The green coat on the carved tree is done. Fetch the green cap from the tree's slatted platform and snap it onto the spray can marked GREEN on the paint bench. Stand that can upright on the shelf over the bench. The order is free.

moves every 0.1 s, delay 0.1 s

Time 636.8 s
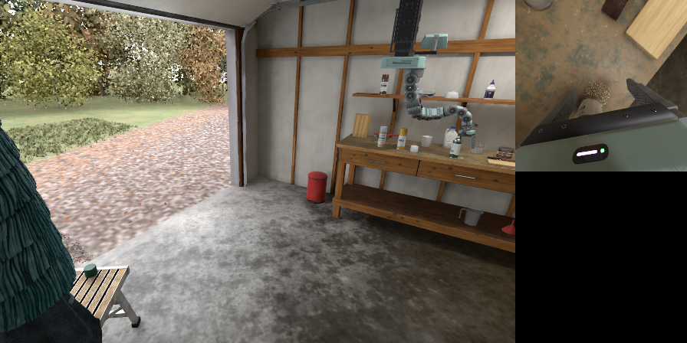C521 R960663828520598494526489404110e905595869

hold
R502493501501500498500
R506482503502500495500
R510469506504500491500
R514459508506500488500e499487502
R518452509506500486500e500486501
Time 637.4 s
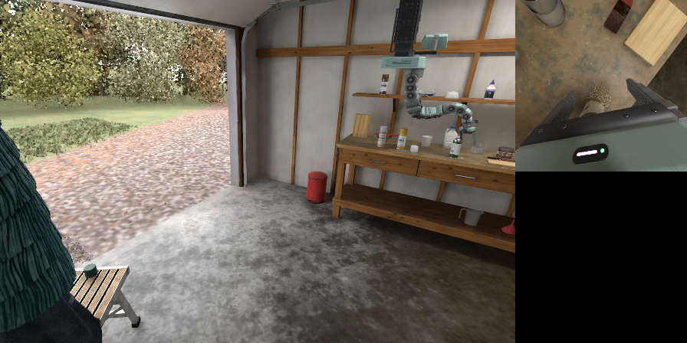C521 R963653830530596499525491404110e904591870

R521450511507499485500
R522455513508499484500e498485501
R524462513508499483500e496493499
R525470515508499484500e494498500
R524476514507500484500e493505500
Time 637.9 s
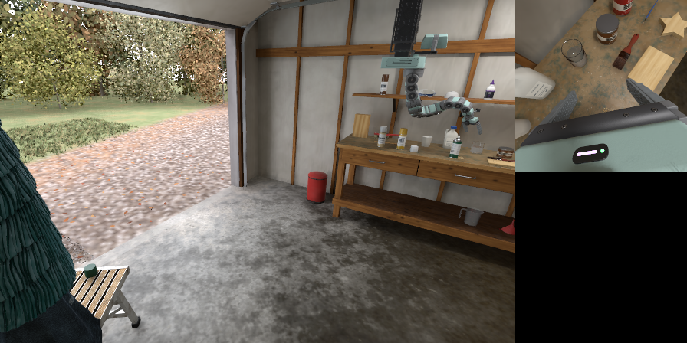C521 R974630836556582511525497403110e903584871

R519482511506500487500e493507500
R514488509504499490500e495506499
R509492505503499494500e496504499
hold
R500500500500500499500
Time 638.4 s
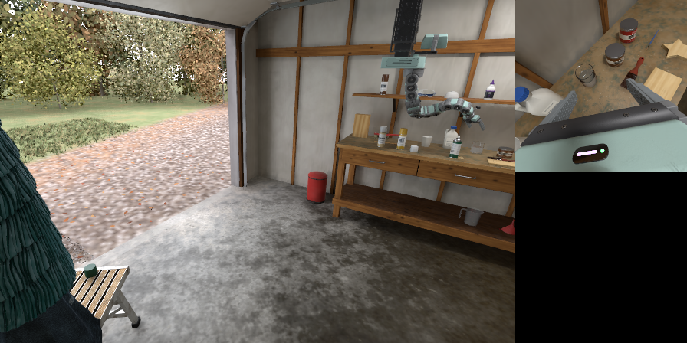C521 R982622841569570518525500403110e901586870

R500500501
hold
hold
B497498502
B494495505
B492493507
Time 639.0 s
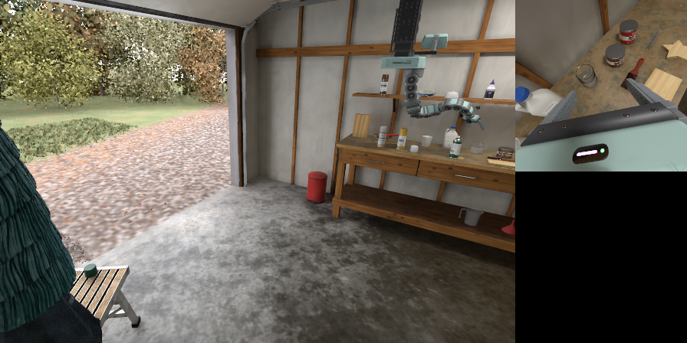C521 R982622841570569518525500403110e900587871

B490491509
B487489512
B484487514
B482485516
B480483518
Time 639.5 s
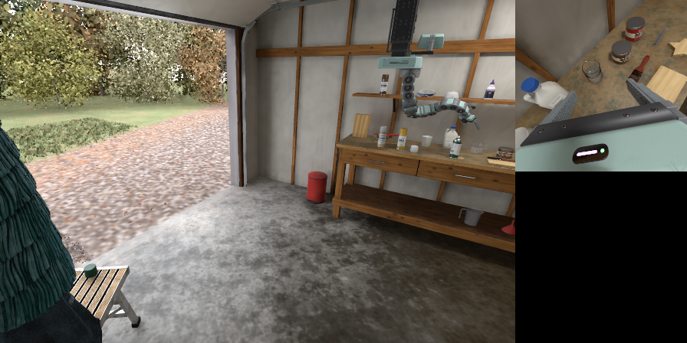C521 R975622847569569521529500404110e892587874

B477481520
B474479522
B472476524
B471474527
B469473529
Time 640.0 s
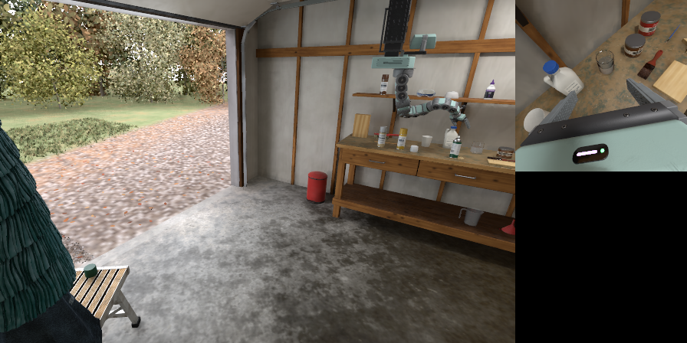C521 R960622859567569526537500407110e875587878

B466471530
B464469531
B463467533
B461466535
B459464537
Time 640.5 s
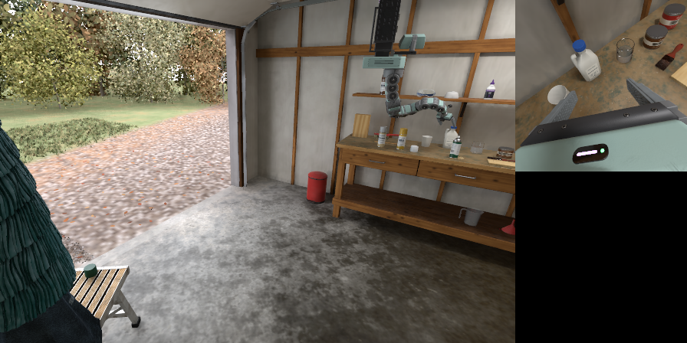C521 R936622873563569534548500412110e849587882

B457463539
B456461540
B454460541
B453459542
B452457544
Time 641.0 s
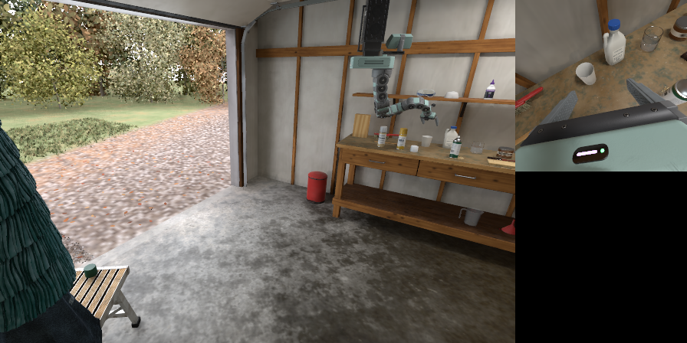C521 R903622887557570543560500420110e816587883

B451456545
B449455546
B448454546
B448454547
B447453548
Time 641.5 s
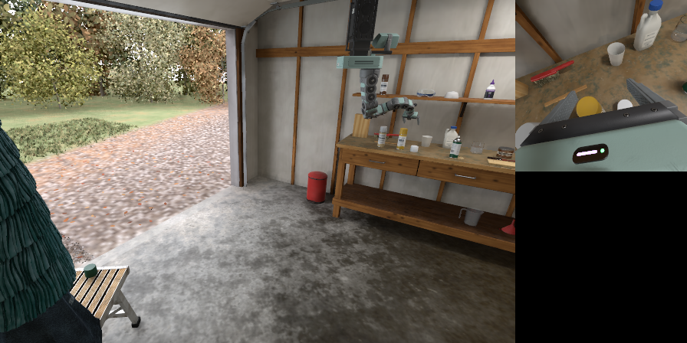C521 R863622897549570553574500432110e779587877

B446452549
B446451549
B446451549
B445451550
B445451550
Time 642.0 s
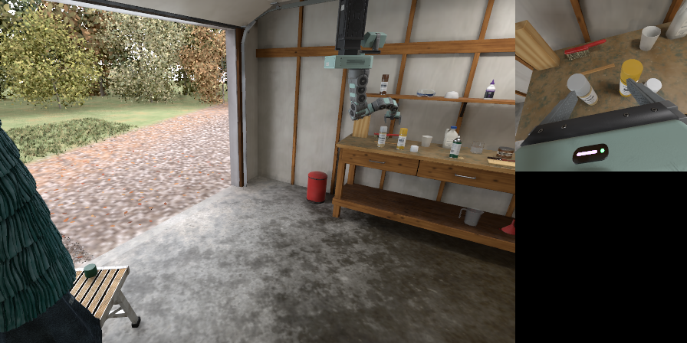C521 R819622899538570561585500448110e740587864

B445451550
B445451550
B445451550
B446451549
B446452549
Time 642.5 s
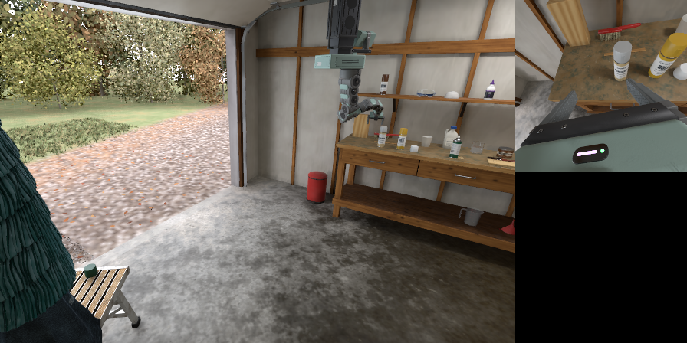C521 R774622893525570567594500465110e703587843

B446452549
B447453548
B448453547
B448454547
B449455546
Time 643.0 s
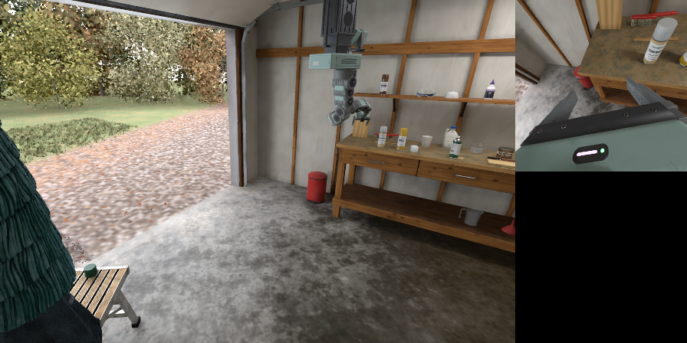C521 R733622879512570571599500484110e673587816

B450456545
B452457544
B453458542
B454460541
B455461540
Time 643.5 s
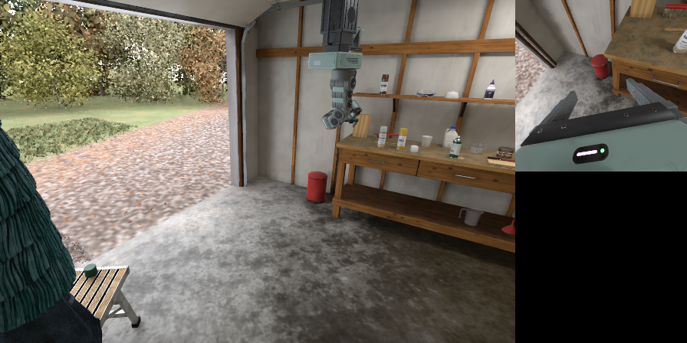C521 R698622859499570572600500501110e650587786

B457462539
B459464537
B460466536
B462467534
B464468532
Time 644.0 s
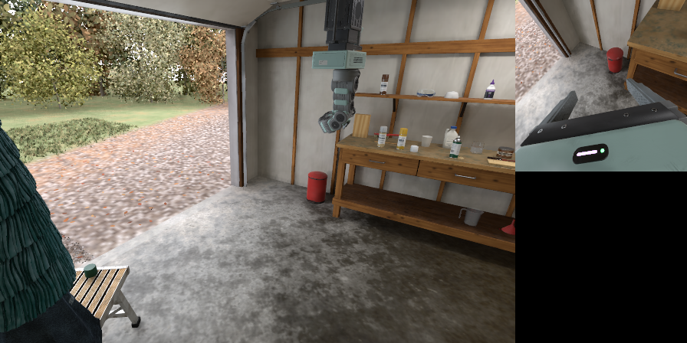C521 R671622837489570571599500516110e634587758

B466470530
B468473529
B470475527
B472476525
B474478523
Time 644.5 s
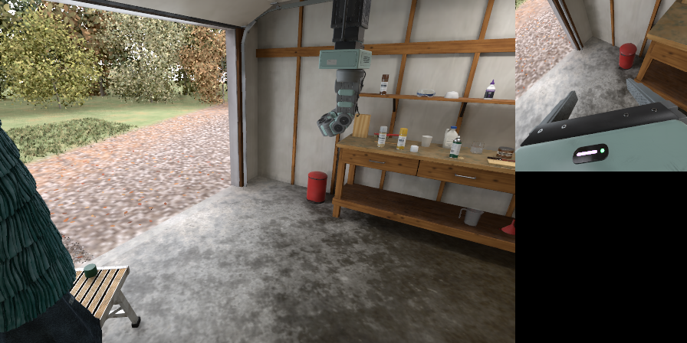C521 R652622817480569569596500528110e625587735

B477480520
B479482518
B482485516
B484487514
B486489512
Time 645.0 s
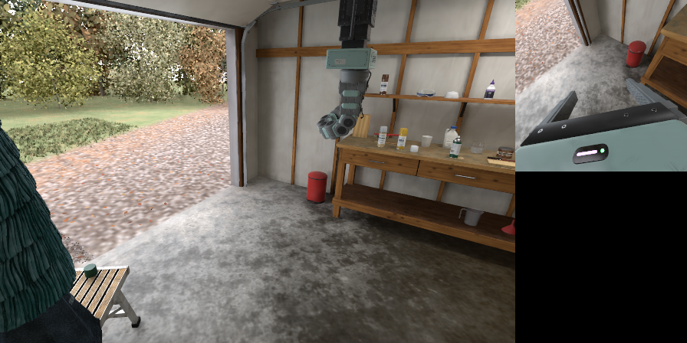C521 R641622803475570567594500535110e620587719

B489491510
B492493508
B494495505
B496497503
B499500502
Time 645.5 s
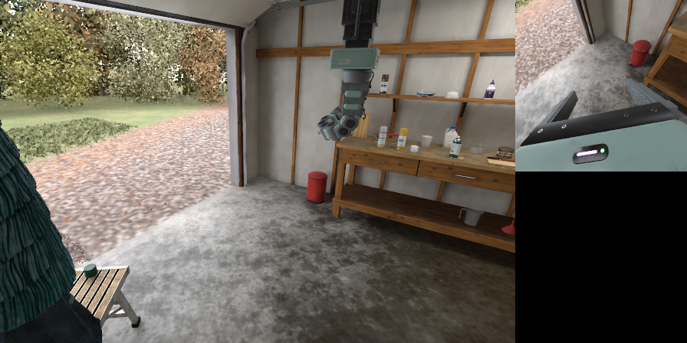C521 R637622796473569567592500538110e619587711

B499504504
B498510509
B496515515
B495521521
B494526526
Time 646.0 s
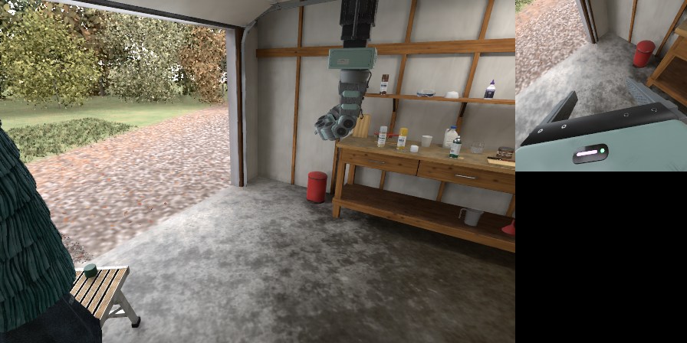C521 R628622797471569566591500541110e612587712

B493532531
B491536535
B489541540
B488545544
B487549549
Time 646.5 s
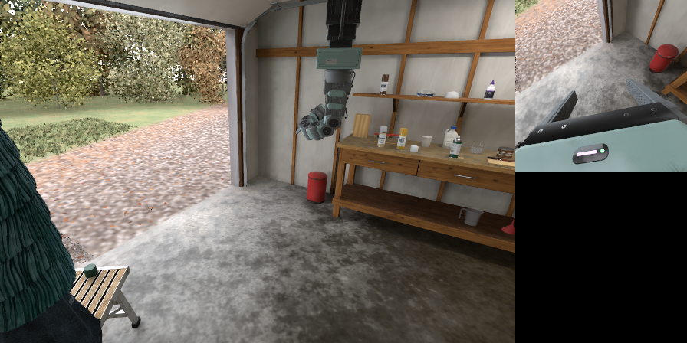C521 R586622799463569561585500552110e582587713

B486553552
B485556555
B484559559
B483562562
B483564563
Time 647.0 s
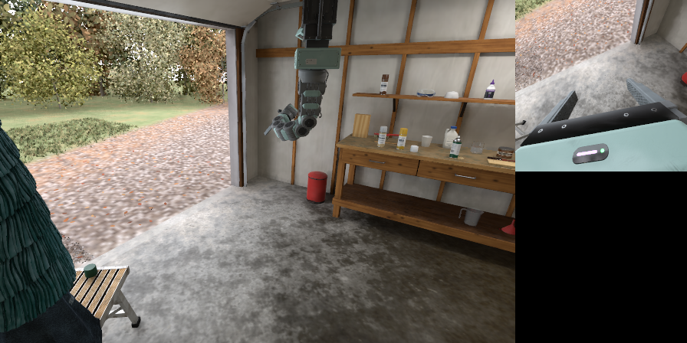C521 R518622792451570552572500569110e532587706

B482566565
B481567567
B481568568
B481568568
B481569568
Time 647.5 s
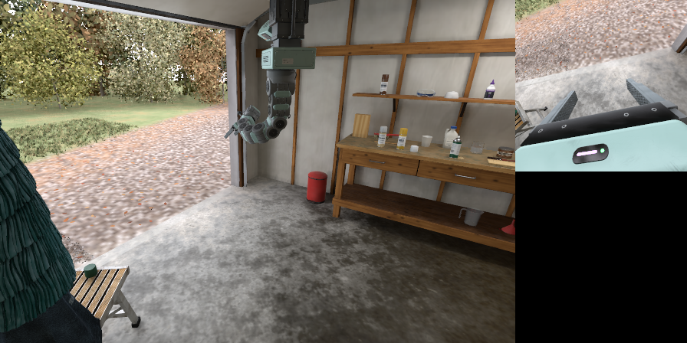C521 R438622763439570538552500585110e474587684

B481568567
B482567566
B482566565
B482564564
B483562562
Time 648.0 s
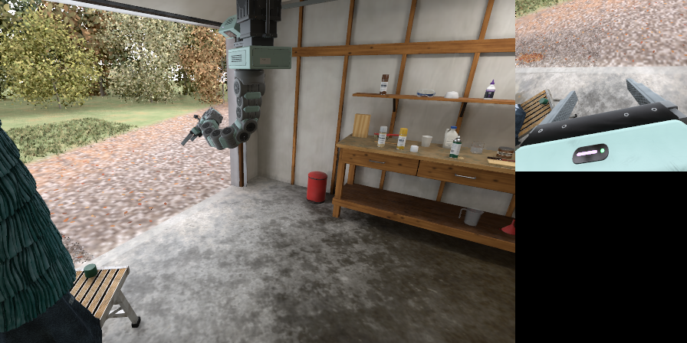C521 R368622715431570521529500596110e422587647

B484560559
B485557556
B486553552
B487549549
B488545545
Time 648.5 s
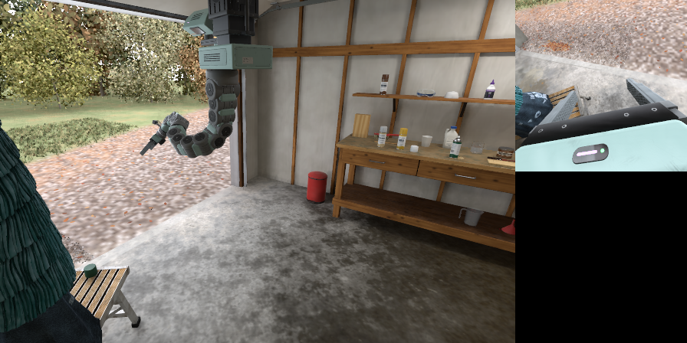C521 R319622658428570505506500600110e387587605

B490541541
B491537536
B492532531
B494526526
B495521521
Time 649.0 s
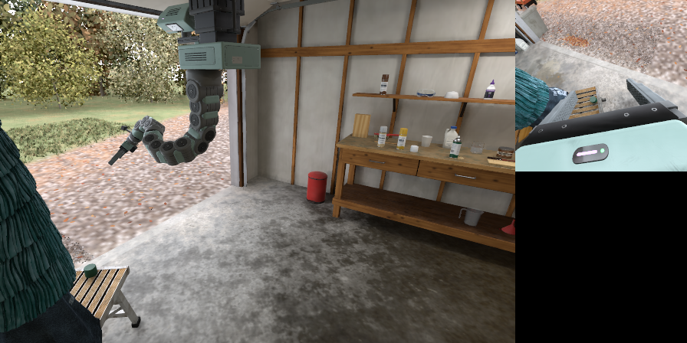C521 R294622615428570494491500600110e370587573

B496516516
B498511510
B499505505
hold
hold
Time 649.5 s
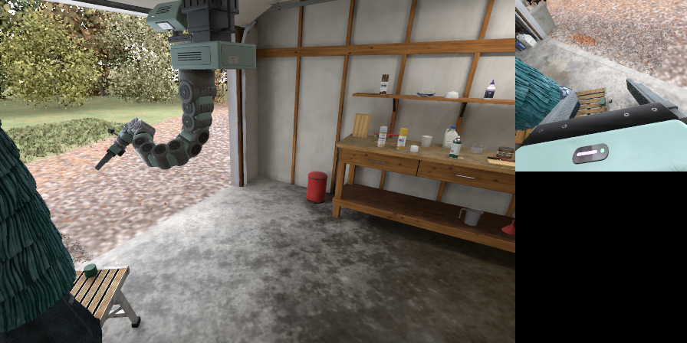C521 R286622599429569490485500599110e364587561

hold
hold
R500501500
R500507500e500507500
R500515500e500515500
R501521500e500521500
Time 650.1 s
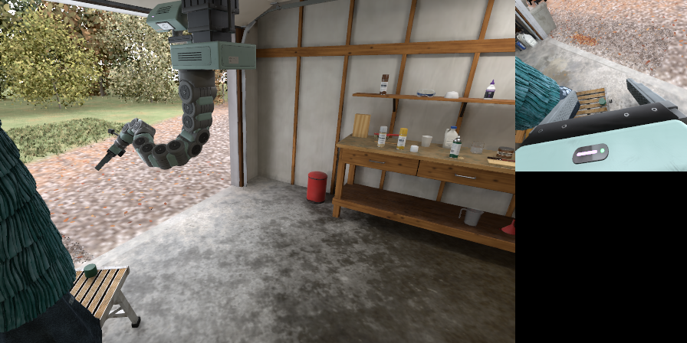C521 R286623599429569490485500599110e365588561

R500521500e500522500
R500517500e500518500
R500509500e500510500
hold
hold
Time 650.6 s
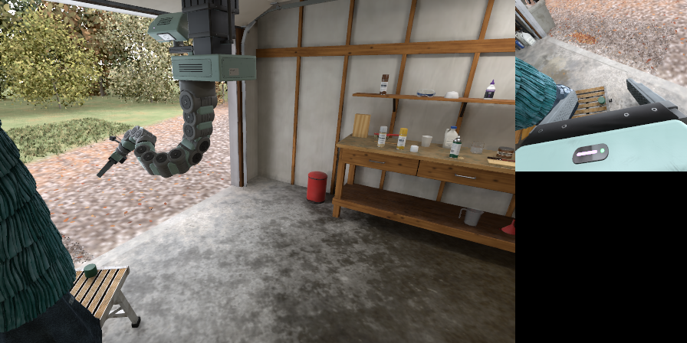C521 R287633599429569490485500599110e365597561

hold
R500502500
R500504500e500504500
R500507500e499507500
R500510500e499510500
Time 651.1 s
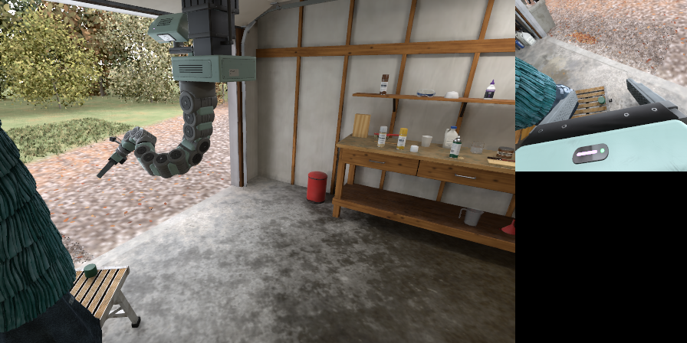C521 R287634599429569490485500599110e365598561

R500513500e500513500
R500517500e500517500
R500520500e500520500
R500522500e500522500
R500525500e501523500
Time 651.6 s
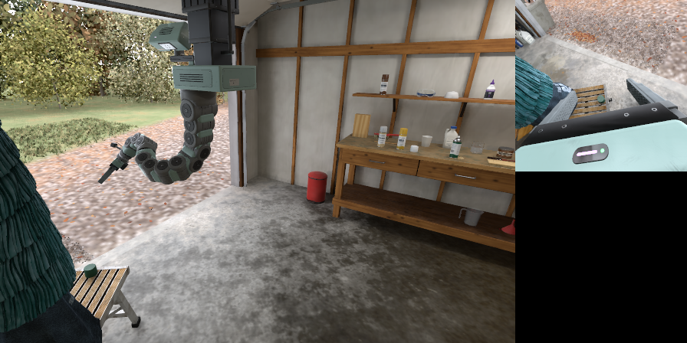C521 R286643599429569490485500599110e365606561

R500525500e501523500
R500523500e501522500
R500520501e500520500
R500520501e500520500
R500520500e500521500
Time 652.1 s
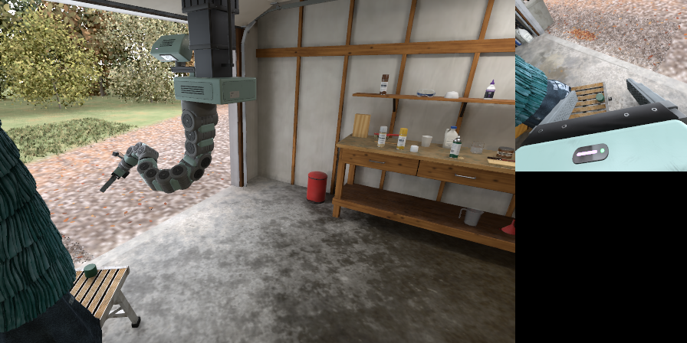C521 R286655599429569489485500599110e365618561

R500521500e500521499
R500521500e500521499
R500522500e500522500
R500522500e501522500
R500520500e500520500
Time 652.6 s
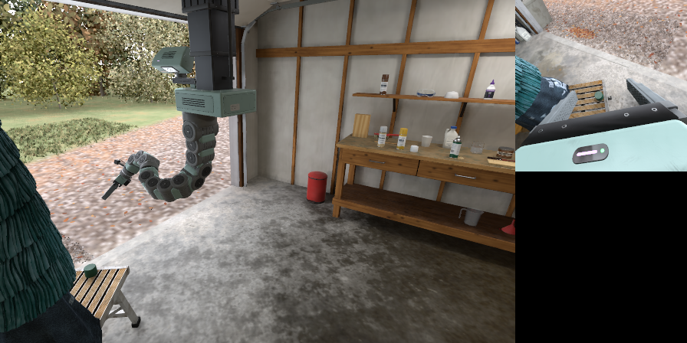C521 R286667599429569490485500599110e365629561

R500520500e500520500
R500520500e500520500
R500520500e500520500
R500520500e500520500
R500520500e500520500
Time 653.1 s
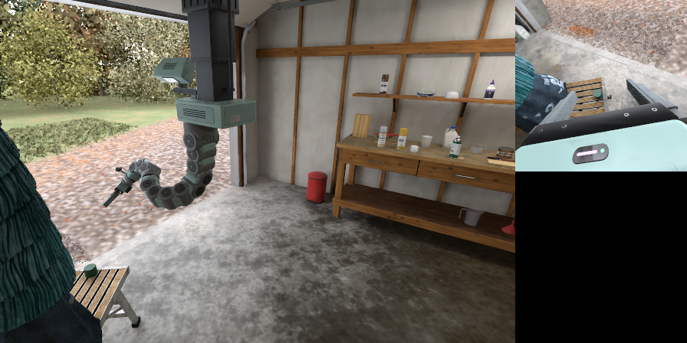C521 R286678599429569490485500599110e365640561

R500520500e500520500
R500520500e500520500
R500520500e500520500
R500520500e500520500
R500519500e500520500
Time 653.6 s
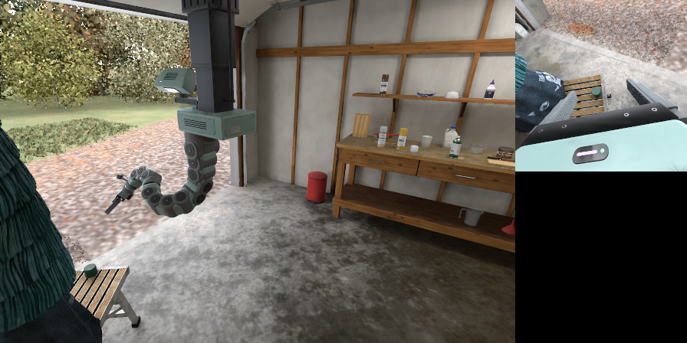C521 R286689599429569489485500599110e365651561

R500519500e500520500
R500520500e500520500
R500520500e500519500
R500519500e500519500
R500520500e500520500
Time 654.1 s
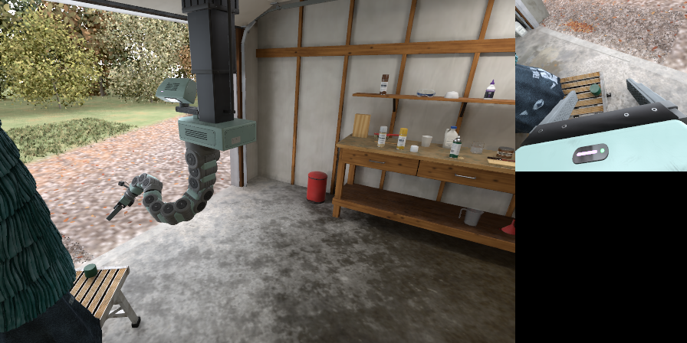C521 R286699599429569489485500599110e365662561

R501520500e500520499
R501521500e500521500
R500520500e500521500
R499521500e500521500
R500520500e500521500
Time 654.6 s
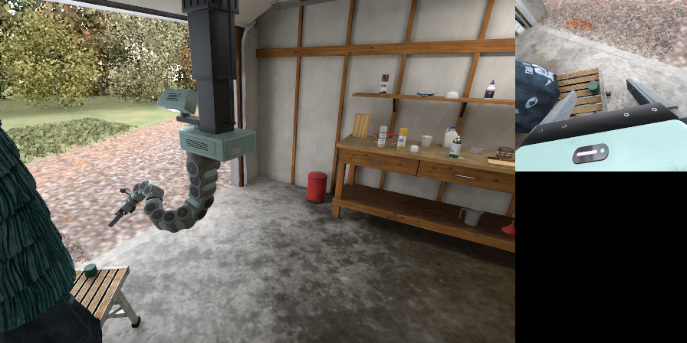C521 R287710599429569490485500599110e365673561

R500522500e500521500
R500522500e500521500
R500520500e500521500
R500520500e500521500
R500521500e500521500
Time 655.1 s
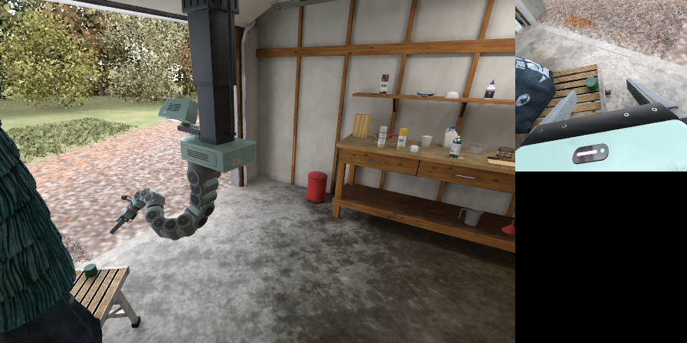C521 R286721599429569490485500599110e365684561

R500520500e500520500
R500518500e499519500
R500515500e499518500
R500512500e499514500
R500508500e499509501
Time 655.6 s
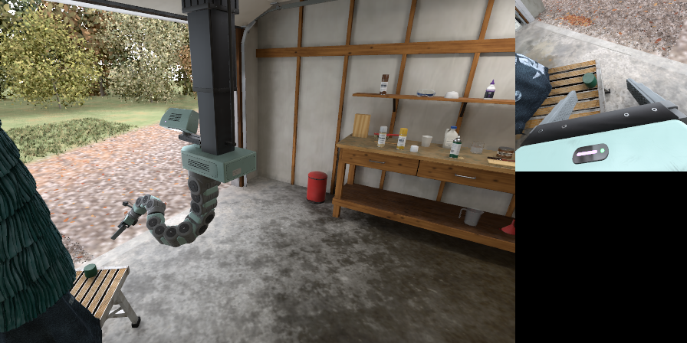C521 R287731599429569490485500599110e365695561

R500505499
hold
hold
hold
R493508496e500509501
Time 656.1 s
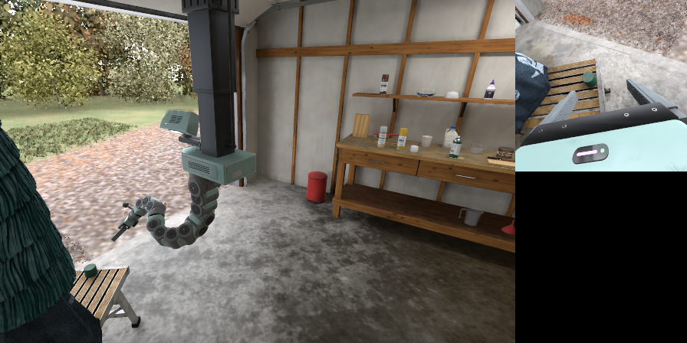C521 R287733599429569490485500599110e365697561

R486516491500499500500e501516501
R480524486500498501500e501516498
R475529483e501521498
R472534479500498502500e501525500
R470535479500498502500e499522501
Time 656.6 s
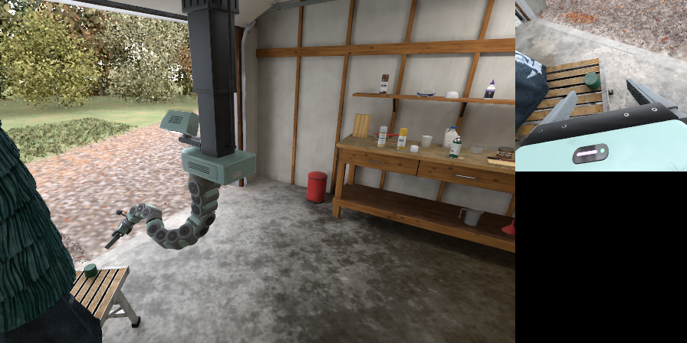C521 R276744592429569488483500599110e364704561

R470534479500499502500
R470534479500499502500
R472532480500498502500
R475529483500498502500
R481521488500499502500
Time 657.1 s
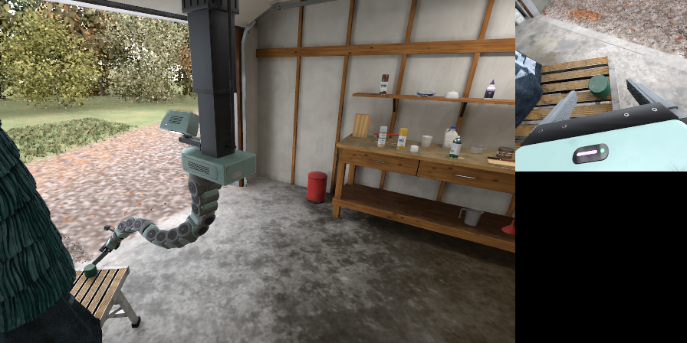C521 R260763581429568484479500598110e361713564

R488514491
R494507495
hold
R500499501500500501500
hold
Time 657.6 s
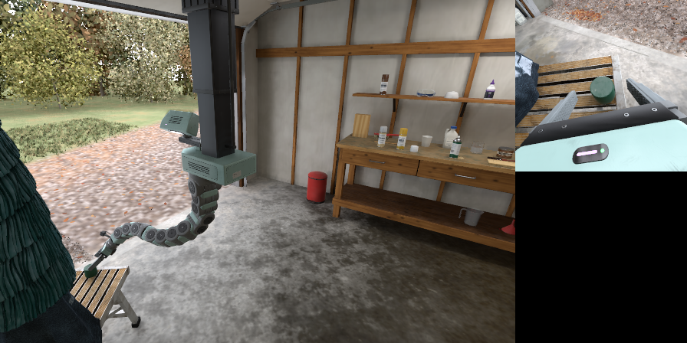C521 R256768578428567484478500598110e360715566

R500500500
R499501500500500500483
R494507499
R490514498
R487520496
R487521497499500501500
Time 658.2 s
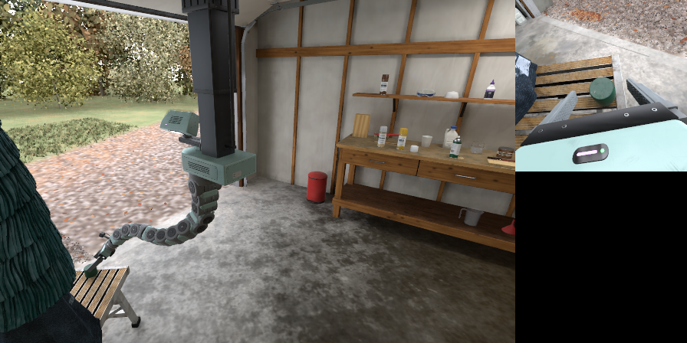C521 R253771577428567484478500598110e358716569

R488518498
R491515498
R492512497
R493511497
R492509498
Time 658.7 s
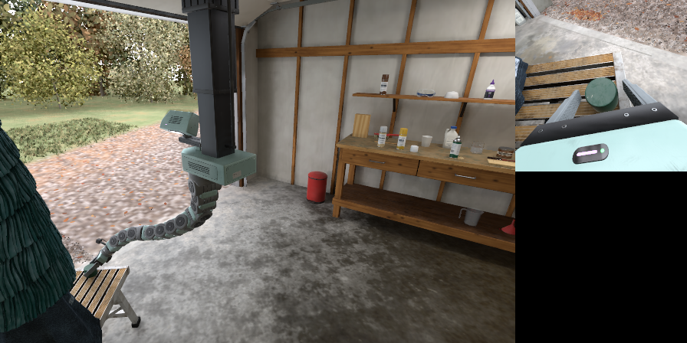C521 R247780575427567483478500598093e354716579

R494509499
R496504501
hold
R501501500
R500501500500500500460
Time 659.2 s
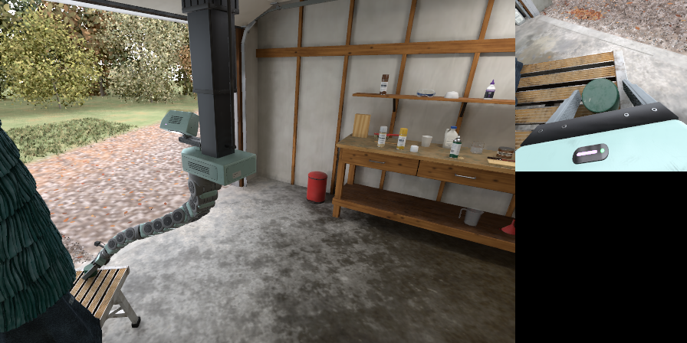C521 R245784575427566483478500598093e350713584

R500500501500500500460
R500500500500500500460
R500500500500500500460
R500500500
hold
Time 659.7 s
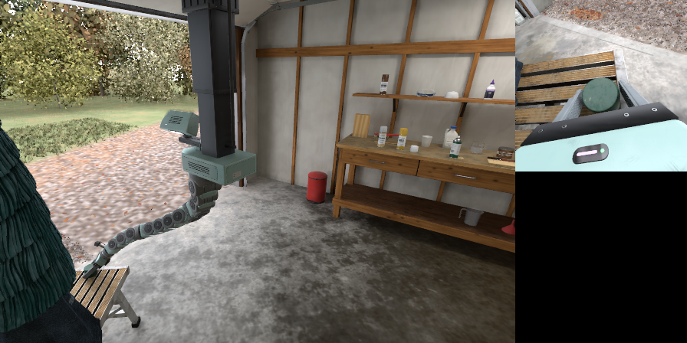C521 R245784575427566483478501598073e350713585

hold
hold
R500498500500500500490
R500489499500499500490e503498496
R500478499500500500490e507497488
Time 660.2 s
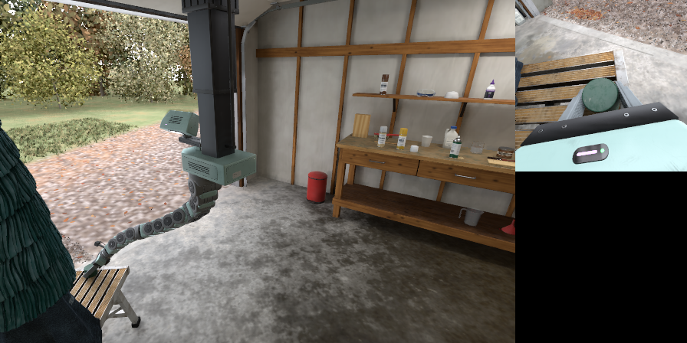C521 R245783575427566483478500598064e350713584

R500468499500500500500
R502463498
R507461498
R513461498501500500500
R521461496501500499500
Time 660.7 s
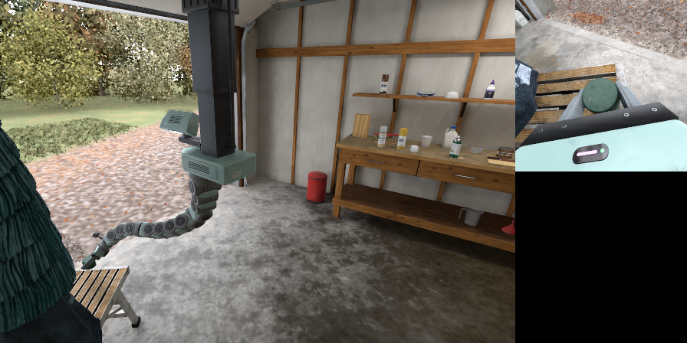C521 R246766575427566483477501597064e354711574

R525461495
R526461494501499498500
R527463494
R528462495500499498500e507487479
R528460494500499498500e505490484
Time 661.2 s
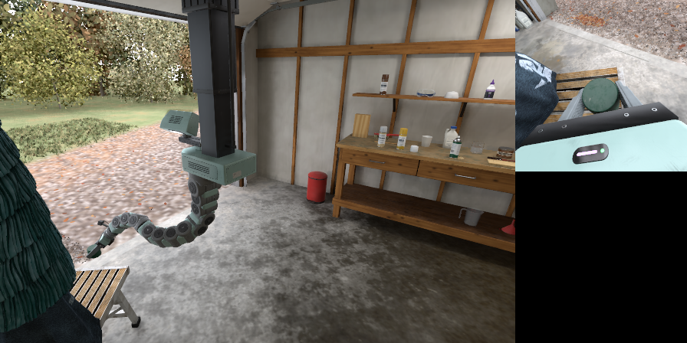C521 R260745573428567483477500597064e360703555

R526458493e503487486
R524461493501498498500
R521468494
R515476495
R508485496
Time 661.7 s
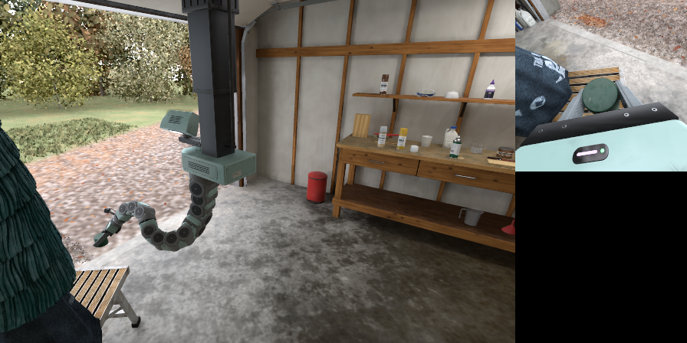C521 R275725571429568482476500597064e363696548

R503494497
hold
hold
hold
hold
hold
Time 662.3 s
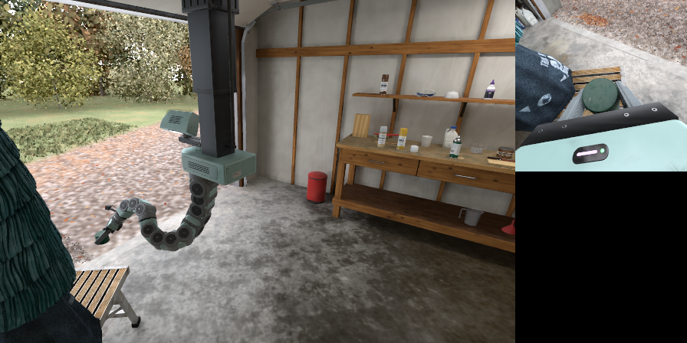C521 R277722570430569482475500597064e362694547

R499499500
hold
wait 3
R500498500
R500495500e499495501
R500492501e500491501
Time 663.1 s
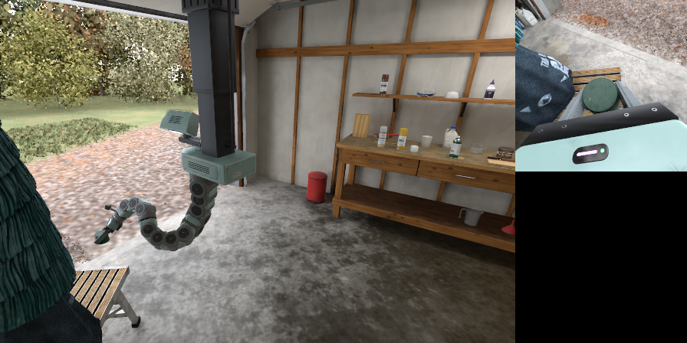C521 R277721570430569482475500597064e362694547

R500489501e500488501
R500486500e500486501
R500483500e499483500
R500480500e499480500
R500477500e499477500
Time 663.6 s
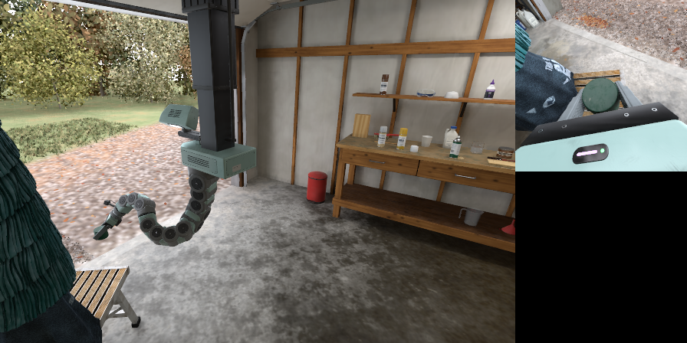C521 R277713570430569482475500597064e362687547

R500474500e498475500
R500474500e498476501
R500476500e499477501
R500477500e499477501
R500477500e499477501
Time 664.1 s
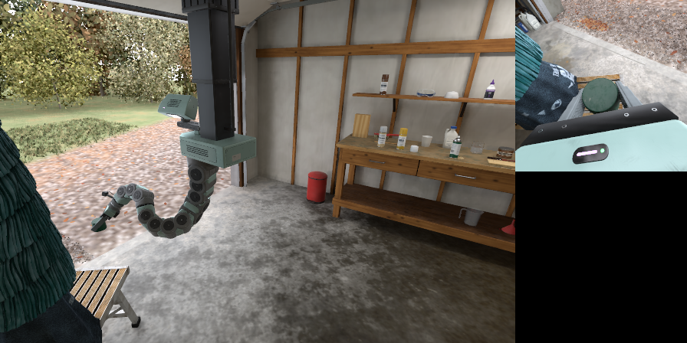C521 R277700570430569482475500597064e362675547

R500477500e499477500
R500480500e500479500
R500479500e500478500
R500477500e499477501
R500476500e499477501
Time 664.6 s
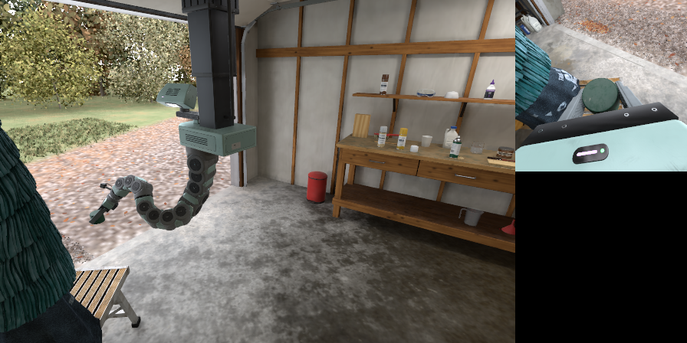C521 R277688570430569482475500597064e362663547

R500477500e499477500
R500479500e499478500
R500480500e500479500
R500478500e500478501
R500476500e499477501
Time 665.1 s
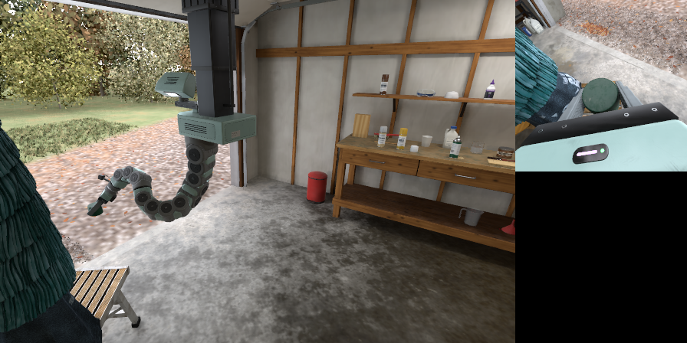C521 R277676570430569482475500597064e362651547

R500478500e499477500
R500480500e500479500
R500479500e499479501
R500478500e499478500
R500479500e500479500
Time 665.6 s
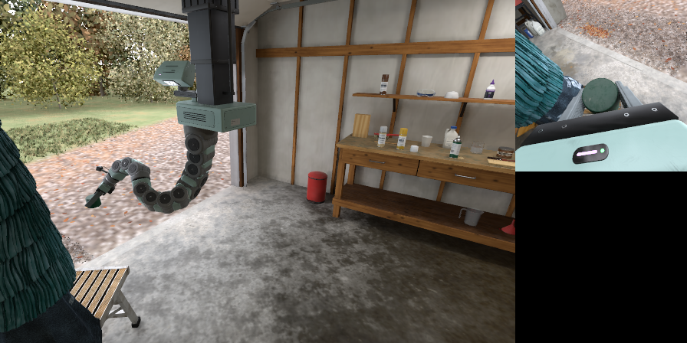C521 R277664570430569482475500597064e362639547

R500479500e500479501
R500478500e499477500
R500477500e499477500
R500478500e499478501
R500478500e500478501
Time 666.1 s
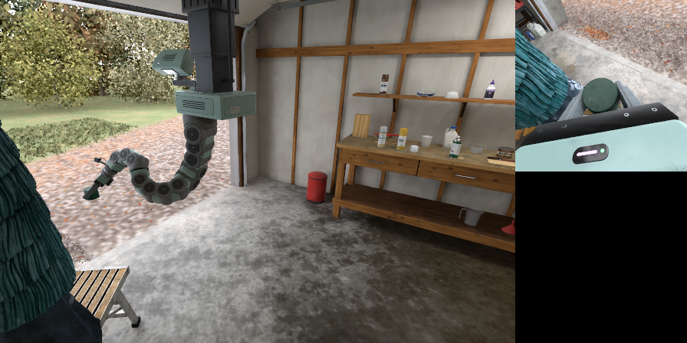C521 R277652570430569482475500597064e362627547

R500477500e499477500
R500479500e500479500
R500480500e500479500
R500479500e500478500
R500477500e499477501
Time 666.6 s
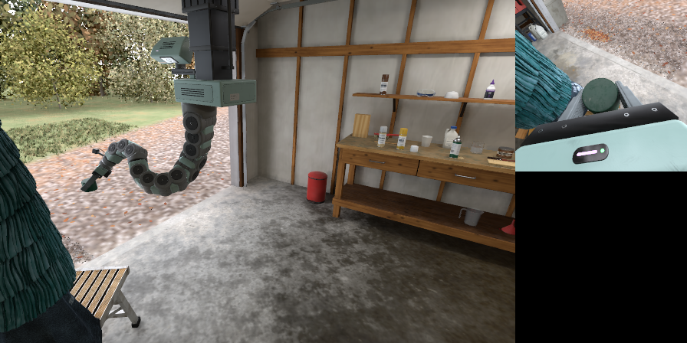C521 R277641570430569482475500597064e362615547

R500476500e499477501
R500477500e499477500
R500478500e499478500
R500480500e500479501
R500482500e501480500
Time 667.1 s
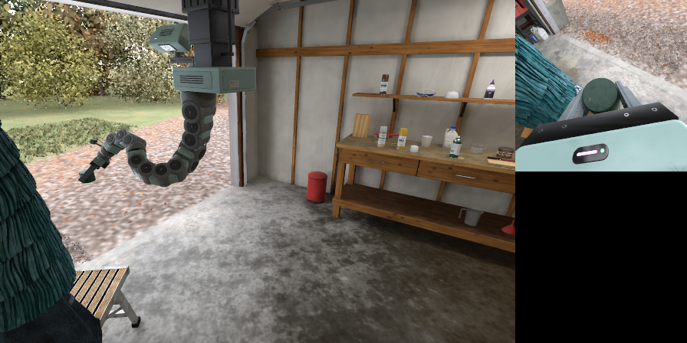C521 R277629570430569482475500597064e362603547

R500485500e502482500
R500488500e501486500
R500491500e500491500
R501494500
hold
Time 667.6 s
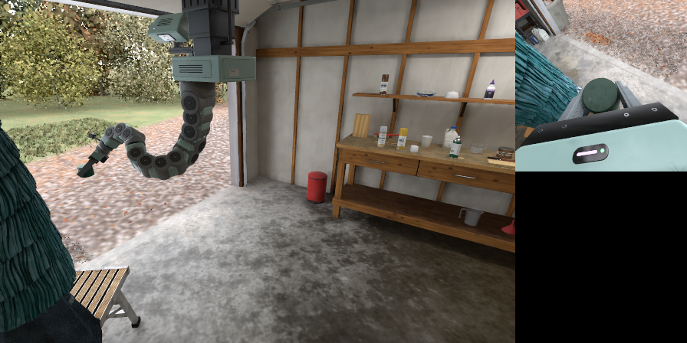C521 R277622570430569482475500597064e362595547

R500499500
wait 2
B500499500
B500496497
B500491493
B501485489
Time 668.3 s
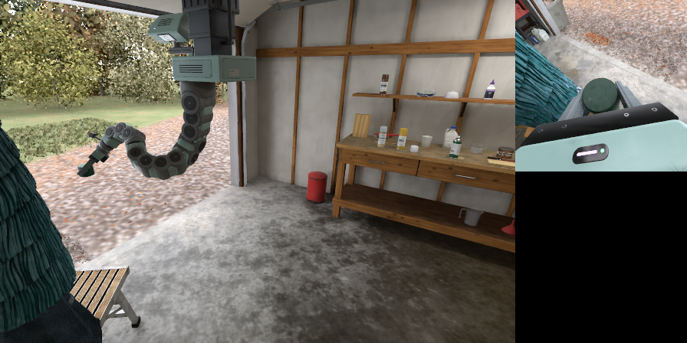C521 R278622571430569482475500597064e363595548

B501478485
B501472481
B501467477
B501462473
R500500500 B501456469
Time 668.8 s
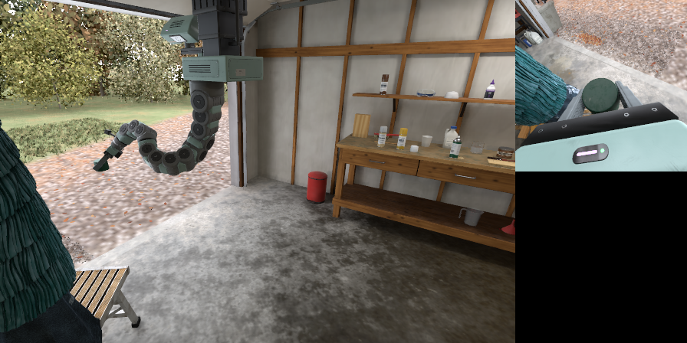C521 R288622593429569487481500598064e371595564

B500451466
B500448463
B501444460
B501440458
B500437456
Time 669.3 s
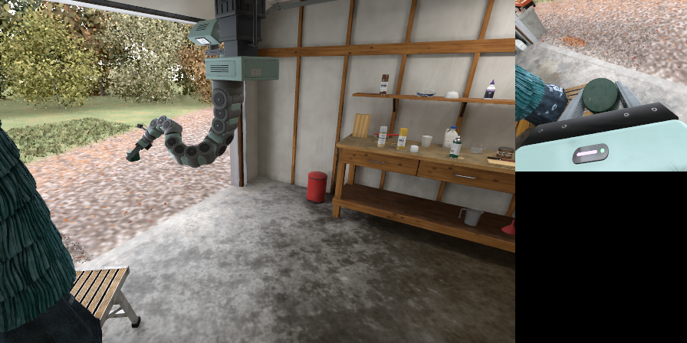C521 R315622636428569497495500600064e393595596

B500435454
B500432452
B500431451
B500430450
B500429450
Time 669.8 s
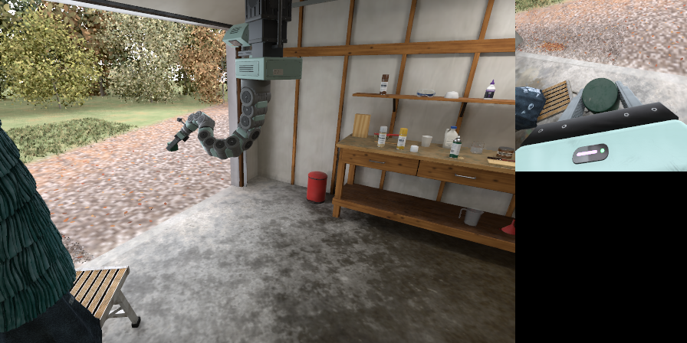C521 R360622688428569510513500599064e429595634

B500429450
B500430450
B500431451
B500433453
B500435454
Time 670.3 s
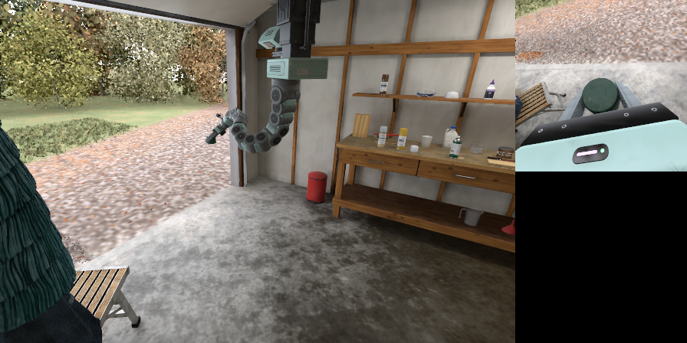C521 R417622733431569524532500595064e475595667

B500437456
B501440458
B501444460
B500448463
B500453466
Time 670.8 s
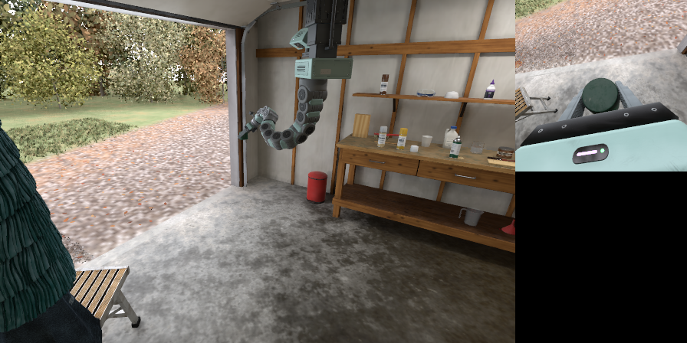C521 R473622763436569535548500588064e519595688

B501458470
B501462474
B501467477
B501473481
B501479485
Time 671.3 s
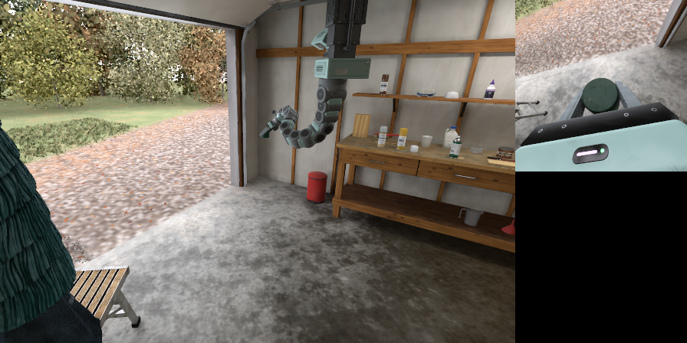C521 R513622776441569542558500582064e550595697

B501485489
B500491494
B500497497
B503499496
B509498491
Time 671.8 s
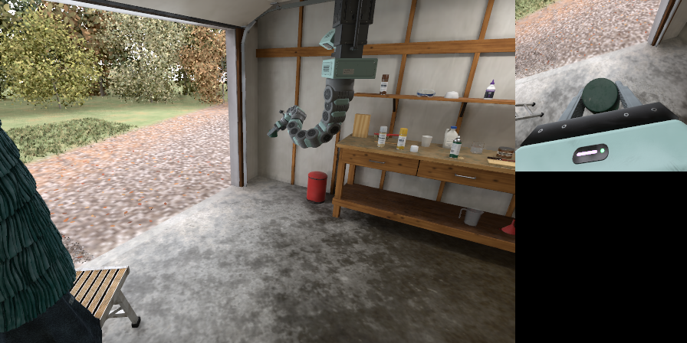C521 R526622780443569544561500579064e560595699

B515496485
B520495479
B526493473
B531491468
B536489463
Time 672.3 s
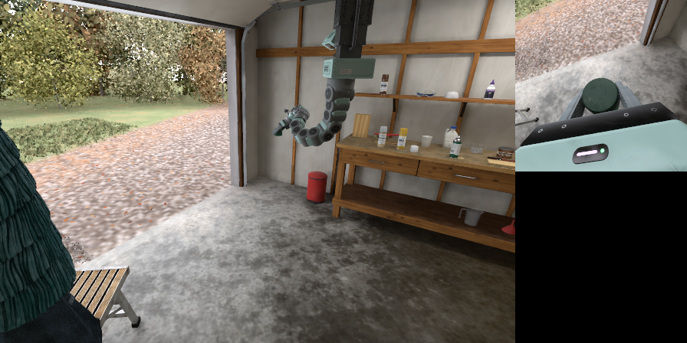C521 R539622794446569548566500575064e568595711

B540488457
B544486452
B549485449
B553484445
B556483441
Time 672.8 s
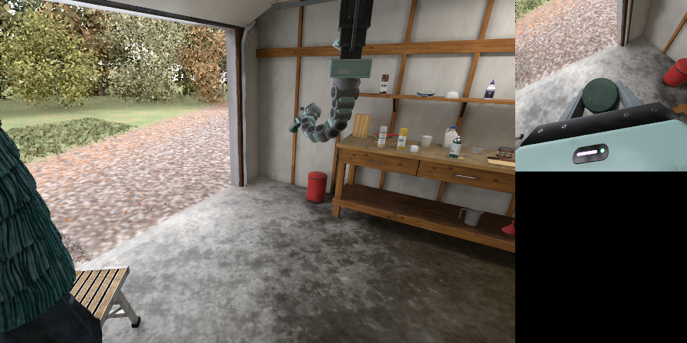C521 R579622828455569557578500563064e593595741

B558481437
B561480435
B563479433
B565479431
B566478429
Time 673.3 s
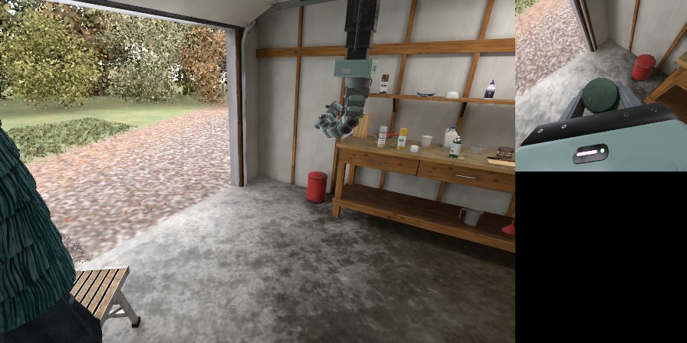C521 R644622862470569566591500542064e636595775

B567478428
B567478428
B567478428
B567478429
B566479430
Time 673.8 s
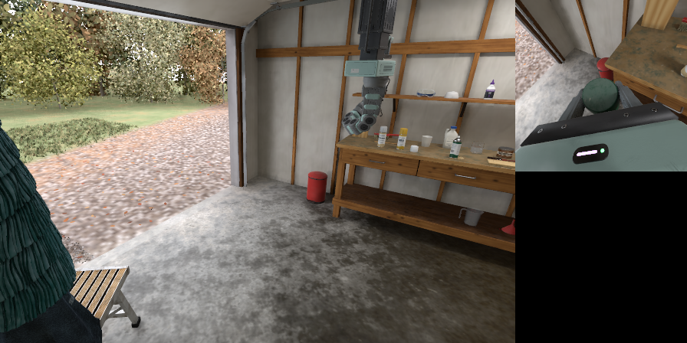C521 R726622881489569572599500515064e694595799

B564479431
B562480433
B560481436
B557482439
B554483443
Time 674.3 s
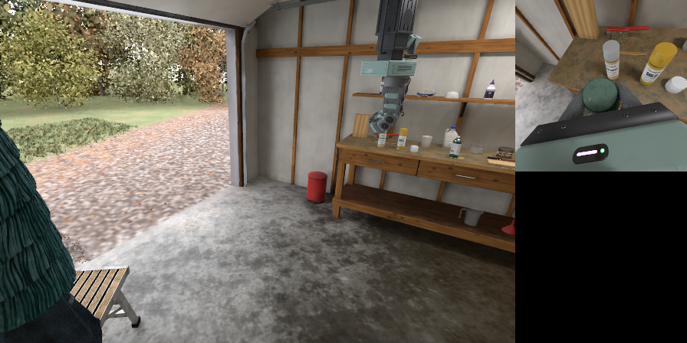C521 R805622877509569572599500488064e752595806

B551484447
B547486451
B542487455
B537489460
B533491465
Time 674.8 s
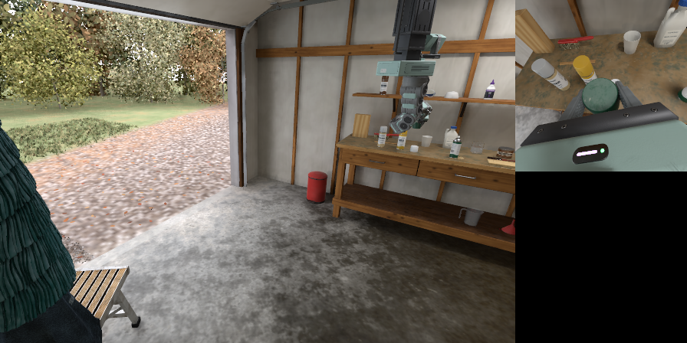C521 R863622859523569569595500468064e797595801

B528492470
B523493476
B517495482
B512497488
B506499493
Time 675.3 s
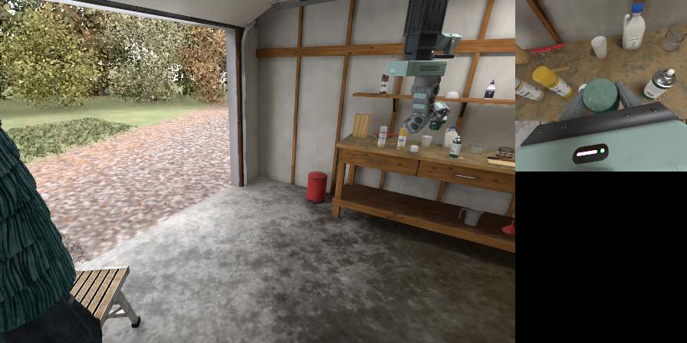C521 R892622845530569566591500458064e821595794

hold
hold
hold
hold
R511501499500501500500
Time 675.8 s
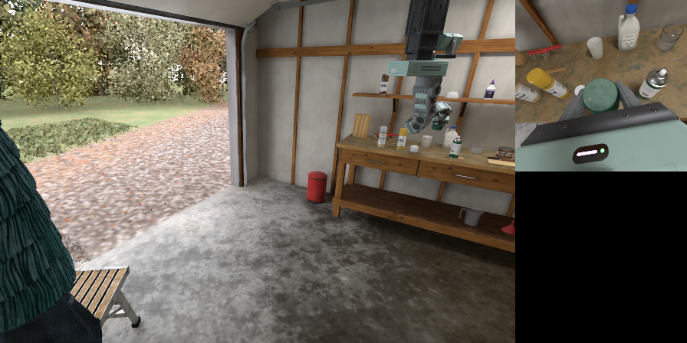C521 R895622843531569565590500457064e823595793

R523502498500502500500
R536503497501502500500
R543504496501503499500
R549505495502504499500
R551505494502504499500
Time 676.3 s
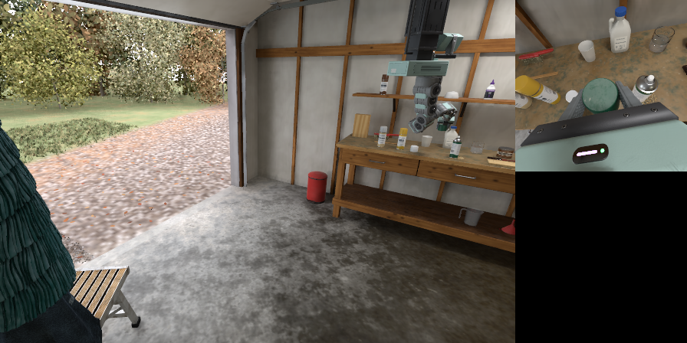C521 R909623843534569564589500454064e834594791

R551505494502504499500
R548504495502504499500
R540504495502503499500
R531506495501502499500
R524506497501502499500
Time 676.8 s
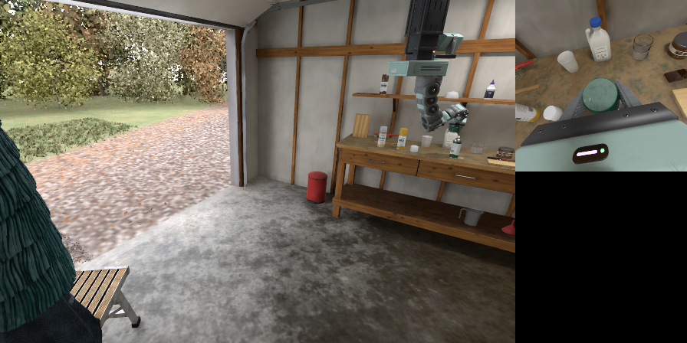C521 R934626840538568563585500448064e855593780

R520508498
R516510498
R512511498501500500500
R506507498
hold
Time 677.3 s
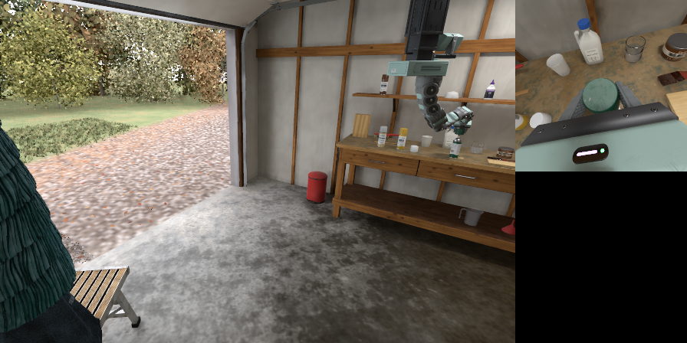C521 R945631839540567563585500447064e865594773

hold
hold
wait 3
R500501501
hold
hold
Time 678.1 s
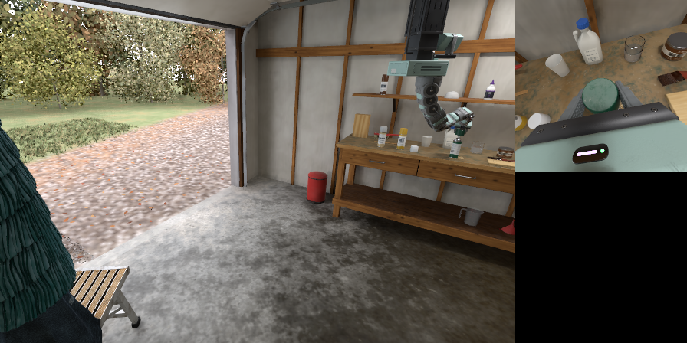C521 R945632839540567563584500446064e866594773

hold
R499507500
R499514500
R499518500
R500517500
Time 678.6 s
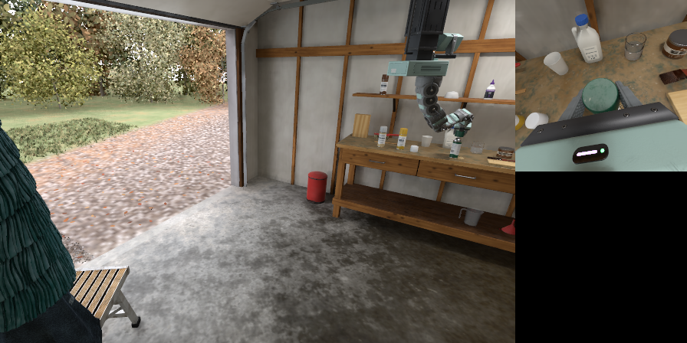C521 R945636839540567563585500447064e865596772

R501515500
R501513499
R500511499
R499508500
R499506500
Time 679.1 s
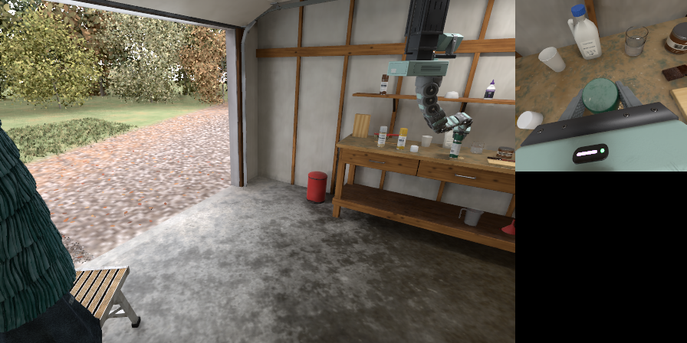C521 R945643839540567563584500447064e865600771

R499505500
R499505500
R499506499
R499506499
R498508499
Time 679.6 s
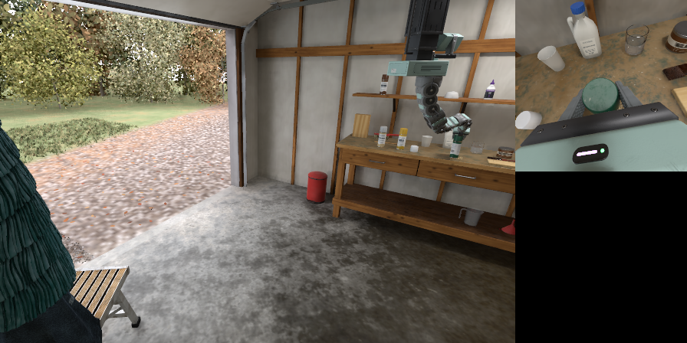C521 R945645839540566563584500446064e865601771

R498510499
R497511498
hold
R496511499
hold
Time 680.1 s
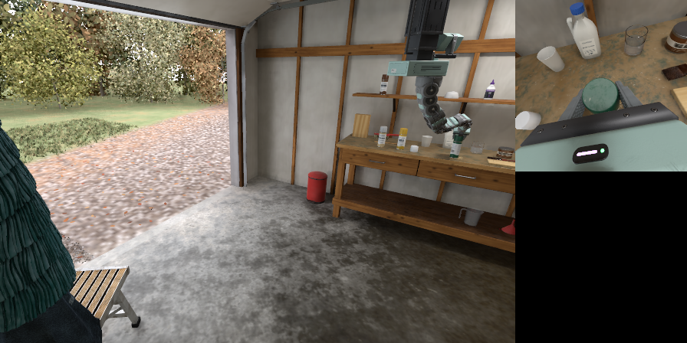C521 R946645839541566563584500446064e864602771

hold
R495512500
R495513500
R495513499
R495513499
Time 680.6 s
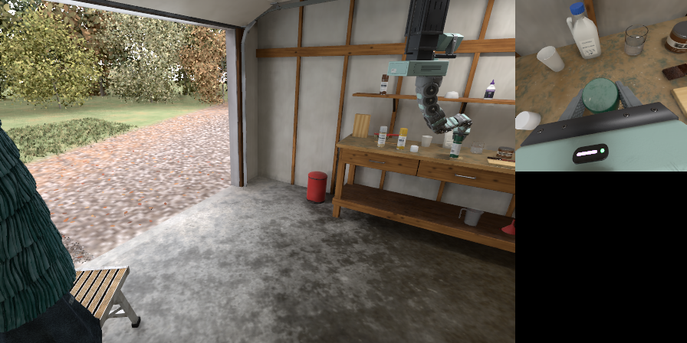C521 R945645839541566563584500446064e864602771

hold
R496514499
hold
hold
hold
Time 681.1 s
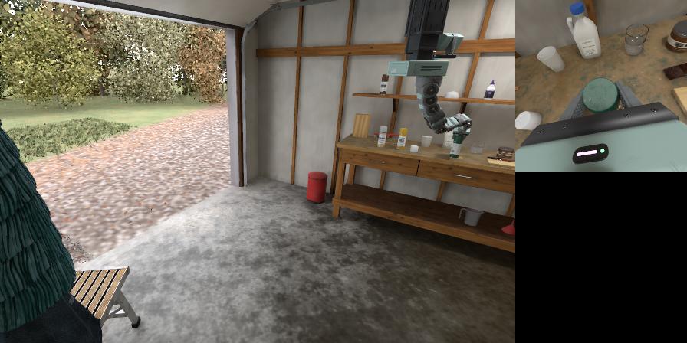C521 R945645839540566563584500446064e864602770

R495512499
R495507499
R496499499e500492500
R497491499e502484499
R500490500e501487499
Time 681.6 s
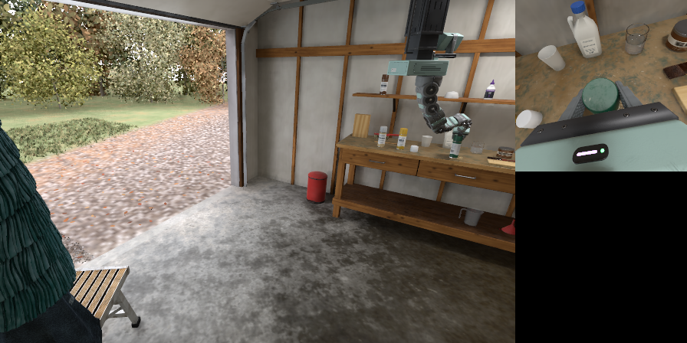C521 R944644838540567563584500446064e864601771

R500491501e501492500
R501493500e501494500
R501493500e501494501
R500488500e500488501
R500480500500500500500e499481500
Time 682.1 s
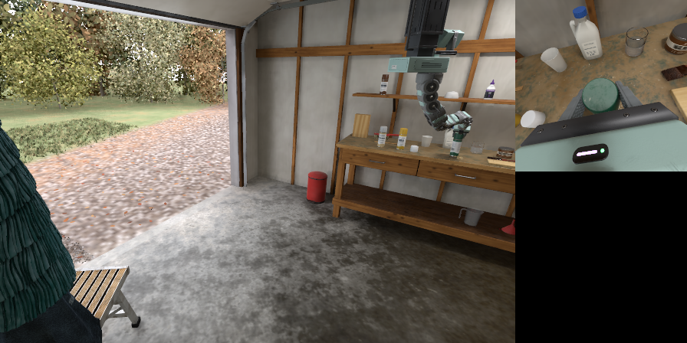C521 R944640839540567563585500447064e864596771

R500483500e500483500
R499484500e500484500
R500484501e499484500
R500483500e500483500
R500483500e500483500
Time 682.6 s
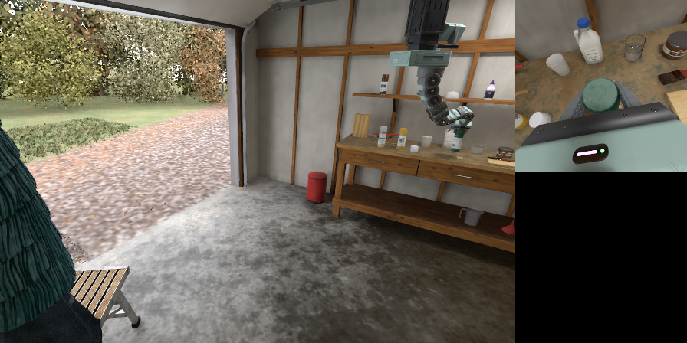C521 R944631839540567563585500447064e864587771

R500482500e500482500
R500483500e500483500
R500483500e500484500
R500488500e500488500
R500489500e500489500
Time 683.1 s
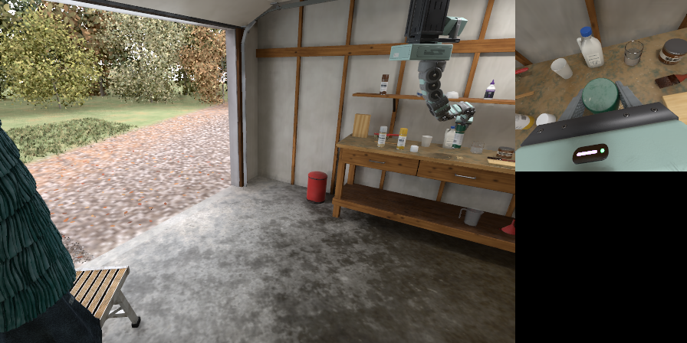C521 R944622839540567563585500447064e864577770

R501491500e500489499
R500495500e501493500
hold
hold
hold
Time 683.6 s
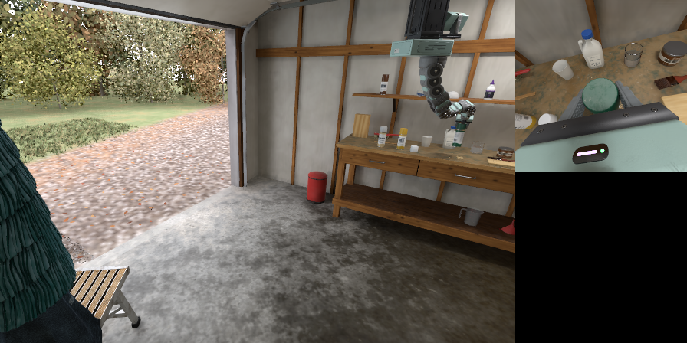C521 R944619838539567563585500447064e864573770

hold
hold
R500488502
R499475504500499500500
R499461507500498500500
R499453508500498500500
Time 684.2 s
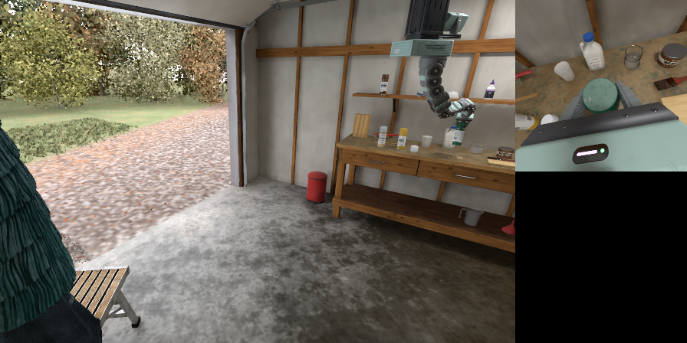C521 R944614839539567563585500447064e864571771

R500446509
R499444510500498500500
R498444511500497500500
R499444509
R499443508501498499500
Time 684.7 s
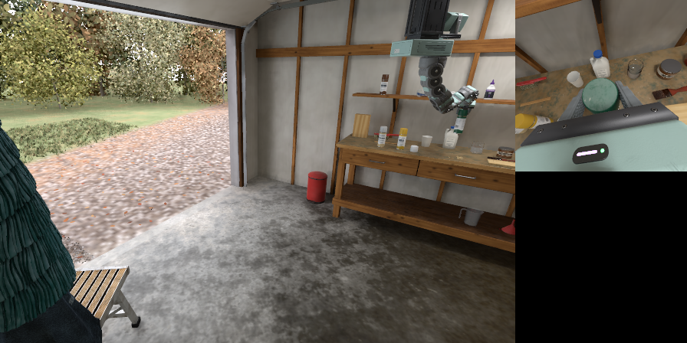C521 R943588844537567564587500450064e868556775

R498444508
R499442508500498500500e516463499
R499442508500498500500
R500441507
R499443506501498500500
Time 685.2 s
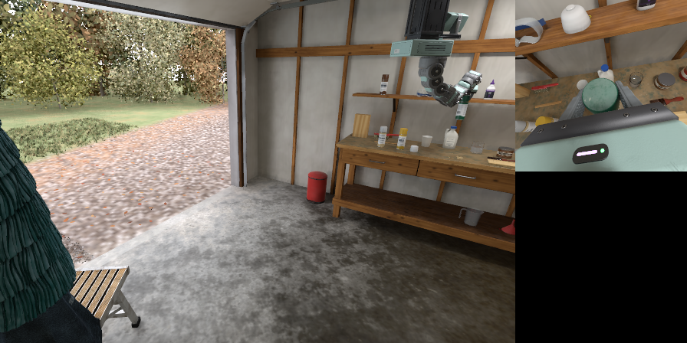C521 R942558848535567565588500453064e875537775

R498444506
R498445506500498500500
R499447506
R499452505
R499464503500499500500
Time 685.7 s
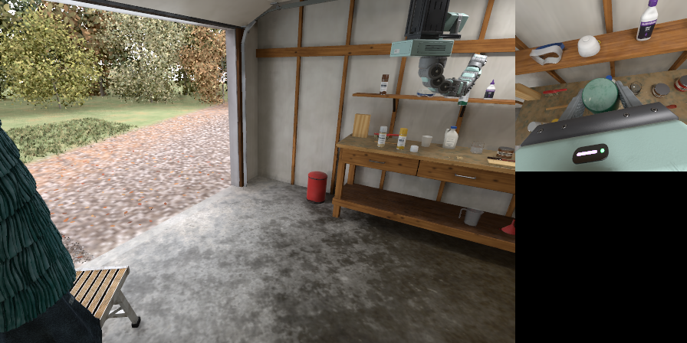C521 R941529852534567566589500455064e884511771

R499474502
R499487502
R500496501
hold
R501499499
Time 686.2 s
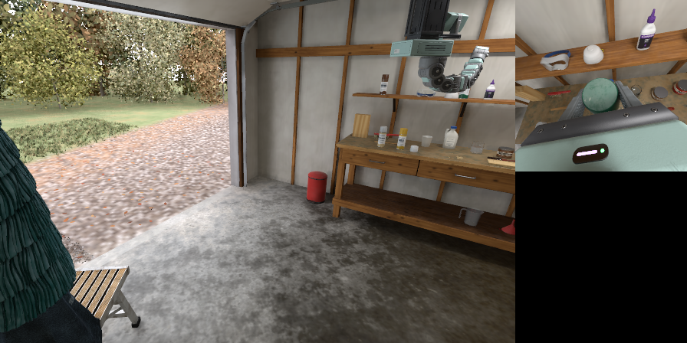C521 R941517853533567567590500456064e886500771

hold
hold
hold
R501500499
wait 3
R500499500
B504503500
B513509500
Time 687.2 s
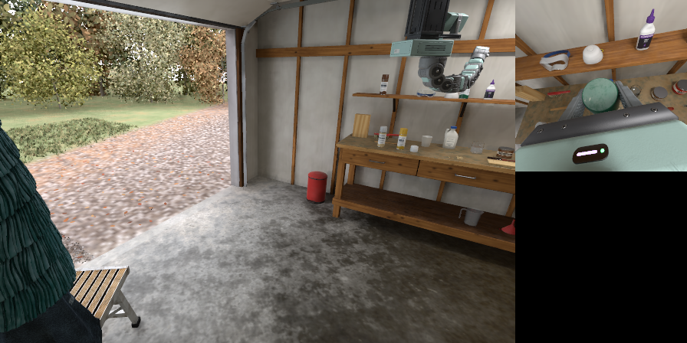C521 R941517853533567567590500456064e886500770

B522515500
B530520500
B537524500
B544529500
B548532500
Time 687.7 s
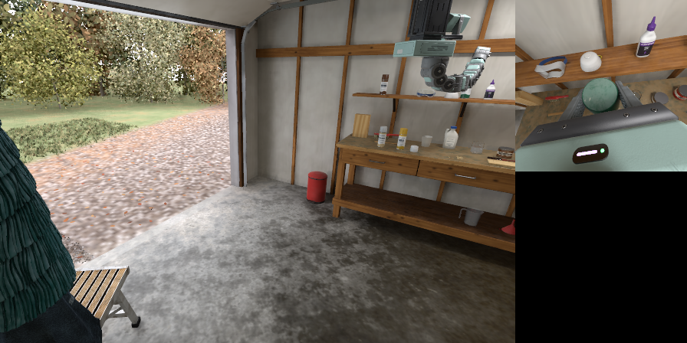C521 R953518864533567567590500456064e898500782

B551534500
B553535500
B554536500
B553535500
B550533500
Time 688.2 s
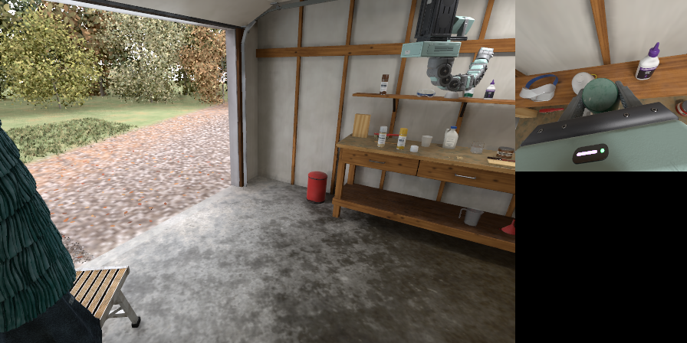C521 R978517888533567567590500456064e923500806

B545530500
B540526500
B533522500
B525517500
B517511500
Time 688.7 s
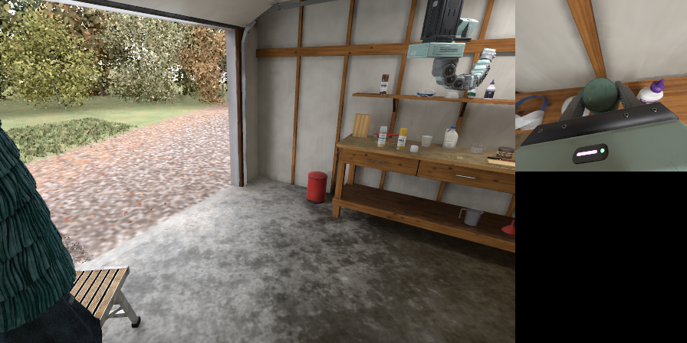C521 R999517908533567567590500456064e944500826

B509505500
hold
hold
hold
hold
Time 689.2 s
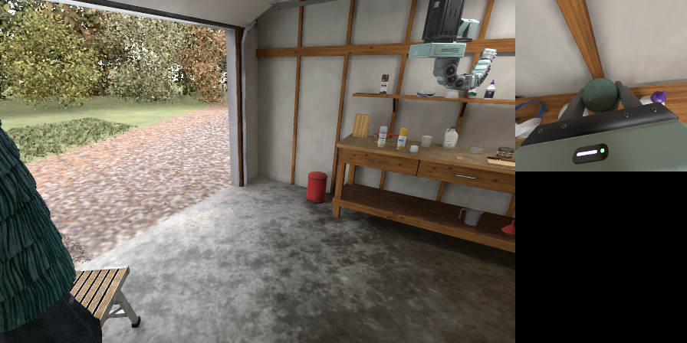C521 R999517912533567567590500456064e948500830

hold
R500501500
R500503500
R500505500
R500505500
R500505500
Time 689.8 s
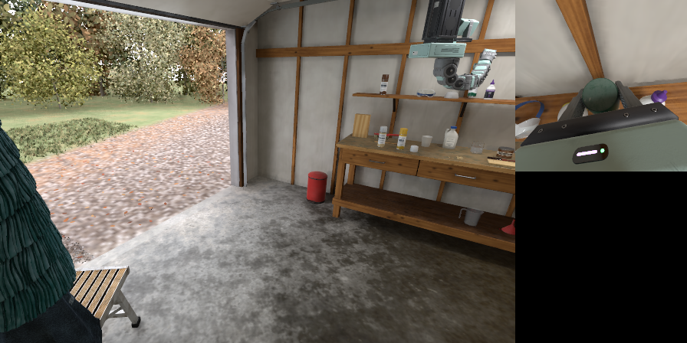C521 R999519912533567567590500456064e948501830

R500505500
R500506500
R500506500
R499505500
R499504500
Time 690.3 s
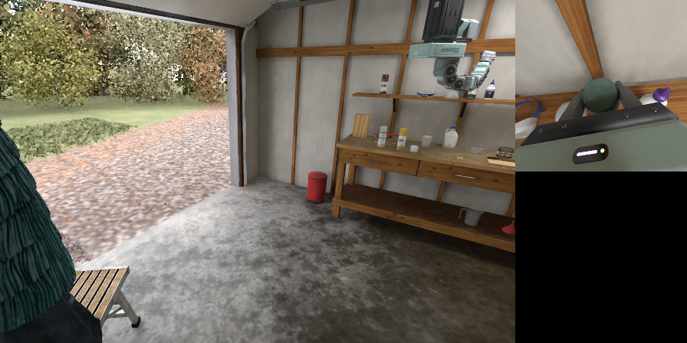C521 R999522912533567567590500456064e948504830

R500504500
R501504500
R500499500
hold
hold
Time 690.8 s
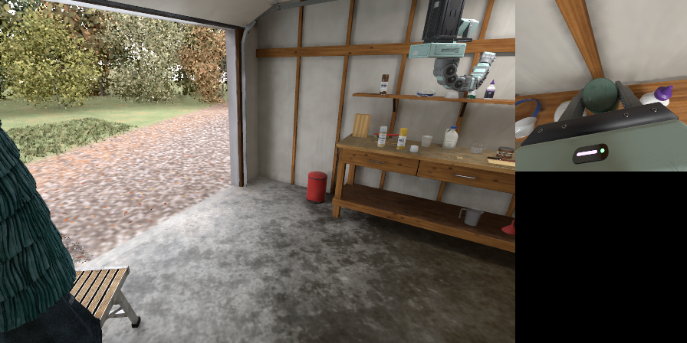C521 R999524912533567567590500456064e947506830

hold
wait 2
R500499500500500500540
R500500500500500500540
R500500500500500500540
R500500500500500500540
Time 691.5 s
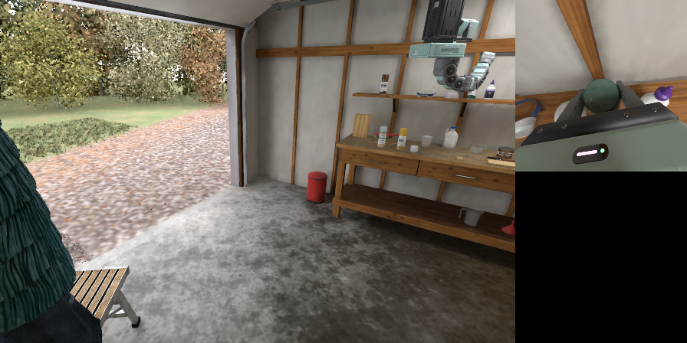C521 R999524912533567567590500456072e947506831

R500500500500500500533
hold
hold
hold
hold
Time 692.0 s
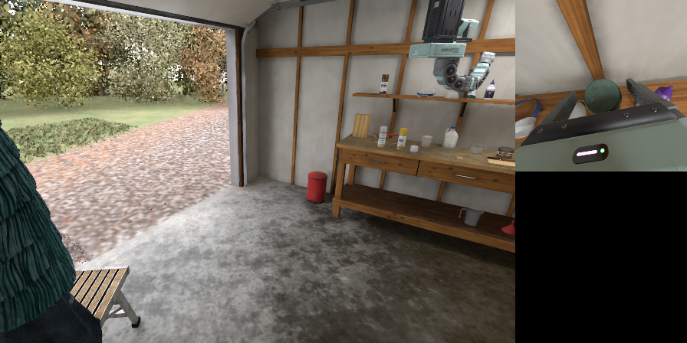C521 R999524912533567567590500456110e947506831

hold
B499499500
B495493500
B487482500
B478470500
B471461500
B467456500
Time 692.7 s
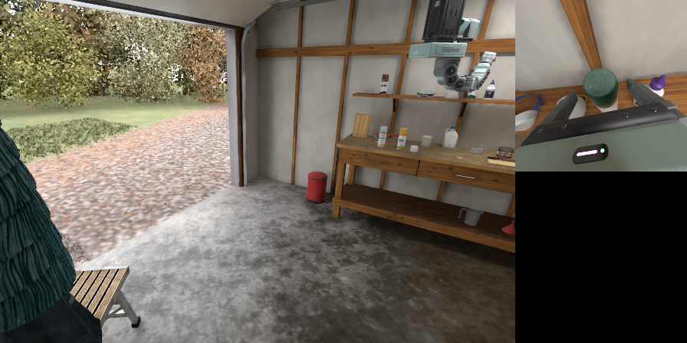C521 R999524904533567567590500456110e943506822

B466455500
B468457500
B472462500
B478470500
B486481500
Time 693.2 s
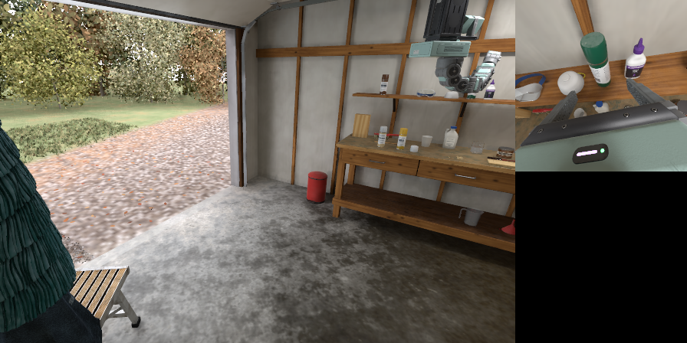C521 R985524877533567567590500456110e930506796

B495493500
hold
hold
hold
hold
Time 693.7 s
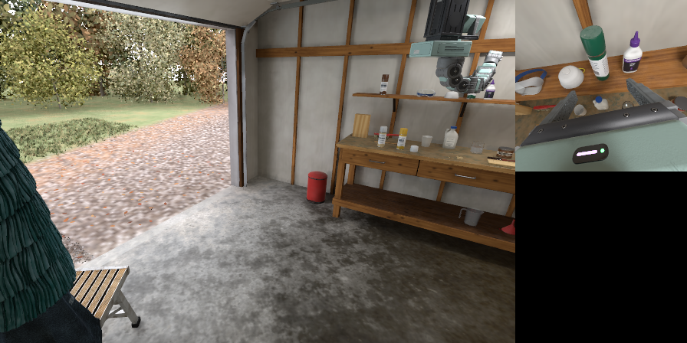C521 R983524872533567567590500456110e927506790

hold
hold
hold
hold
hold
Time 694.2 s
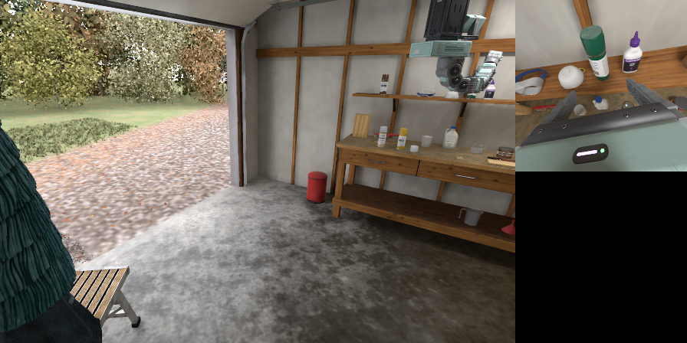C521 R983524871533567567590500456110e927506790

hold
hold
hold
hold
hold
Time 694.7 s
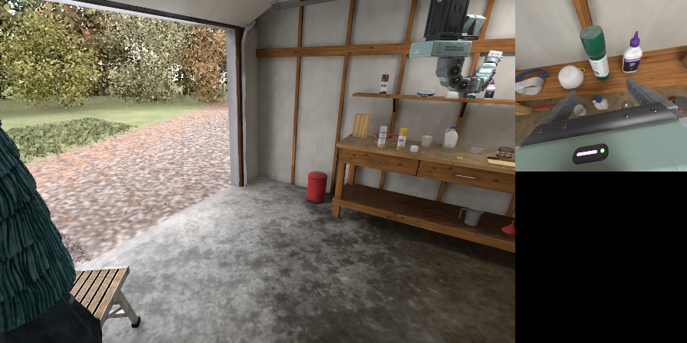C521 R983524871533567567590500456110e927506790

done
